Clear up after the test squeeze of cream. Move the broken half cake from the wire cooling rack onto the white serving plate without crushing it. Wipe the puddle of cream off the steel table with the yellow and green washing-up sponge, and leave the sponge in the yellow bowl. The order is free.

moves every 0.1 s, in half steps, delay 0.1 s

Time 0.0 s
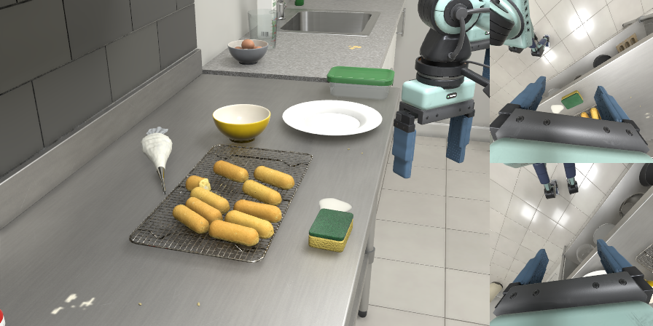C526 R618601551500600500411500453094e686564528 L566597445500600500412500453094e639554450

hold
L495506506502504499500
L489514515503510498500
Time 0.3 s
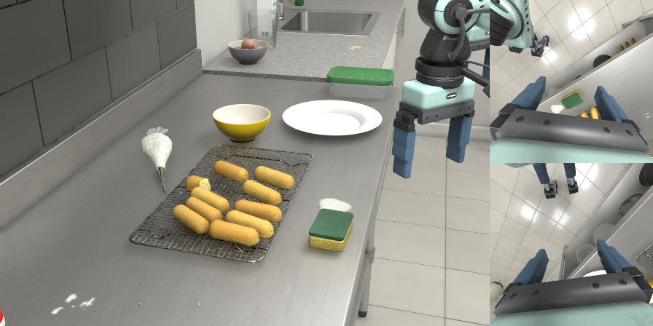C526 R618601551500600500411500453094e686564528 L565598446500600500411501454094e639554449

L476530529506520498500
L465544541509530499496
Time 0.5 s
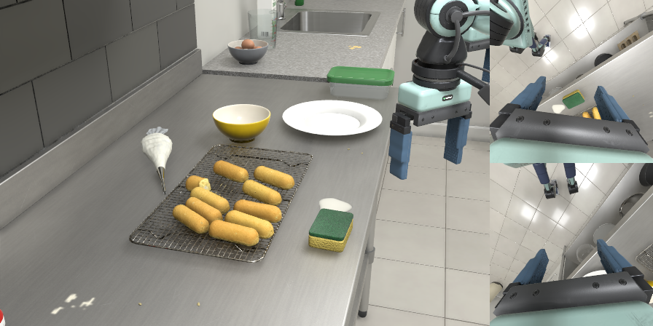C526 R618601551500600500411500453094e686564528 L563601448501600502408502460090e637554449

L456554552511536498500
L450560559513540498500
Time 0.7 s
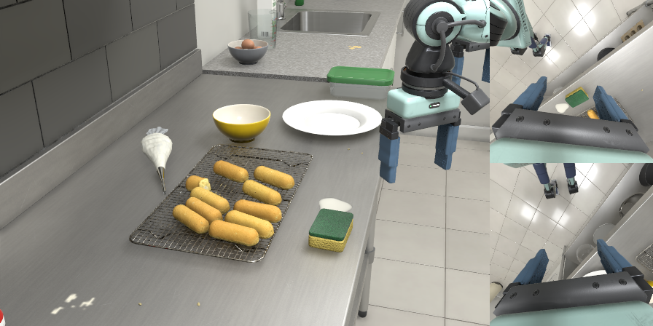C526 R618601551500600500411500453094e686564528 L559605453502600505404504471090e634554448

L449562560515542497500
L449562560516542499496
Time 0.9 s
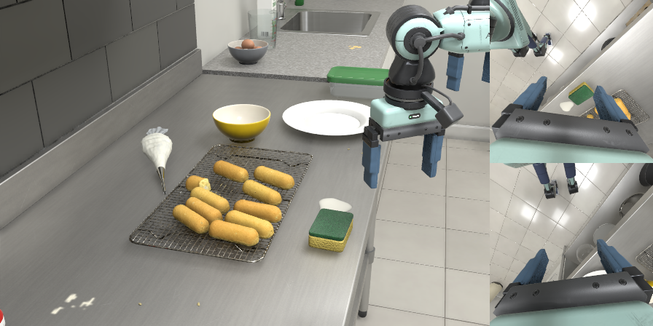C526 R618601551500600500411500453094e686564528 L556610457504600509402505481090e628554447

L449562560514542500500
L450562561516540501500
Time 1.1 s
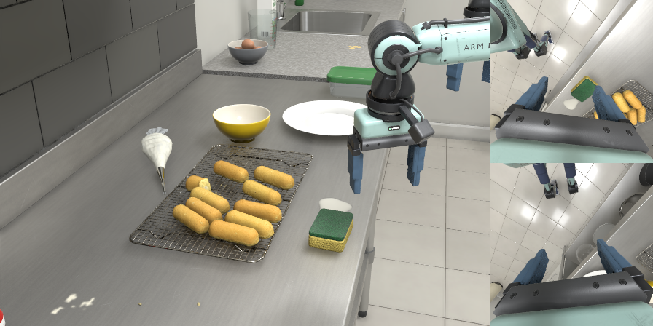C526 R618601551500600500411500453094e686564528 L551615462505599513400506494086e622555446

L450560561516540501500
L450560559517540503497
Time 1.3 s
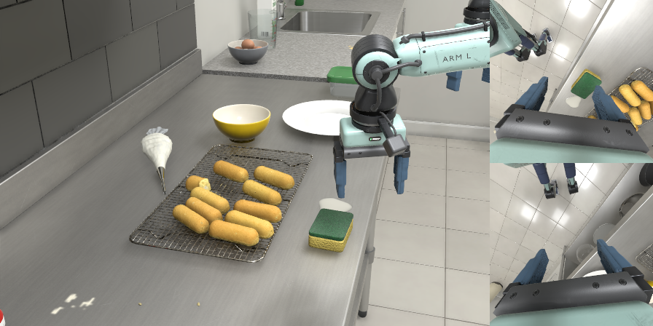C526 R618601551500600500411500453094e686564528 L547621467507598516400506506086e616556447

L452558557515540504500
L453556555515538504500
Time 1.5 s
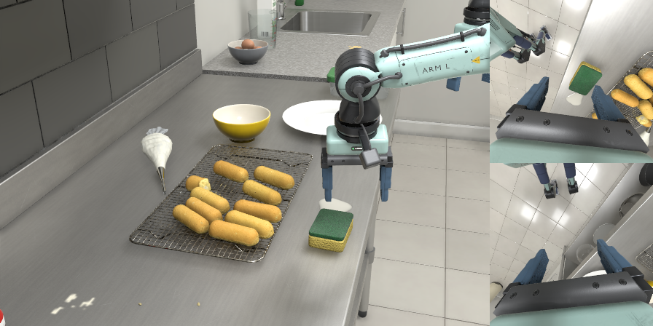C526 R618601551500600500411500453094e686564528 L541627474509597521403504522083e610557449

L460548547513532505500
L469538536511524505500
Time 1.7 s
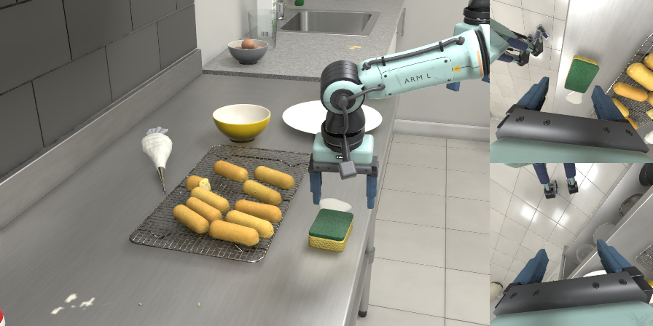C526 R618601551500600500411500453094e686564528 L538631478510597524405502532083e605559451

L482524522507514503500
L491510511
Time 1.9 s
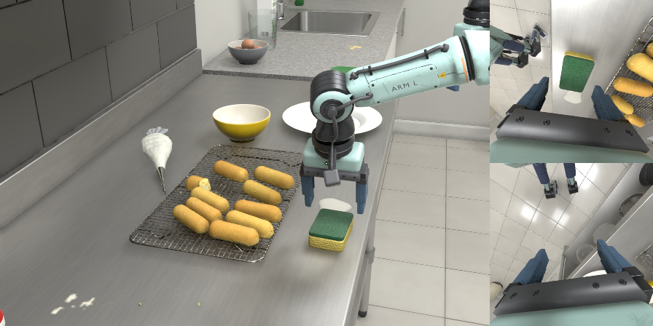C526 R618601551500600500411500453094e686564528 L536633479510596525406501535083e602560452

hold
hold
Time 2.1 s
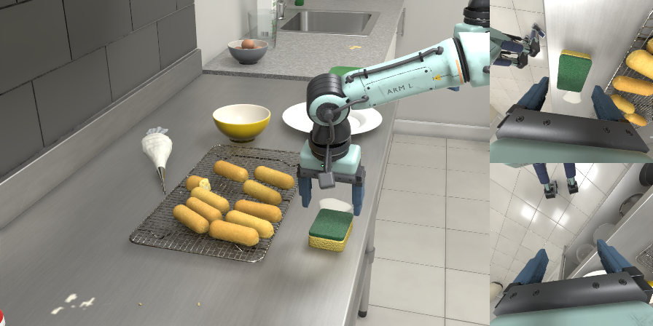C526 R618601551500600500411500453094e686564528 L536633480510596526407500536083e602560452

L500504500500500500497
L501518502
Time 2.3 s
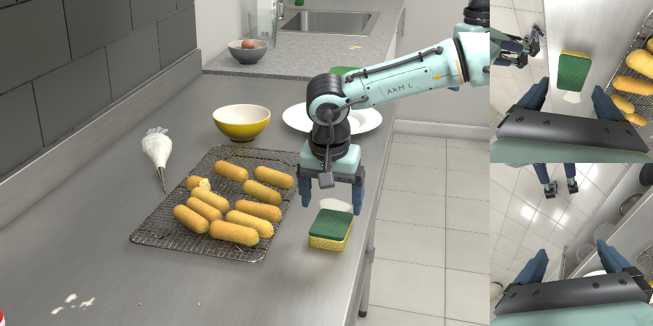C526 R618601551500600500411500453094e686564528 L536634480510596526407500536080e602560452

L503536505
L503552508
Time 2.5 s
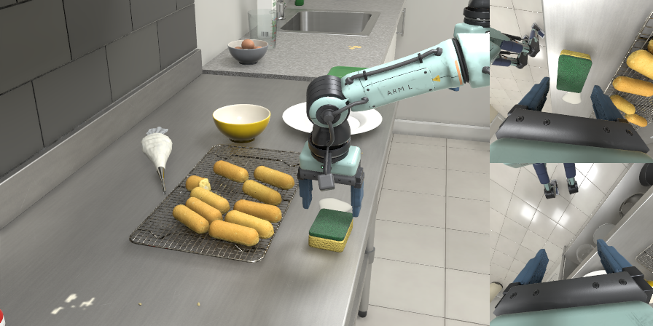C526 R618601551500600500411500453094e686564528 L536636480510596526407500536080e601560452

L504558509501500502497
L503552508
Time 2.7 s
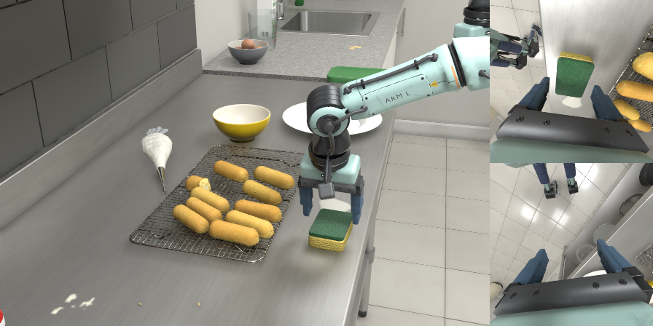C526 R618601551500600500411500453094e686564528 L536641481510596526407500536077e600561453

L503540505
L502524503
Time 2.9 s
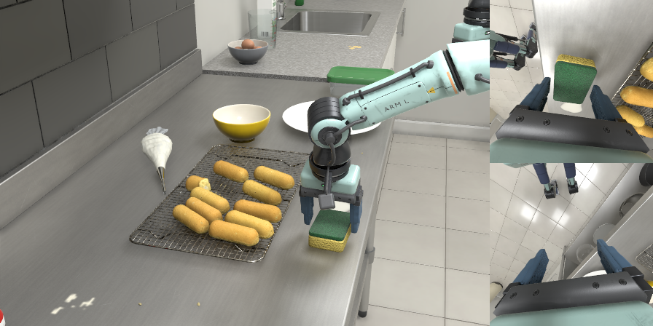C526 R618601551500600500411500453094e686564528 L537645482510596526407500536077e599561453

hold
hold
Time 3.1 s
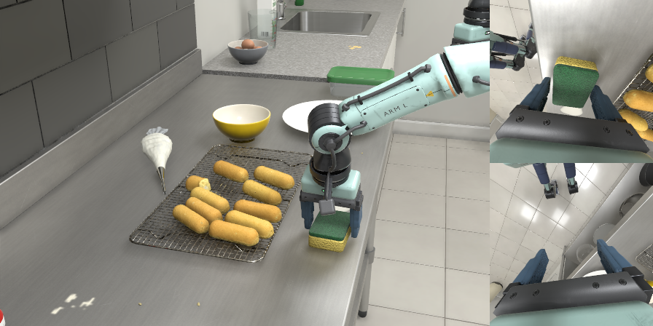C526 R618601551500600500411500453094e686564528 L537647482510596526407500536077e599561454

L500500500500500500471
hold
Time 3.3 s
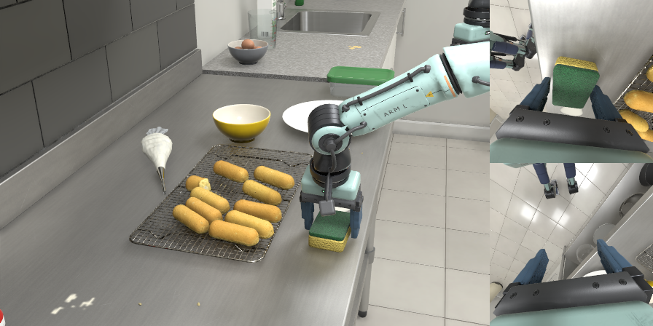C526 R618601551500600500411500453094e686564528 L537647482510596526407500536063e599561454

hold
hold
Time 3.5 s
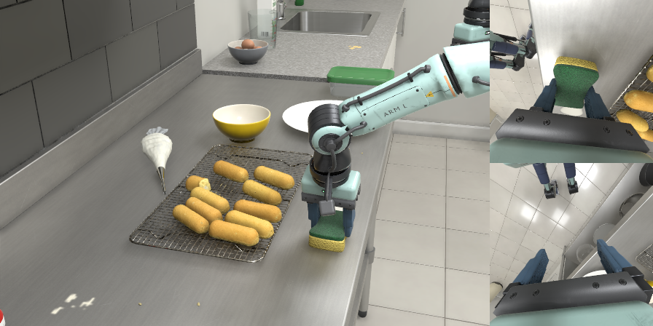C526 R618601551500600500411500453094e686564528 L537647482510596526407500536050e599561454

hold
hold
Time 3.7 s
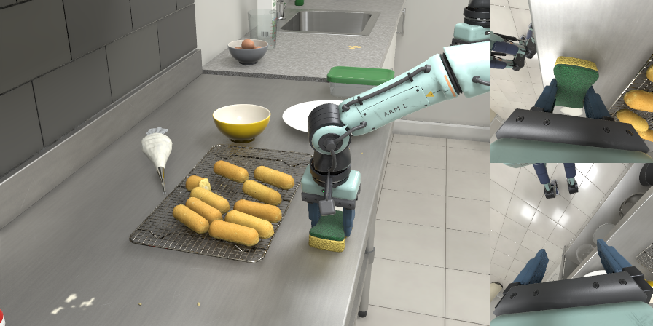C526 R618601551500600500411500453094e686564528 L537647482510596526407500536050e599561454

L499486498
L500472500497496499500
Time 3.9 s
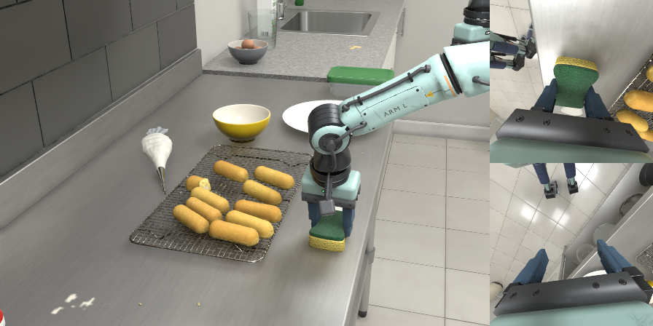C526 R618601551500600500411500453094e686564528 L537646482510596526407500536050e599561454

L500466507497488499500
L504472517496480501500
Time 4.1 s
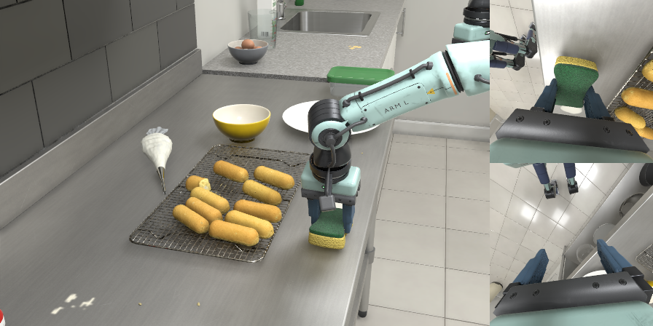C526 R618601551500600500411500453094e686564528 L537643482509596525406500533053e600561453

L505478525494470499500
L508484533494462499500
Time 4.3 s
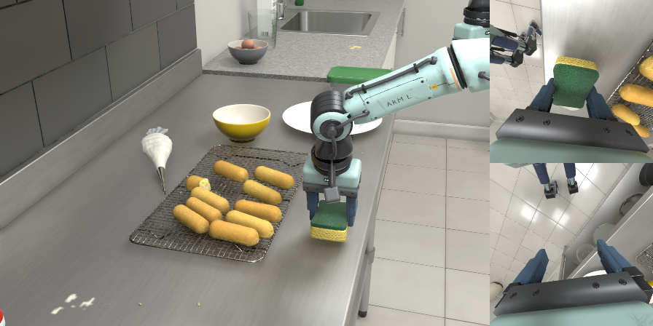C526 R618601551500600500411500453094e686564528 L537641485507597524403501523062e602560453

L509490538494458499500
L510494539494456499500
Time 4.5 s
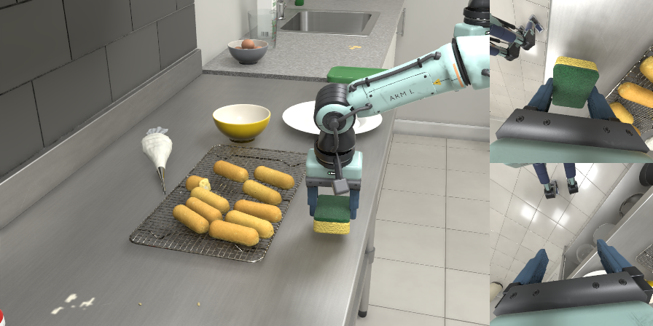C526 R618601551500600500411500453094e686564528 L538640487504597524401501513064e603559452

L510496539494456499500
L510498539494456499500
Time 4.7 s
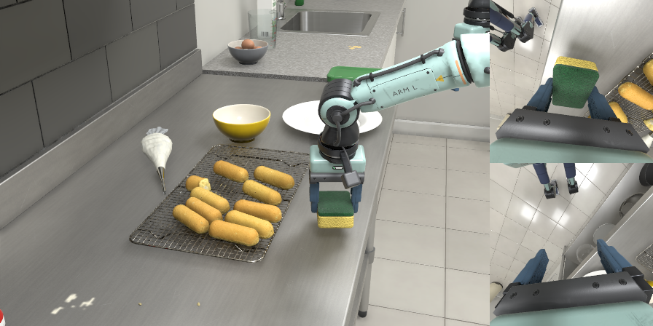C526 R618601551500600500411500453094e686564528 L539639491501598522400502496065e604559452

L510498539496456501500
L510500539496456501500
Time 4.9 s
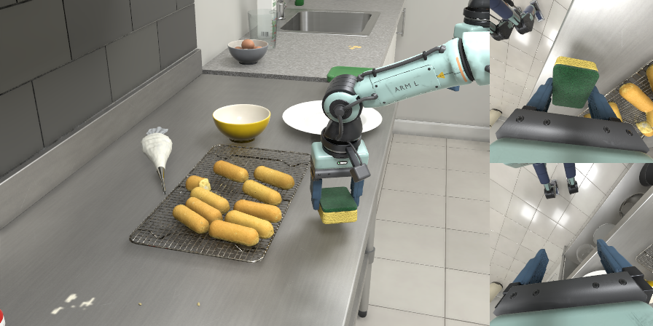C526 R618601551500600500411500453094e686564528 L540639494499598521401502486065e605559452

L510500539497456502500
L510500539498456501500
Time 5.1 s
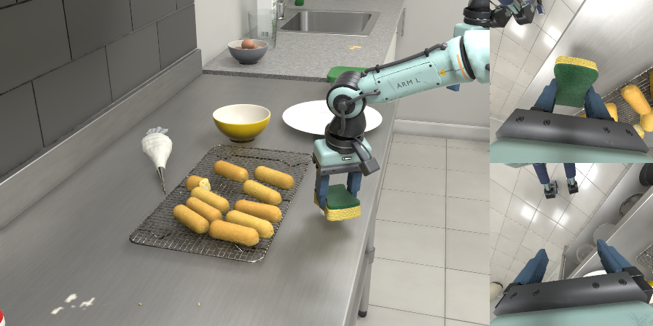C526 R618601551500600500411500453094e686564528 L540639498496598519404501473050e606558453

L511500541499456503500
L511500541499456503500
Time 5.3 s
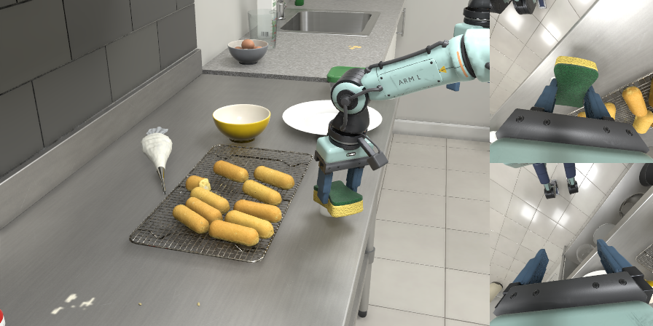C526 R618601551500600500411500453094e686564528 L542639502492598517409500458050e606558453

L511498541499456503500
L510498539501456502500
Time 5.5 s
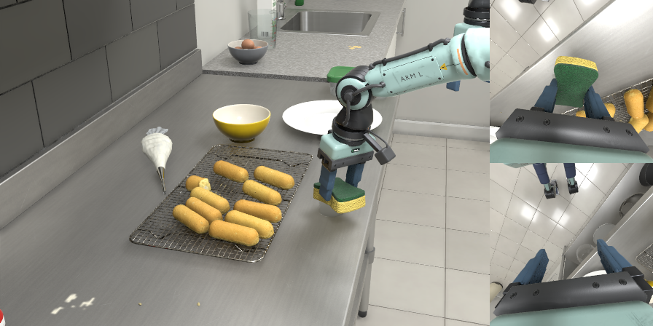C526 R618601551500600500411500453094e686564528 L542639506489598516416499446050e606558453

L510500539501456502500
L510502539502456503500
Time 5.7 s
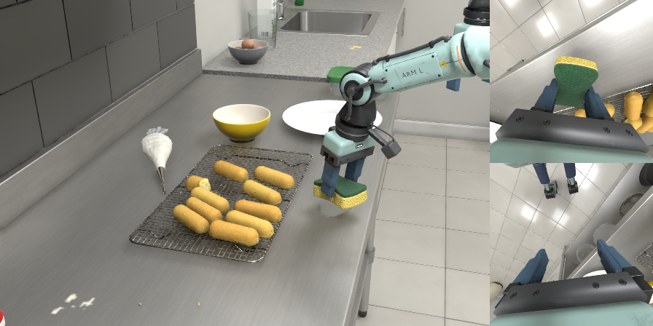C526 R618601551500600500411500453094e686564528 L543639508487598515422499438050e606558454

L510502539502456503500
L510504539502456503500
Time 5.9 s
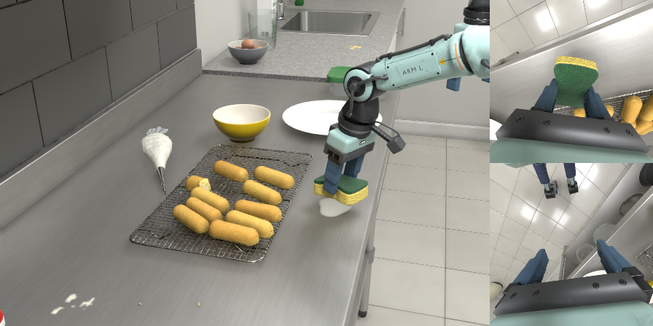C526 R618601551500600500411500453094e686564528 L544639512483598513431498428050e605558455

L510506539505456504500
L508506540505456504500
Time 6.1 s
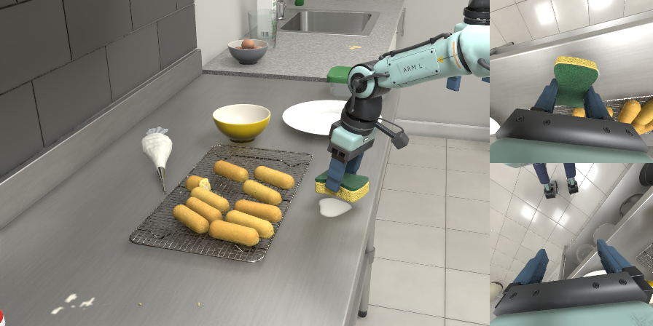C526 R618601551500600500411500453094e686564528 L545640515481597512441498419050e604559456

L508510540505458504500
L507514539505460504500
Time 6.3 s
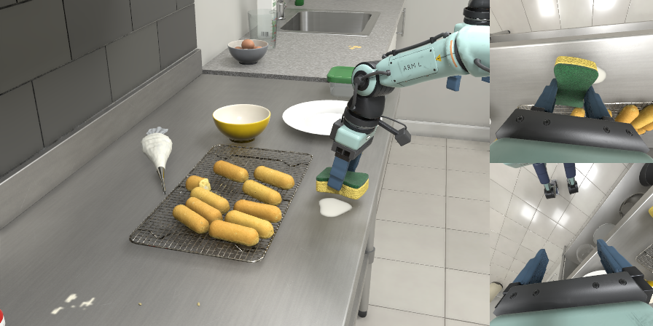C526 R618601551500600500411500453094e686564528 L545641519478597510452499412050e603559458

L506522533505466504500
L503528525505472504500
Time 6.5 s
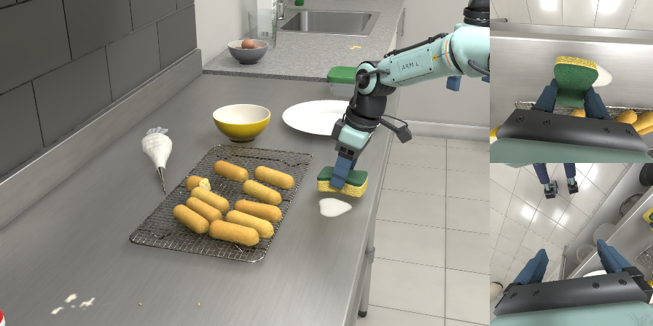C526 R618601551500600500411500453094e686564528 L546642522476597509462499407050e601560459

L500532514
L498532508501492502500
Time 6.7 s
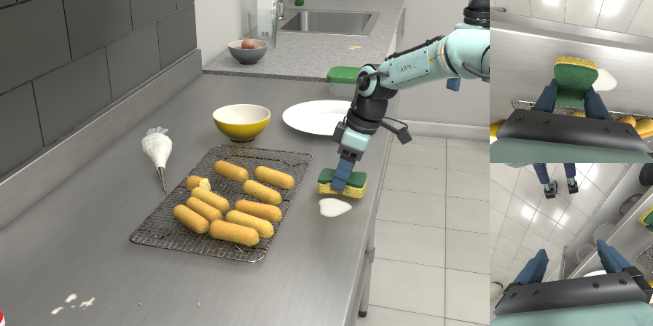C526 R618601551500600500411500453094e686564528 L546646524474596509469500405050e600561460

L498522504
L498512501
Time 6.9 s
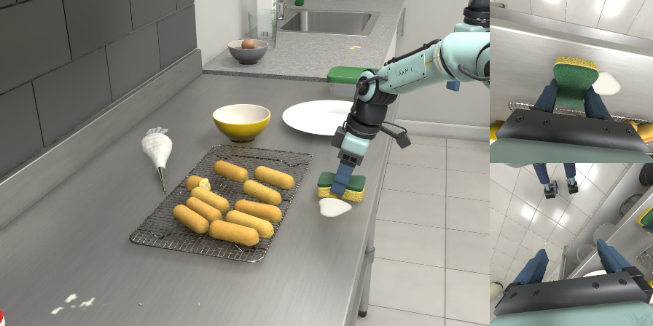C526 R618601551500600500411500453094e686564528 L546647524474596508470500405050e599561461

hold
hold
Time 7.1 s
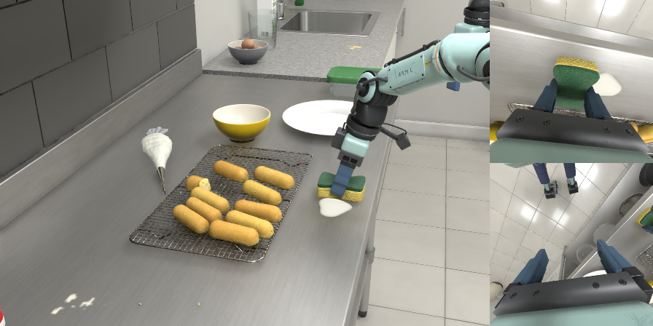C526 R618601551500600500411500453094e686564528 L546647524474596508470500405050e598562461

hold
L492506478
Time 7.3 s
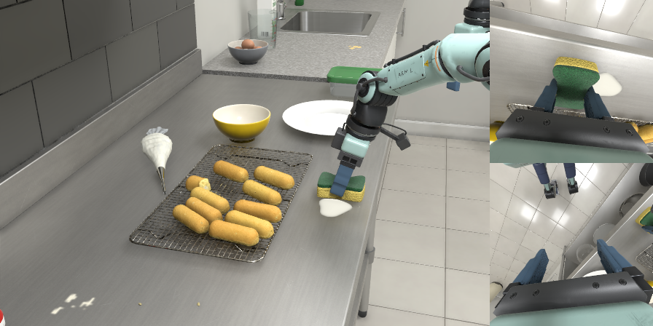C526 R618601551500600500411500453094e686564528 L546647524474596508470500405050e598562461

L486506459
L477506435
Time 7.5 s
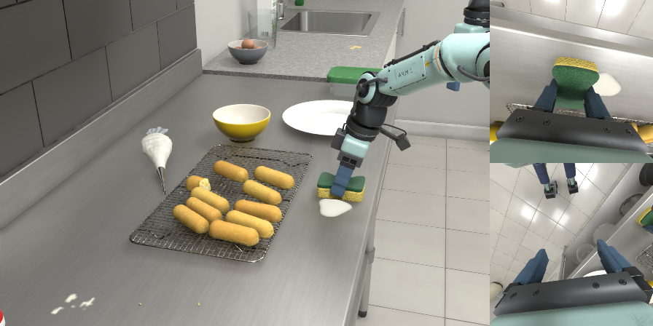C526 R618601551500600500411500453094e686564528 L545647522474596509469500405050e600561460

L475506425
L474506421
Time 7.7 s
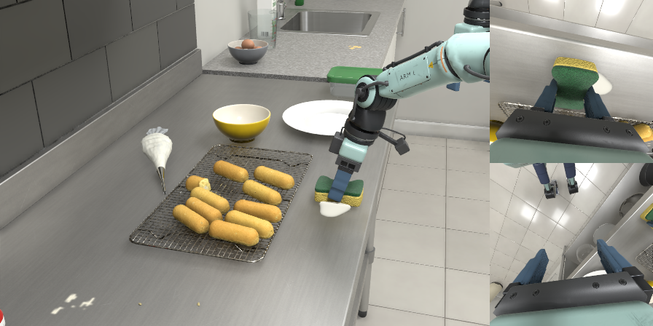C526 R618601551500600500411500453094e686564528 L543648516474596509469500405050e602560458

L473506419
L473506419
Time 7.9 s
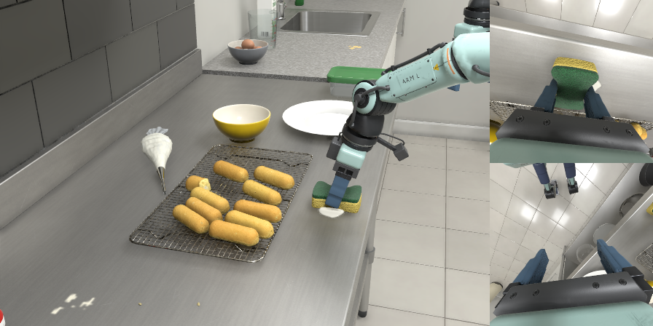C526 R618601551500600500411500453094e686564528 L540648508474596509469501405050e604559456

L473506419e522492492
L475506422
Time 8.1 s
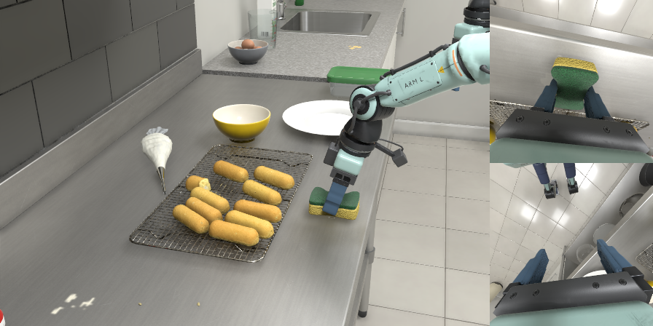C526 R618601551500600500411500453094e686564528 L538648501474596509469501405050e606558455

L479506434
L492506474
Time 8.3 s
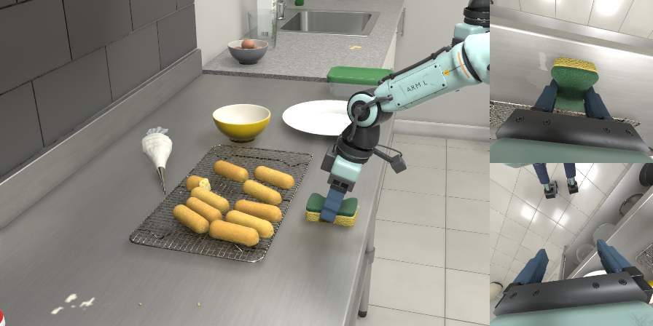C526 R618601551500600500411500453094e686564528 L537648497474596509469501405050e608557454

L505506514
L517506549
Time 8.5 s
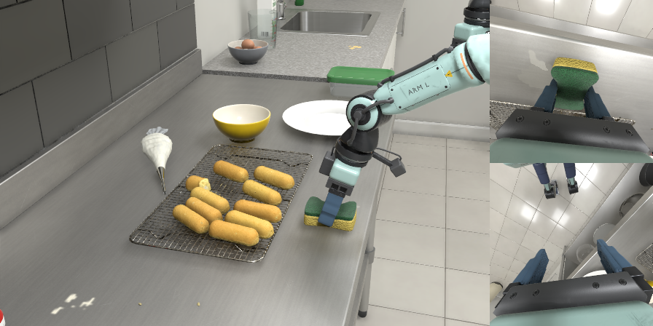C526 R618601551500600500411500453094e686564528 L537648497473596509470500405050e608557455

L523506569
L526504577
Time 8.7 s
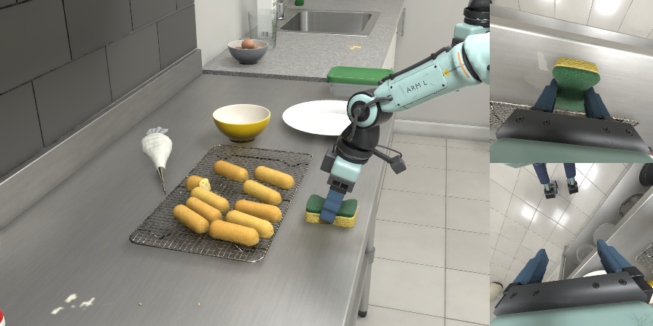C526 R618601551500600500411500453094e686564528 L539648504473596508470500405050e607558456

L527504578
L527506578
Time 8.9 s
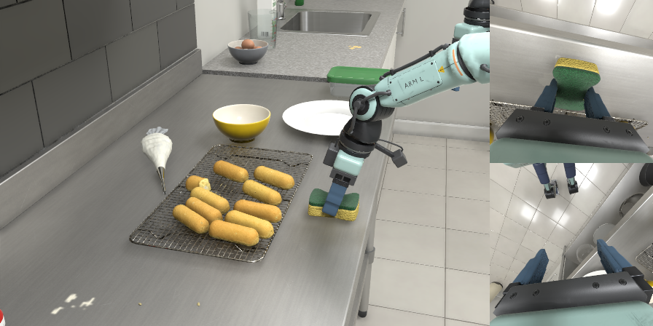C526 R618601551500600500411500453094e686564528 L541648509473596508470500405050e604559457

L527504578
L525504575
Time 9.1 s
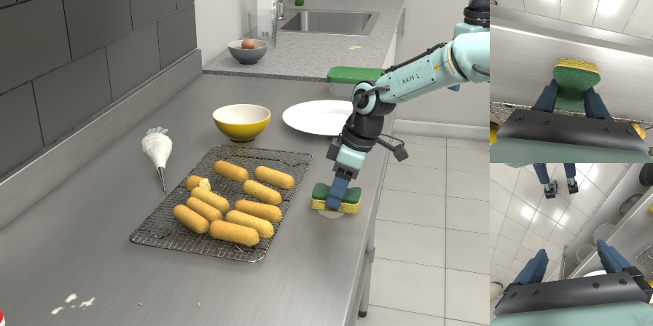C526 R618601551500600500411500453094e686564528 L543648515473596508470500405050e602560459

L521504566
L515506543
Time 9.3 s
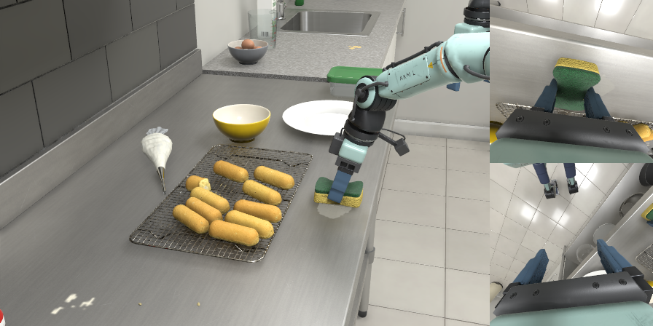C526 R618601551500600500411500453094e686564528 L545648521473596508470500405050e599561460

hold
L503504508
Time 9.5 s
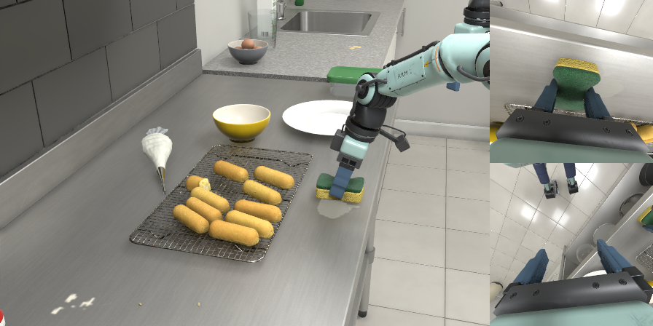C526 R618601551500600500411500453094e686564528 L545648523473596508470500405050e598562461

hold
hold
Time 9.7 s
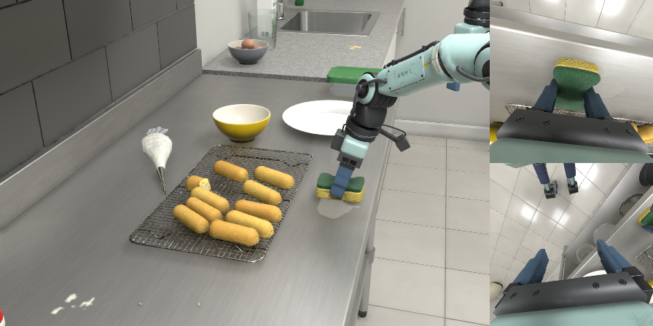C526 R618601551500600500411500453094e686564528 L545648524473596508470500405050e598562461

hold
R498490501e501492502 L501496502e497492502
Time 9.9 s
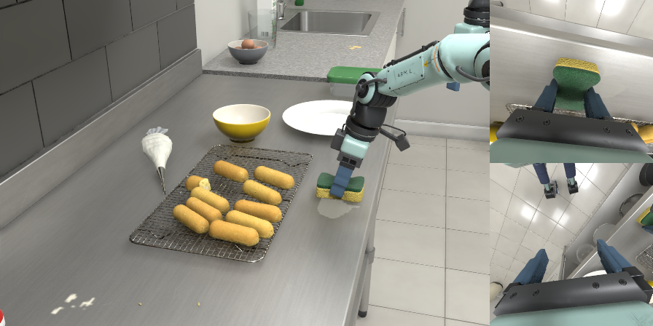C526 R618601551500600500411500453094e686564528 L545648524473596508470500405050e598562461

R499474503e501474504 L499480503e497476502
R498454504e502454506 L499458506e498456504
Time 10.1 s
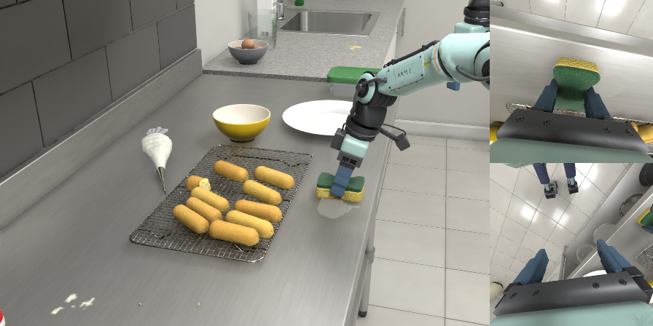C526 R618599551500600500412500453094e686562528 L546647524474596508470500405050e598560461

R498440504e502440506 L496440505e499442503
R498432504e501434509 L498430504e501436502
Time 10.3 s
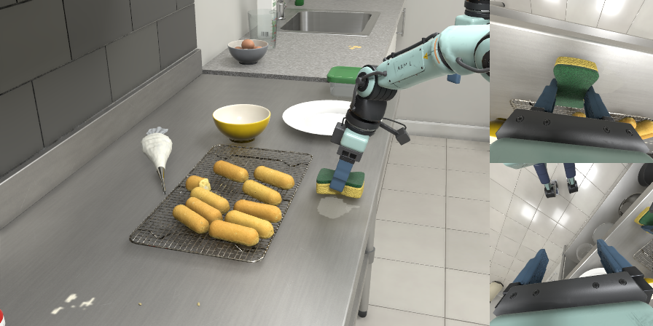C526 R618594551500600500411500453094e686557529 L545642524474596508470500405050e598555462

R498436501501500502500e504432509 L499434503e499436503
R498444501e508432512 L499444503e498438504
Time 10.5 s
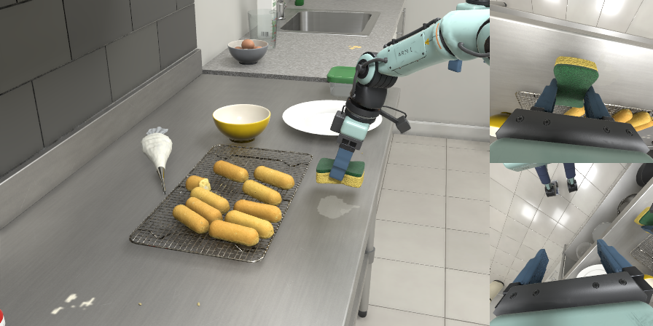C526 R618588551500600500411500454094e686551530 L545635525474596509469500405050e598550462

R500450500e511432512 L498452501e496438505
R501454502e510432515 L500456500e497438507
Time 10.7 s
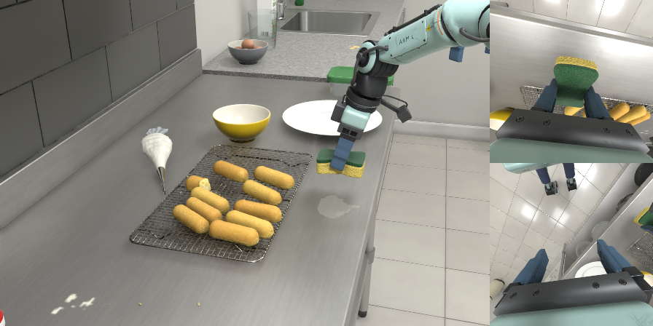C526 R618583551499600501412500453094e687546530 L545631525474596509469500405050e598544462

R502464499499500498500e513432515 L501464497e497440507
R502484496e512450514 L504482492e496456505
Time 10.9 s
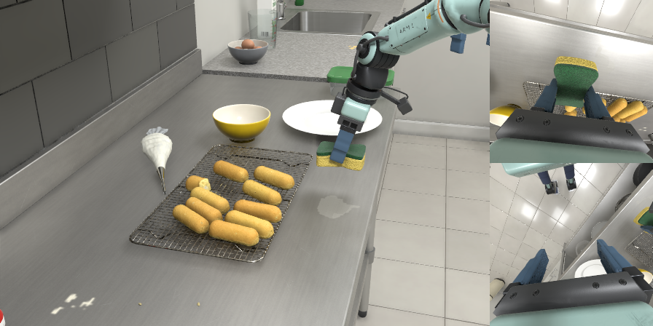C526 R618579551499600501411500454094e688540532 L545627525474596509470500405050e598539463

L503496493499500498500
hold
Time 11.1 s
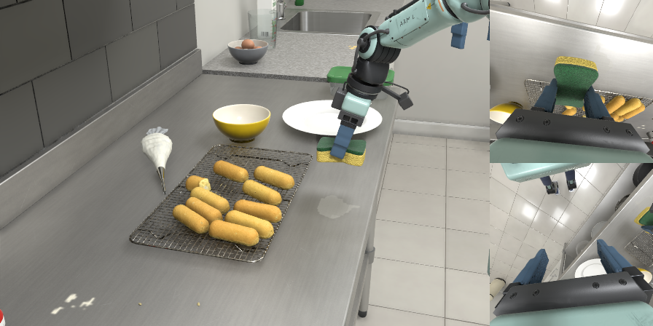C526 R618579552500600500412500453094e689536533 L545626525474596508470500405050e597536463

L503500493
hold
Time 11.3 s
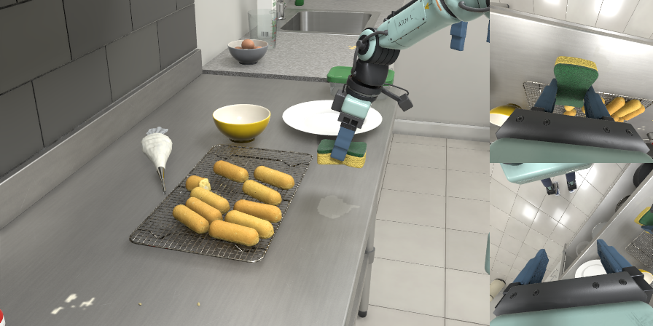C526 R618579551500600500412500453094e689536533 L546627524475596508470500405050e597536463

hold
hold
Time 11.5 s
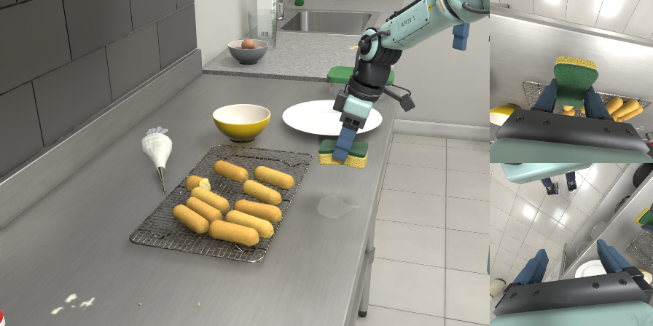C526 R618579551500600500412500453094e689536533 L546627523474596508470500405050e597536463

R499500503
hold
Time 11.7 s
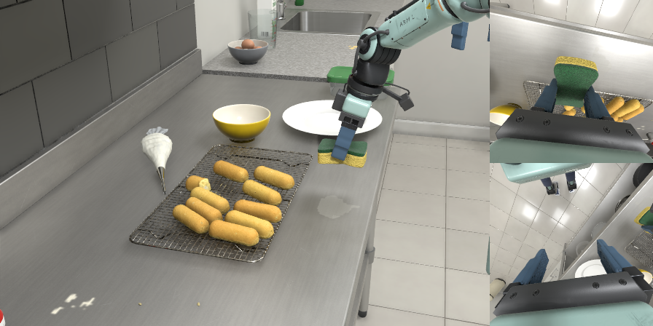C526 R618579551500600500412500453094e689536533 L546627524474596508470500405050e597536463

L498498501
L491494516502502503500
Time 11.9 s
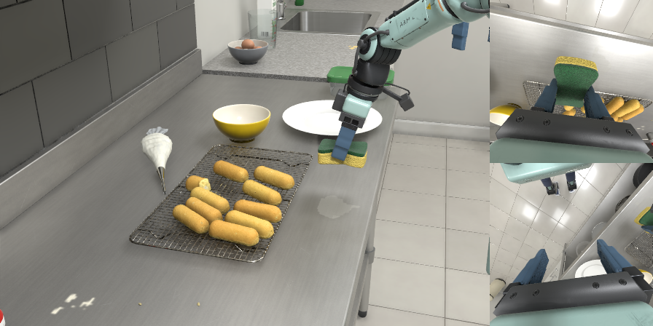C526 R619579551500600500412500453094e689536533 L545626524474596508470500405050e597536463

L479490534505504504500
L463488562510508508500
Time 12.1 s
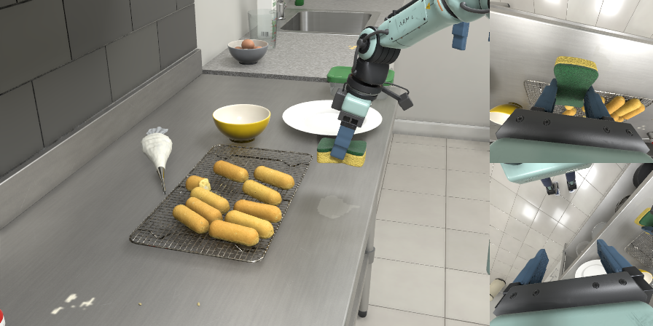C526 R618579551500600500412500453094e689536533 L544626526473596509469501405050e596537464

L446488584512510511500
L435490603516512513500
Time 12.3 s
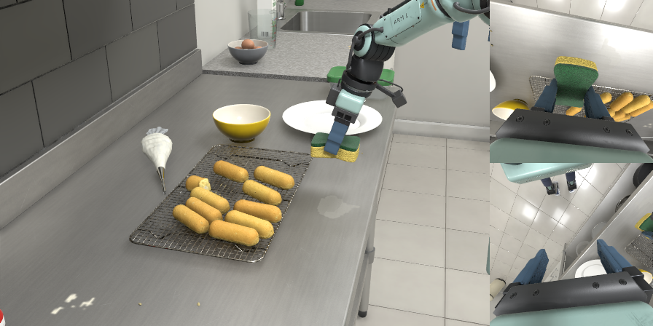C526 R618579551500600500412500453094e689536533 L540625533471595514466503406050e593538467

L429492612517512515500
L427492616517514515500
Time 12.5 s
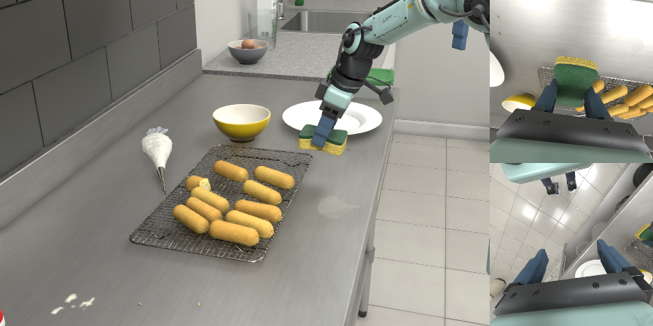C526 R618579551500600500412500453094e689536533 L532624545467592521461507408050e589540472

L427492616516514516500
L427490616517514517500
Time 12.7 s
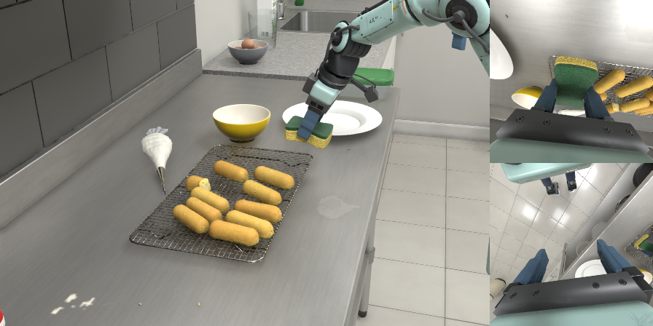C526 R618579551500600500412500453094e689536533 L527624552465590525458509410050e585544478

L425490617517512517500
L425490617517512517500
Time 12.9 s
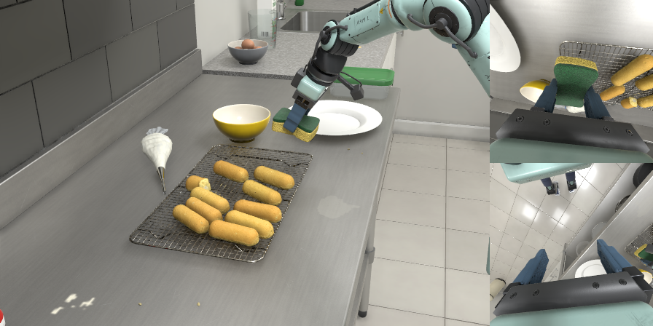C526 R618579551500600500412500453094e689536533 L520623562461587531454511412050e581548484

L426490619517512517500e456562567
L428490618518514519500e458568566
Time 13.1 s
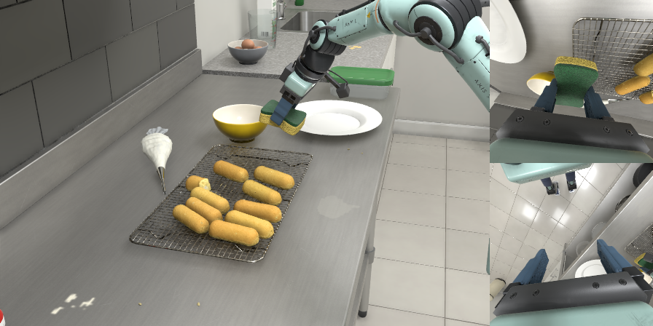C526 R618579551500600500412500453094e689536533 L514622573458583536450512414050e577553490

L428490613518512519500
L430490609515512519500
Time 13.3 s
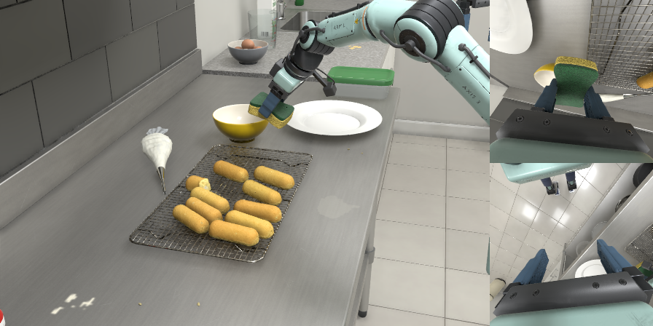C526 R618579551500600500412500453094e689536533 L507621583455579542446514417050e573560496

L436488600514510517500
L448490582512508514500
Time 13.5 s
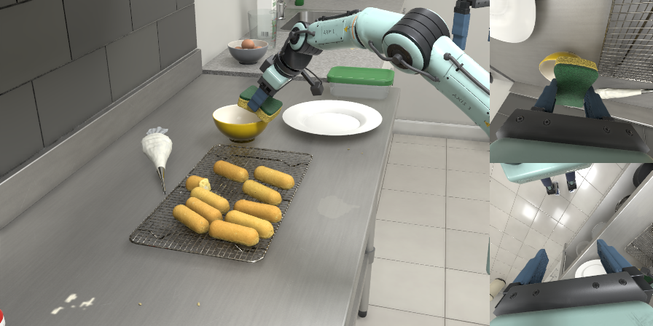C526 R618579551500600500412500453094e689536533 L501620592453575547443514419050e571567503

L462494558510504510500
L480496531
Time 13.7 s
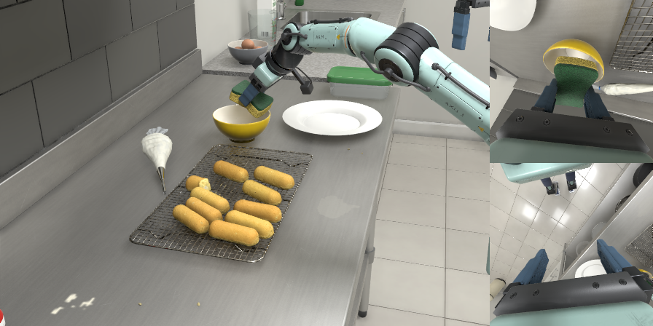C526 R618579551500600500412500453094e689536533 L498620598451572549441515421050e570573508

hold
hold
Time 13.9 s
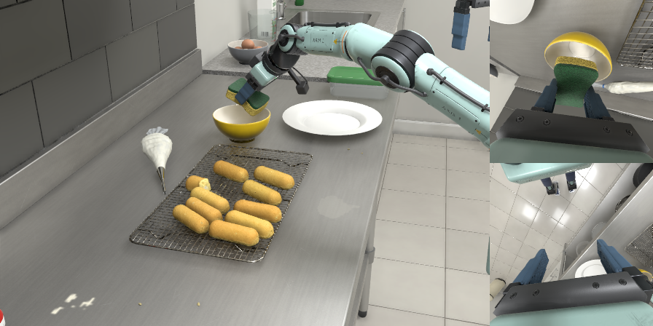C526 R618579551500600500412500453094e689536533 L497620599451571550441515421050e569575509

hold
L495516503
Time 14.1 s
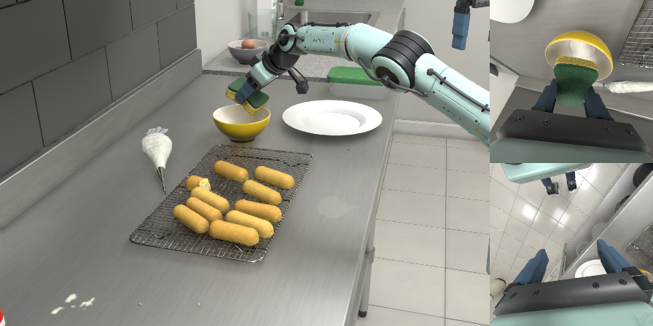C526 R618579551500600500412500453094e689536533 L497620599450571550441515421050e569575509

L491534508
L487556514
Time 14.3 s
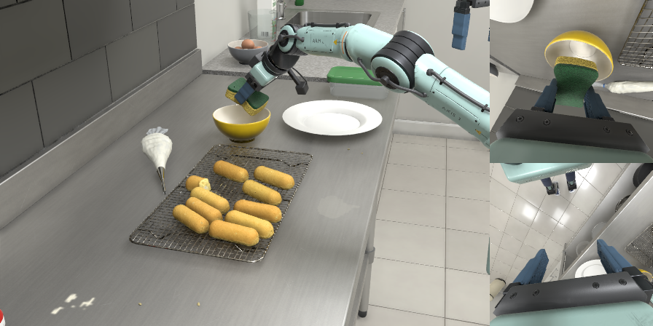C526 R618579551500600500412500453094e689536533 L496623600451571550441515421050e569576510

L487564516498502501500
L487566516
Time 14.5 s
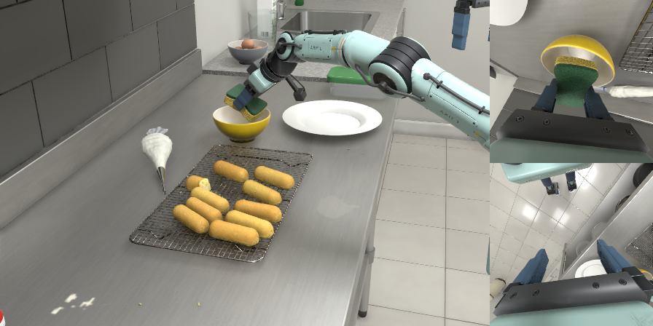C526 R618579551500600500412500453094e689536533 L495628601451571550441515421050e568580512

L487560514
L489548512499500498500
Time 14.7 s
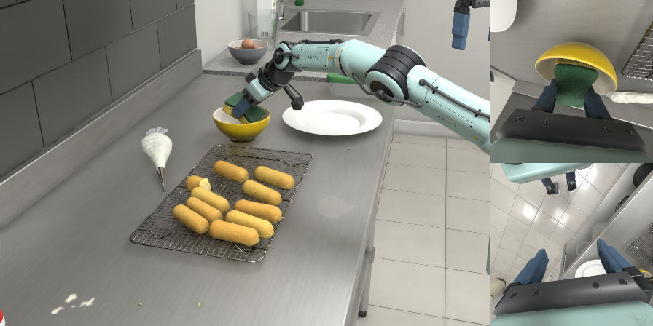C526 R618579551500600500412500453094e689536533 L494633603451571550440514421050e568585514

L491538508499500498524
L496522505
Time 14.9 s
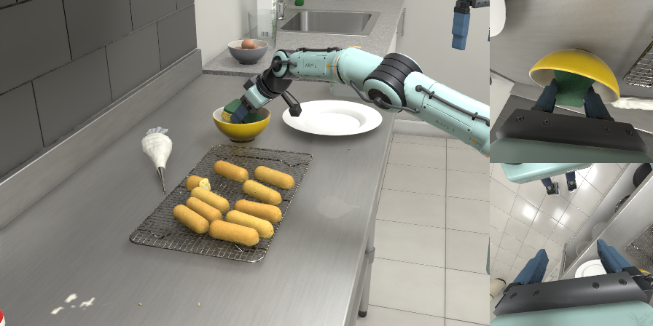C526 R618579551500600500412500453094e689536533 L493637604451572550440514421055e568589515

L498510501
hold
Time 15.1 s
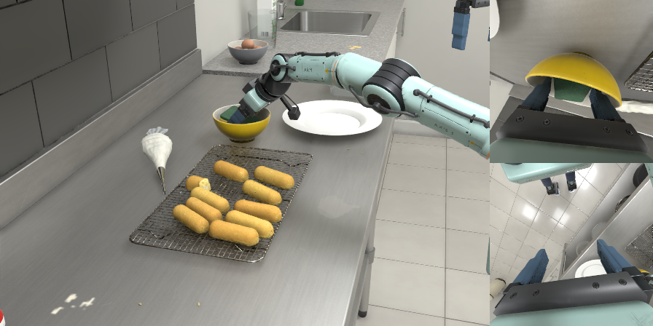C526 R618579551500600500412500453094e689536533 L493638604451572550440514421074e567590516

L500500500
hold
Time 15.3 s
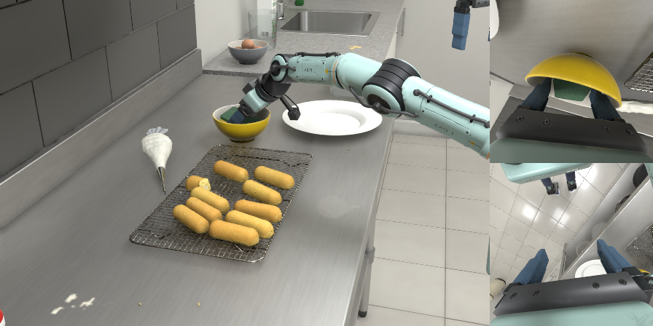C526 R618579551500600500412500453094e689536533 L493638604451572550440514421074e567590516

hold
L505482494
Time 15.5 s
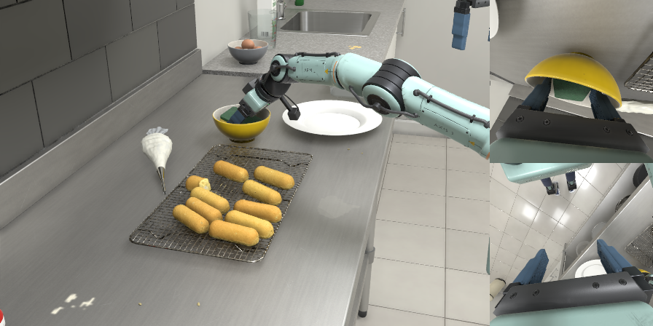C526 R618579551500600500412500453094e689536533 L493638604451572550440514421074e567590516

L513462484
L513442462497500499500
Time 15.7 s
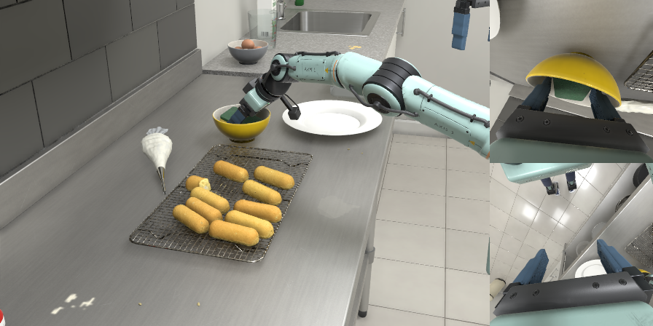C526 R618579551500600500412500453094e689536533 L493636603451572550440514421074e568586514

L510440440495500496496
L492452408488500494500
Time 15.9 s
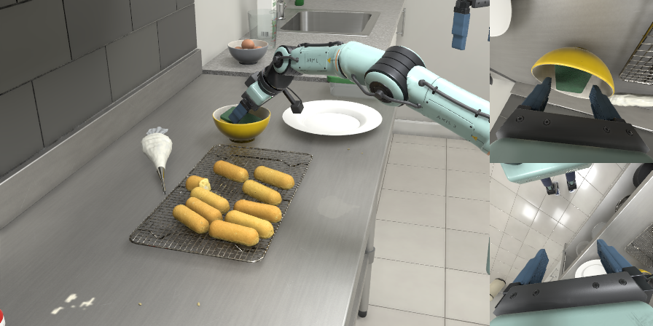C526 R618579551500600500412500453094e689536533 L494630598451572549440513421070e568579510

L476472385483500490497
L465490371479502488500
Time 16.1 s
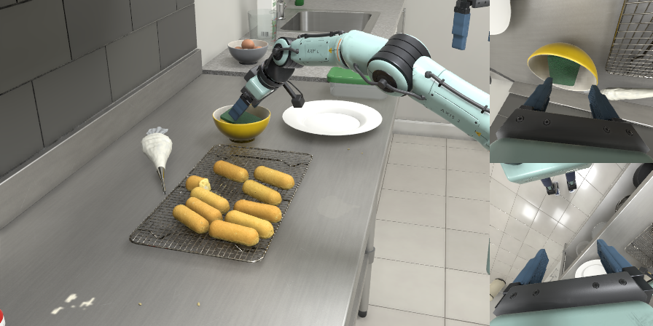C526 R618579551500600500412500453094e689536533 L492627586454577544441511420067e567574504

L460500368478502486500
L460504368480502485500
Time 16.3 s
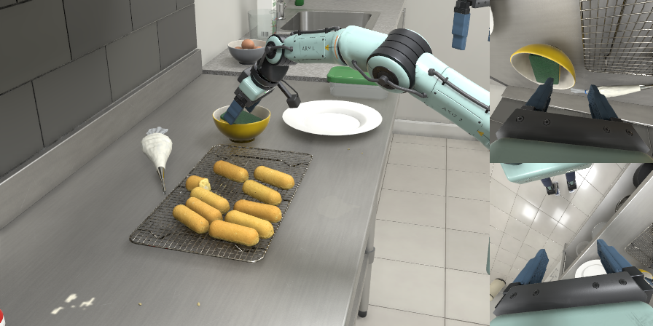C526 R618579551500600500412500453094e689536533 L489627574458581540440508420067e565571498

L458504366479502488495e477496438
L457504367479502488500e477502443
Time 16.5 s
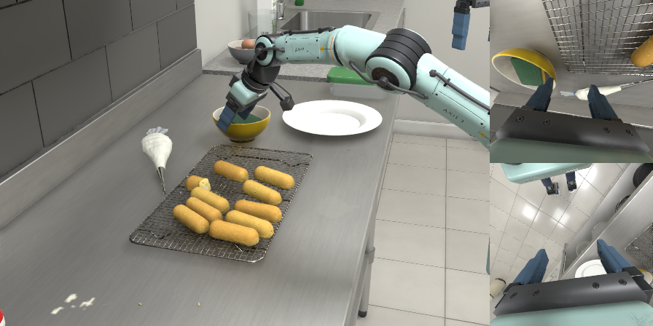C526 R618579551500600500412500453094e689536533 L486627565461584536440506420062e563570492

L457504367479502488497
L457504367479500488500
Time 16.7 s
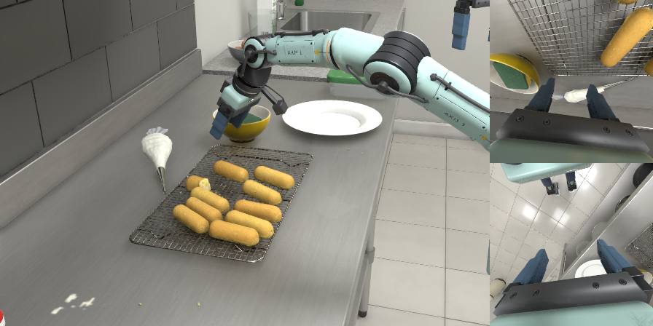C526 R618579551500600500412500453094e689536533 L482627553464588531440503420059e561571487

L457504367479500488497
L459504370481500486500
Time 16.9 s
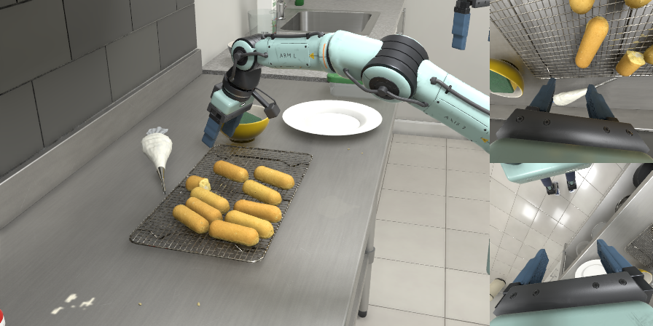C526 R618579551500600500412500453094e689536533 L479628542467591525440501420056e559572484

L461504376481502486500
L470504400485502489500
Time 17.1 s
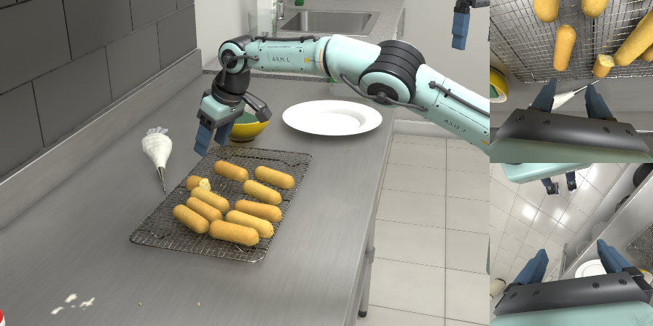C526 R618579551500600500412500453094e689536533 L475628530471594521440499420056e557574482

L478504425487502492500
L487502460
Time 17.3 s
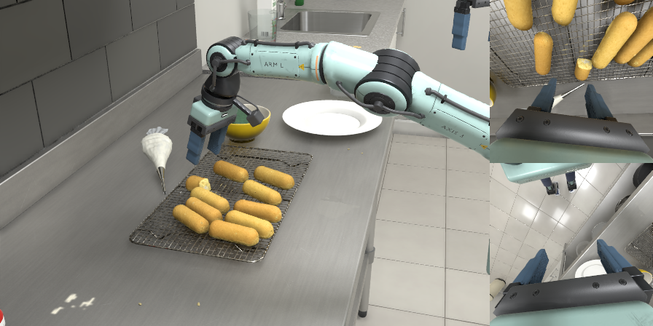C526 R618579551500600500412500453094e689536533 L473628523474595517439498421056e556577481

L495500482
hold
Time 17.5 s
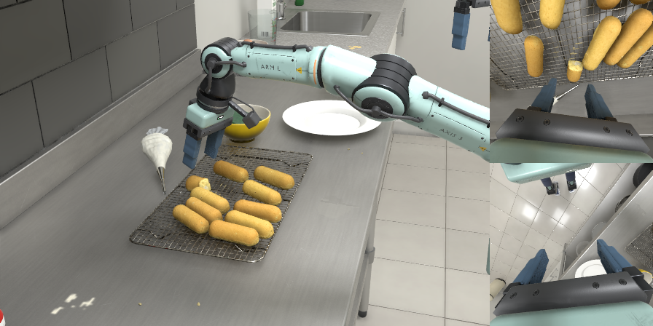C526 R618579551500600500412500453094e689536533 L473628521475596516439497421056e555578481

hold
hold
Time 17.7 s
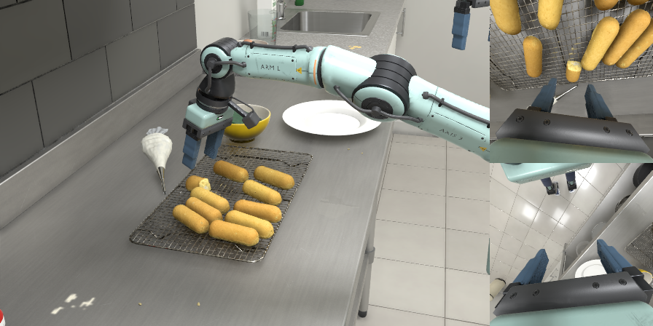C526 R618579551500600500412500453094e689536533 L473628520475596516439497421056e555578481

L494520502500496500497
L489540505501494502495
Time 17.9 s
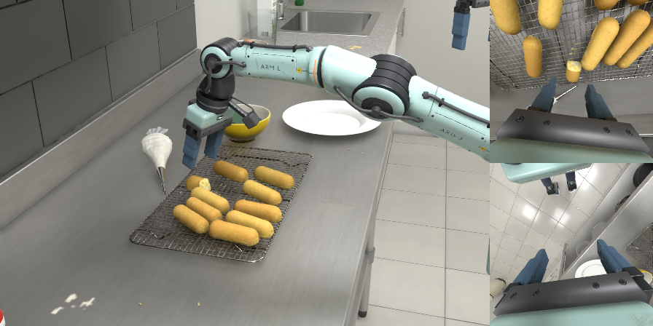C526 R618579551500600500412500453094e689536533 L472629521475596515439497421053e555578481

L485562506501492502500
L482568505501492502500
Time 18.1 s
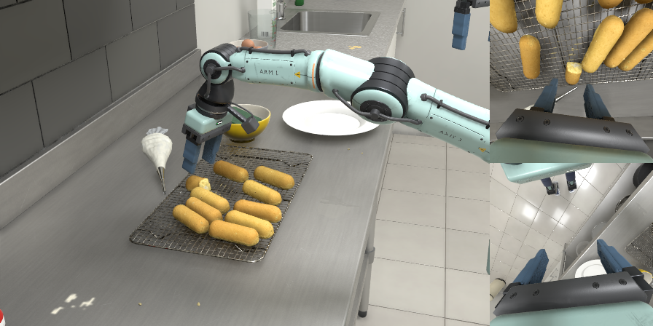C526 R618579551500600500412500453094e689536533 L471635521474595515442497419051e555580481

L483562504501494502500
L486546505501496502500
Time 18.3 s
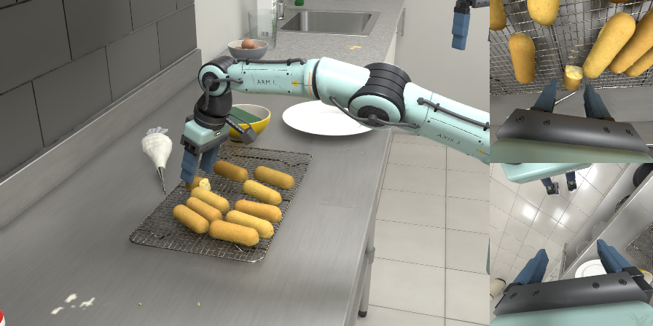C526 R618579551500600500412500453094e689536533 L469641522473595515443497418051e553583482

L492526503
hold
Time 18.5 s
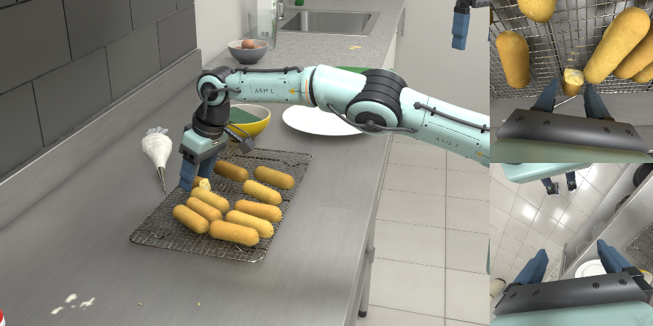C526 R618579551500600500412500453094e689536533 L469643522473595515444497417051e553585482

hold
L502500499498500501479
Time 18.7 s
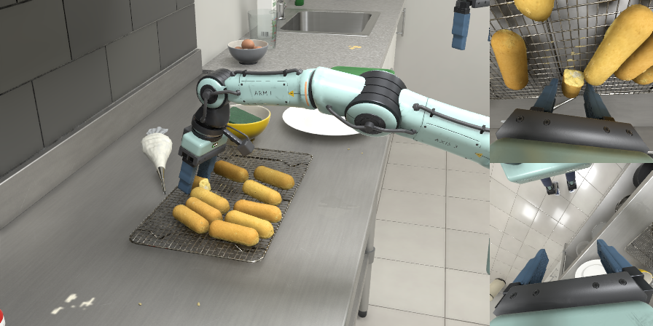C526 R618579551500600500412500453094e689536533 L468643522473595515444497417051e553585482

hold
hold
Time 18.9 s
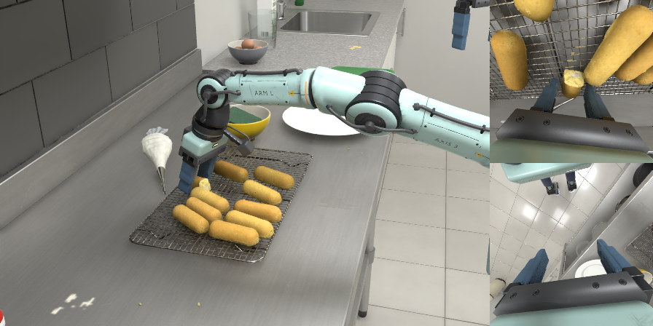C526 R618579551500600500412500453094e689536533 L469643522473595514444496417030e553585482

hold
L498500501500500500497
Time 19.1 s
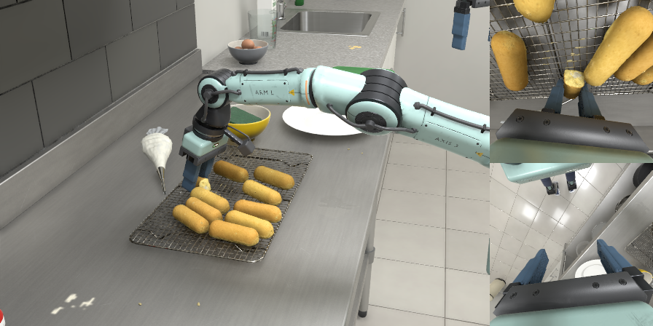C526 R618579551500600500412500453094e689536533 L469643522472595514444496417028e553585482

hold
hold
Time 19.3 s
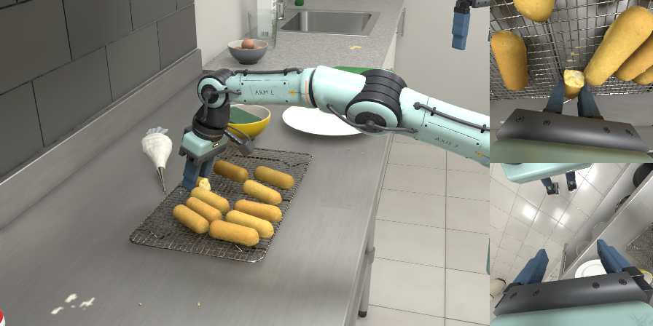C526 R618579551500600500412500453094e689536533 L468643522472595514444496417028e553585483

hold
L504480499
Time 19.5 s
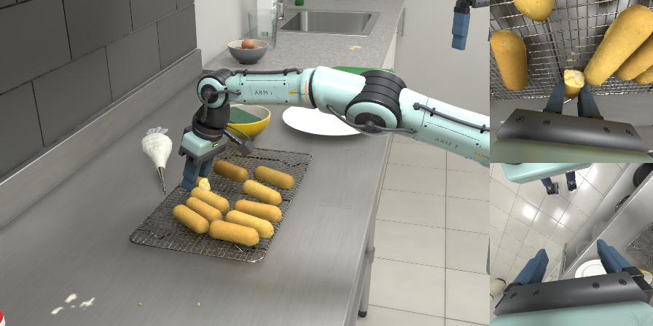C526 R618579551500600500412500453094e689536533 L469643522472595514444496417028e553585483

L509460499
L521440510500500500503
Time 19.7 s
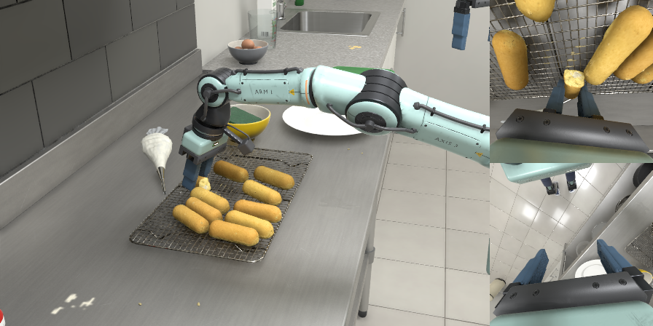C526 R618579551500600500412500453094e689536533 L469641522472595514444496417028e553583482

L537440525500502500500
L559452554502504499500
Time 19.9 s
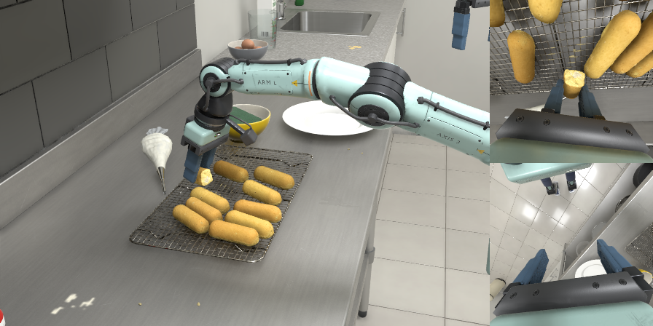C526 R618579551500600500412500453094e689536533 L472635523472595514443496418031e555579482

L577470576502506499497
L587488591500508500500
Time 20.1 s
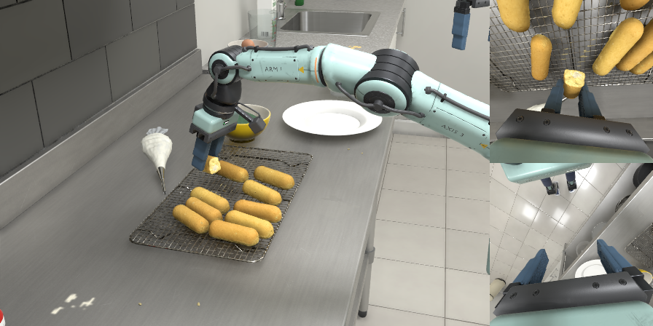C526 R618579551500600500412500453094e689536533 L478632529473595515442497419028e558573482

L591498597500508500500e530456516
L591502597500508500500
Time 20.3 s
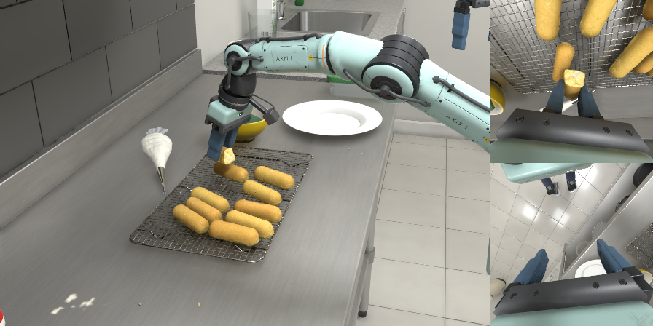C526 R618579551500600500412500453094e689536533 L488632540473595516440496420028e561569484

L591502597500506500500
L591504597500508500500
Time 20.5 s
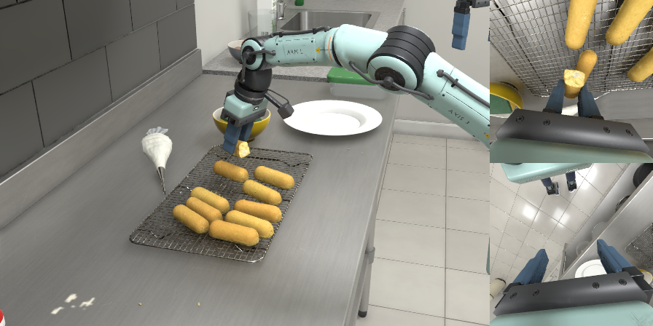C526 R618579551500600500412500453094e689536533 L494632547473595516438496421028e563566486

L591504597500508500500
L590504598502508499500
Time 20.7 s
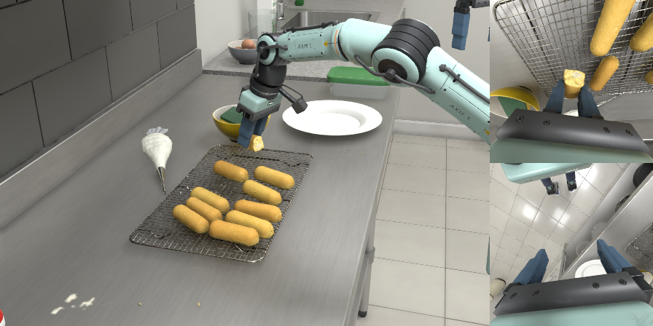C526 R618579551500600500412500453094e689536533 L502632555474595517437496423028e566565490

L591504600502508499500
L591504600
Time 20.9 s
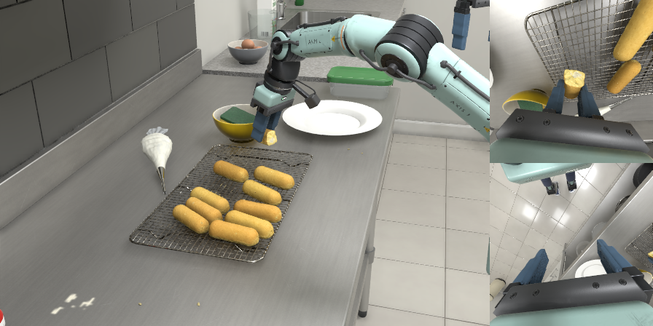C526 R618579551500600500412500453094e689536533 L509632564474595518435497424028e568564494

L591504597500506500500
L591504597500508500500
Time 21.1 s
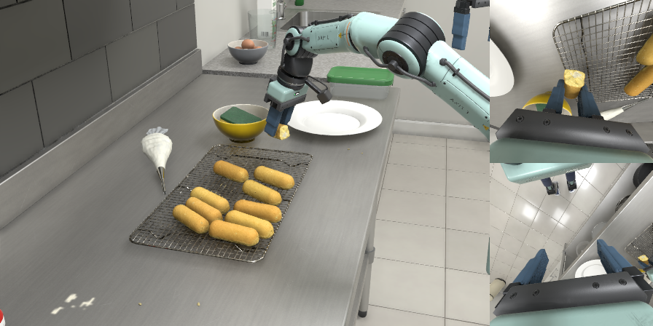C526 R618579551500600500412500453094e689536533 L517633573475595518434497425028e570565499

L591502597500508500500
L590504598500508500500
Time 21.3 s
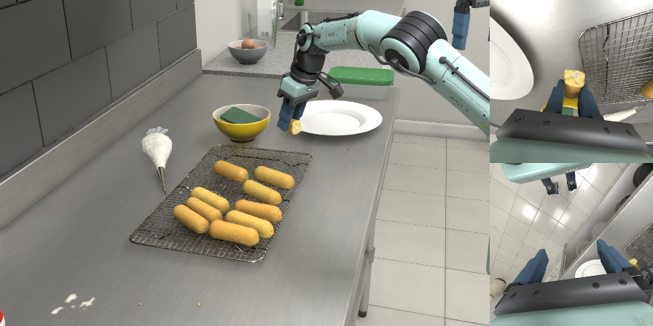C526 R618579551500600500412500453094e689536533 L527633584475595519431497428028e573566504

L590504598500508500500e529532567
L590504598500508500500
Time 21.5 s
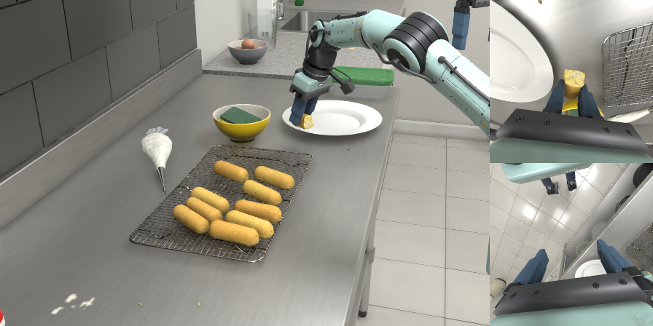C526 R618579551500600500412500453094e689536533 L533633590476595519430496429028e575568510

L591504597500508500500
L590506598502508499500
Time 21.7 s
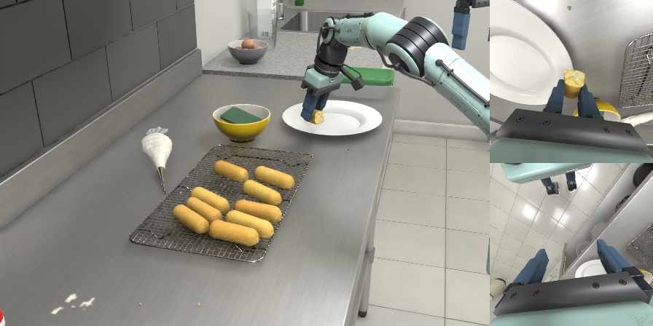C526 R618579551500600500412500453094e689536533 L543634601476595520428496431028e579572517

L586512596500508500500
L572526584500506500500
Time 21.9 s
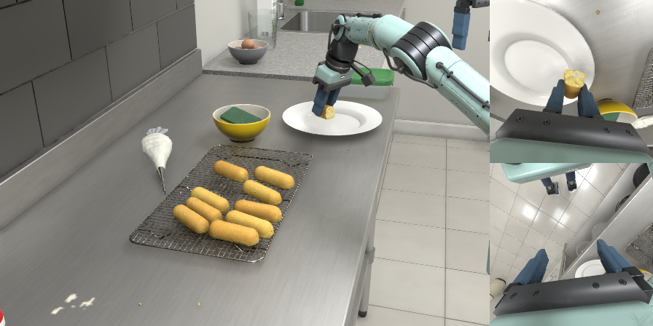C526 R618579551500600500412500453094e689536533 L550635610477595521426497433028e583576524

L555536569
L530544543
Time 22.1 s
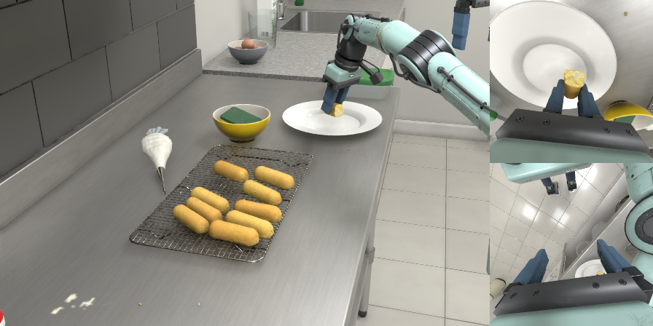C526 R618579551500600500412500453094e689536533 L554637615477595521426497433028e588582530

L510542525
L498528508
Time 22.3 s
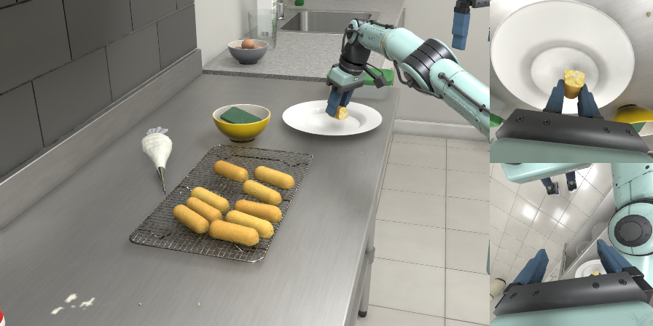C526 R618579551500600500412500453094e689536533 L556641617477595521426497433028e590586533

hold
hold
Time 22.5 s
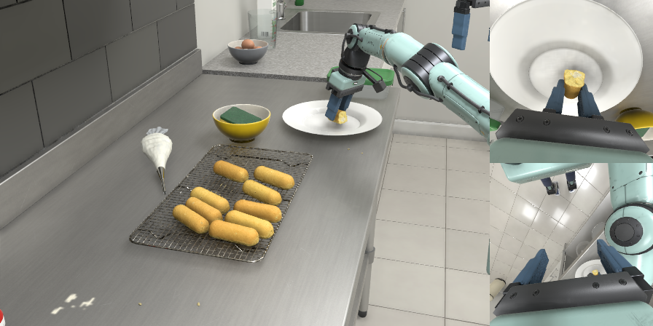C526 R618579551500600500412500453094e689536533 L556643618477595521426497433028e590587533

L500500500
hold
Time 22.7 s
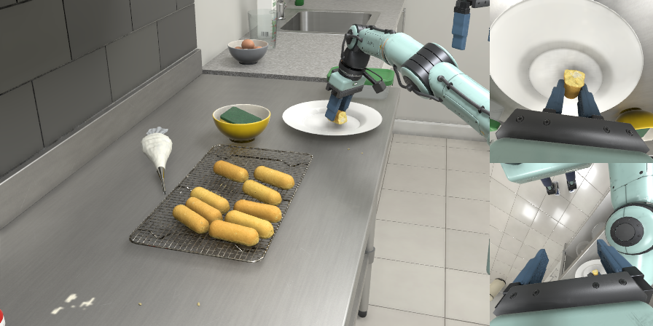C526 R618579551500600500412500453094e689536533 L556643618477595521426497433028e590587533

L500502500500502500500
L498508501
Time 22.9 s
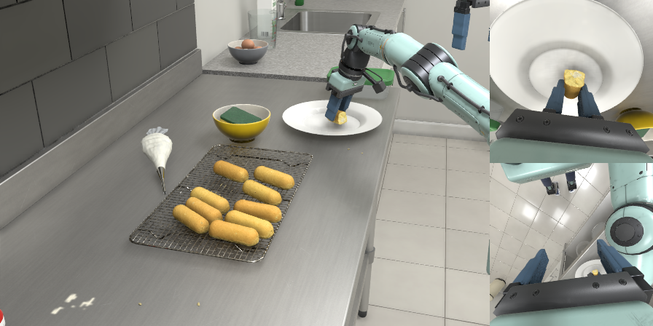C526 R618579551500600500412500453094e689536533 L556643618477595521425497433028e590587533

L498514504
L496518505
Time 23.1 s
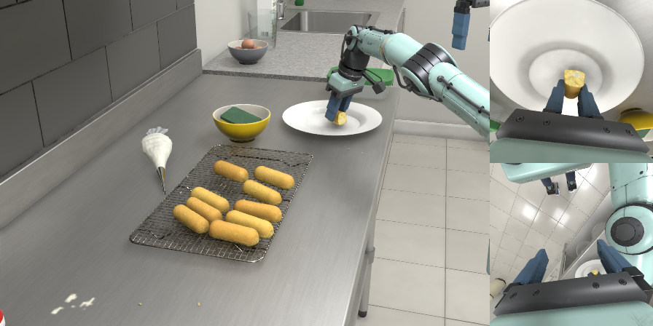C526 R618579551500600500412500453094e689536533 L555644618477595521425497434028e590588534

L496518505500500500522
L498514504
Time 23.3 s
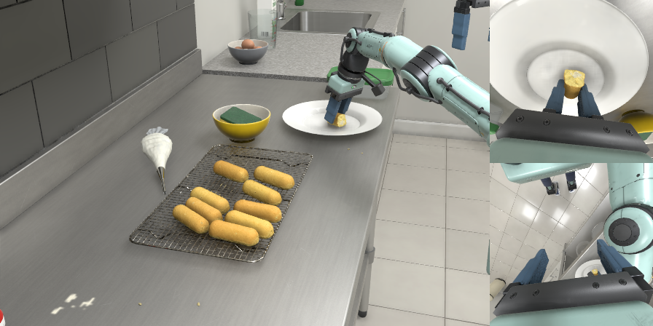C526 R618579551500600500412500453094e689536533 L555646618477595521425497434039e590589534

hold
hold
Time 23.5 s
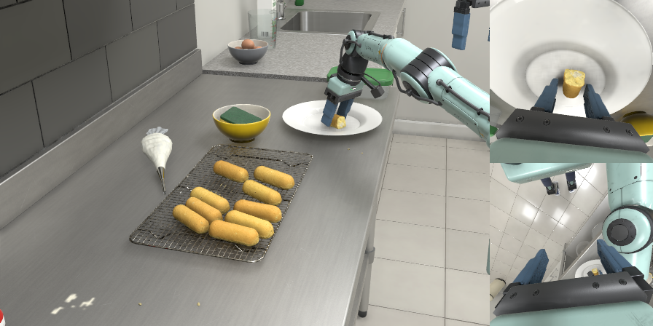C526 R618579551500600500412500453094e689536533 L555647619477595521425497434050e590590535

hold
hold
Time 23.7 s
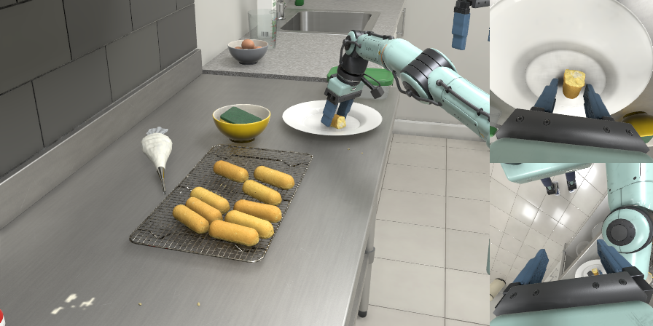C526 R618579551500600500412500453094e689536533 L555647619477595521425497434050e590590535

L502484496
L505466494500500500503
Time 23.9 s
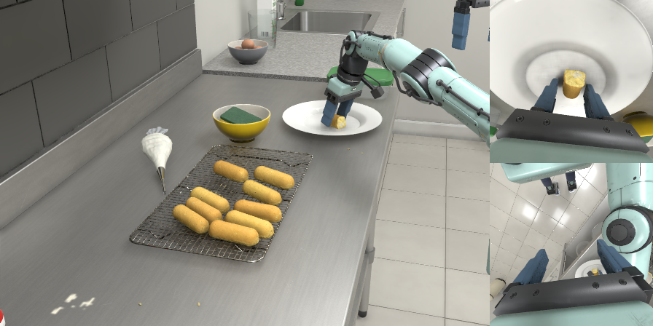C526 R618579551500600500412500453094e689536533 L555646618477595521425497434050e590590534

L509440489
L513424484500500500516
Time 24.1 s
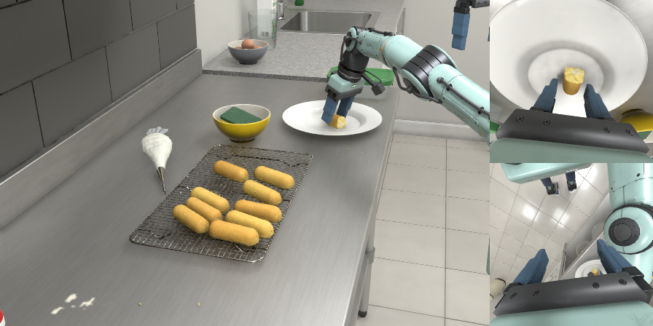C526 R618579551500600500412500453094e689536533 L556640617477595521425497434066e590587533

L518410473
L523406462500500500519
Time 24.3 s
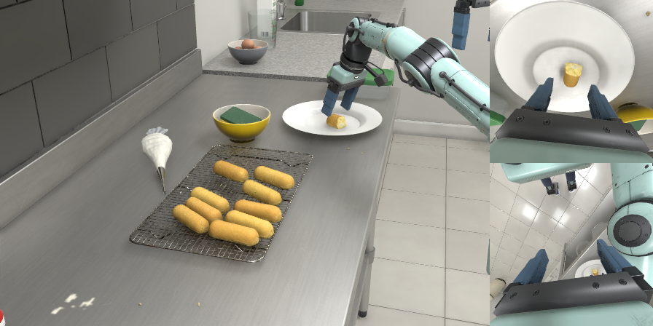C526 R618579551500600500412500453094e689536533 L558632615477595521425497434081e590581531

L527410455
L528420452500500500508
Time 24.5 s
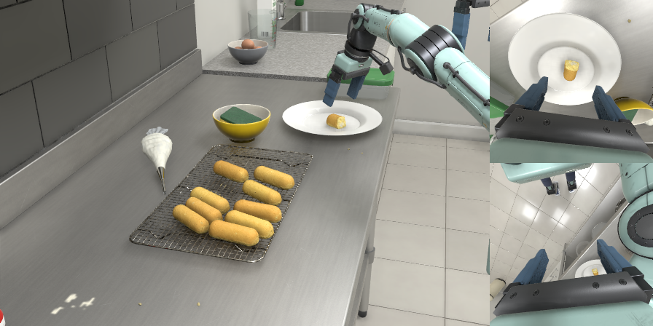C526 R618579551500600500412500453094e689536533 L560624611477595521425497434094e590573527

L523438460
L517456471e492462467
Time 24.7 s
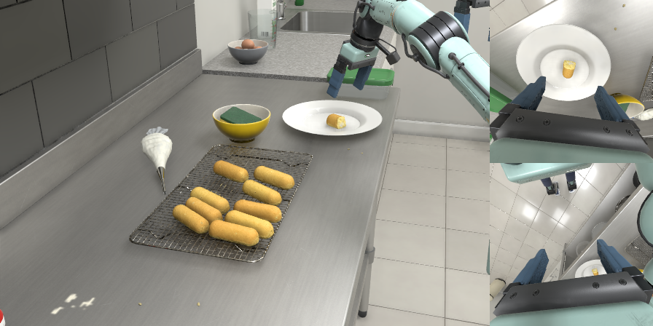C526 R618579551500600500412500453094e689536533 L562620608477595522425497434094e590567522

L509478484e493484483
hold
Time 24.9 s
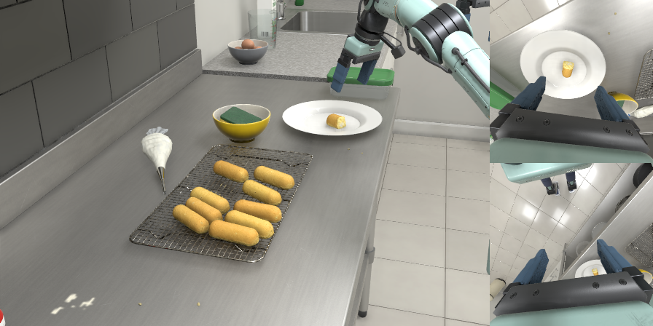C526 R618579551500600500412500453094e689536533 L563617606477595522425497434094e589565520

hold
hold
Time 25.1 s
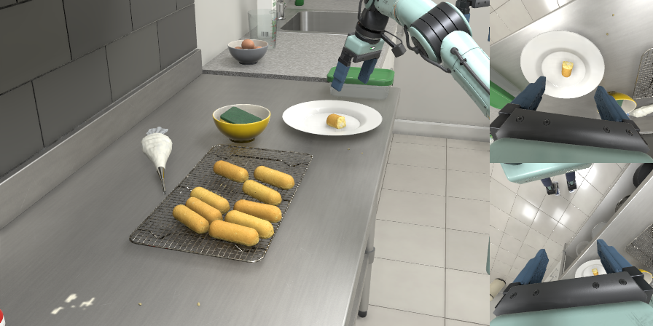C526 R618579551500600500412500453094e689536533 L563617606477595521425497434094e589565520

hold
hold
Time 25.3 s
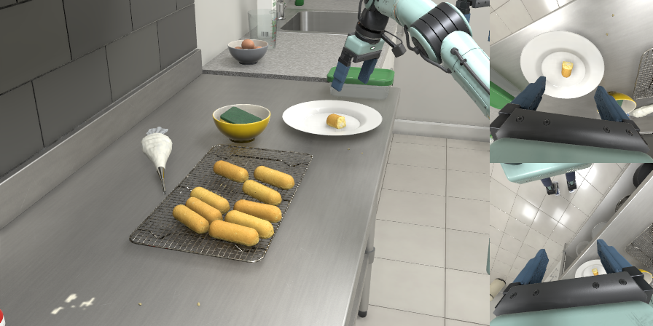C526 R618579551500600500412500453094e689536533 L563617606477595521425497434094e589565520

L500500500
hold
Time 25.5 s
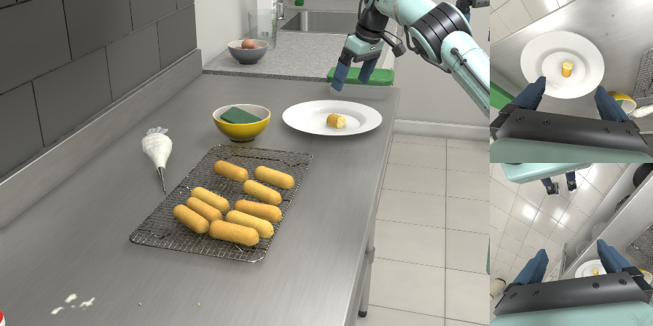C526 R618579551500600500412500453094e689536533 L563617606477595521425497434094e589565520

hold
hold
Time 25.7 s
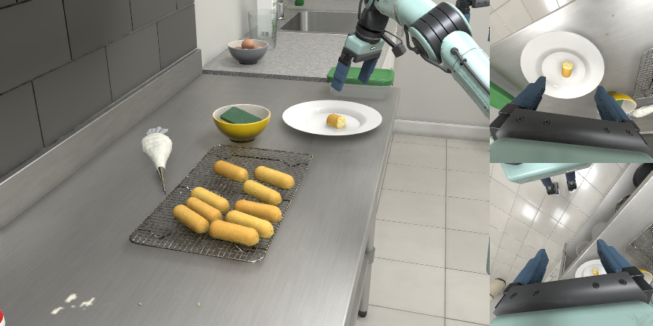C526 R618579551500600500412500453094e689536533 L563617606477595521425497434094e589565520

hold
hold
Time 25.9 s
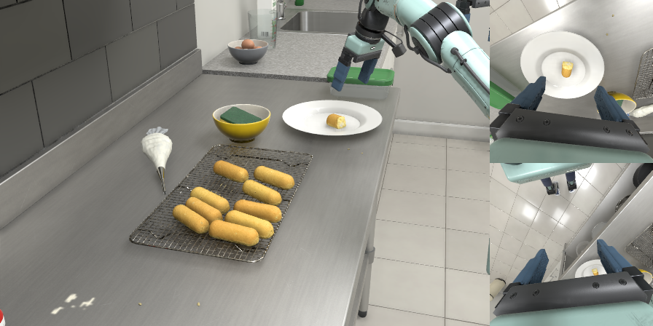C526 R618579551500600500412500453094e689536533 L563617606477595521425497434094e589565520

hold
hold
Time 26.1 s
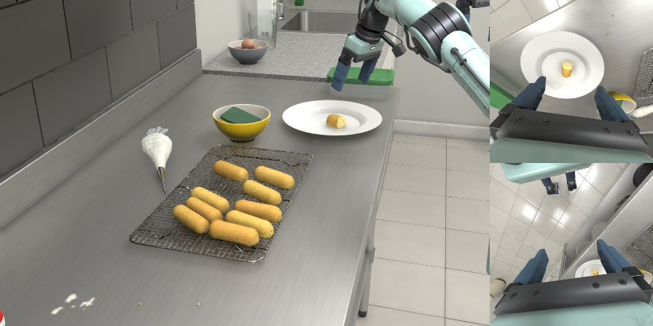C526 R618579551500600500412500453094e689536533 L563617606477595521425497434094e589565520

hold
hold
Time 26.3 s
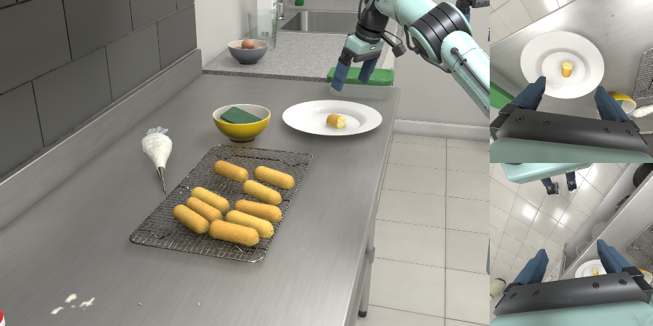C526 R618579551500600500412500453094e689536533 L563617606477595521425497434094e589565520

hold
hold
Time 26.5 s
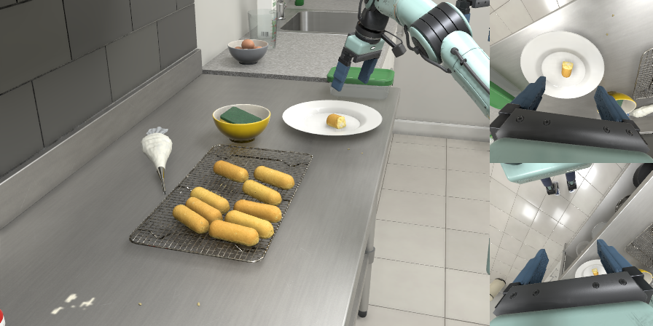C526 R618579551500600500412500453094e689536533 L563617606477595521425497434094e589565520

done
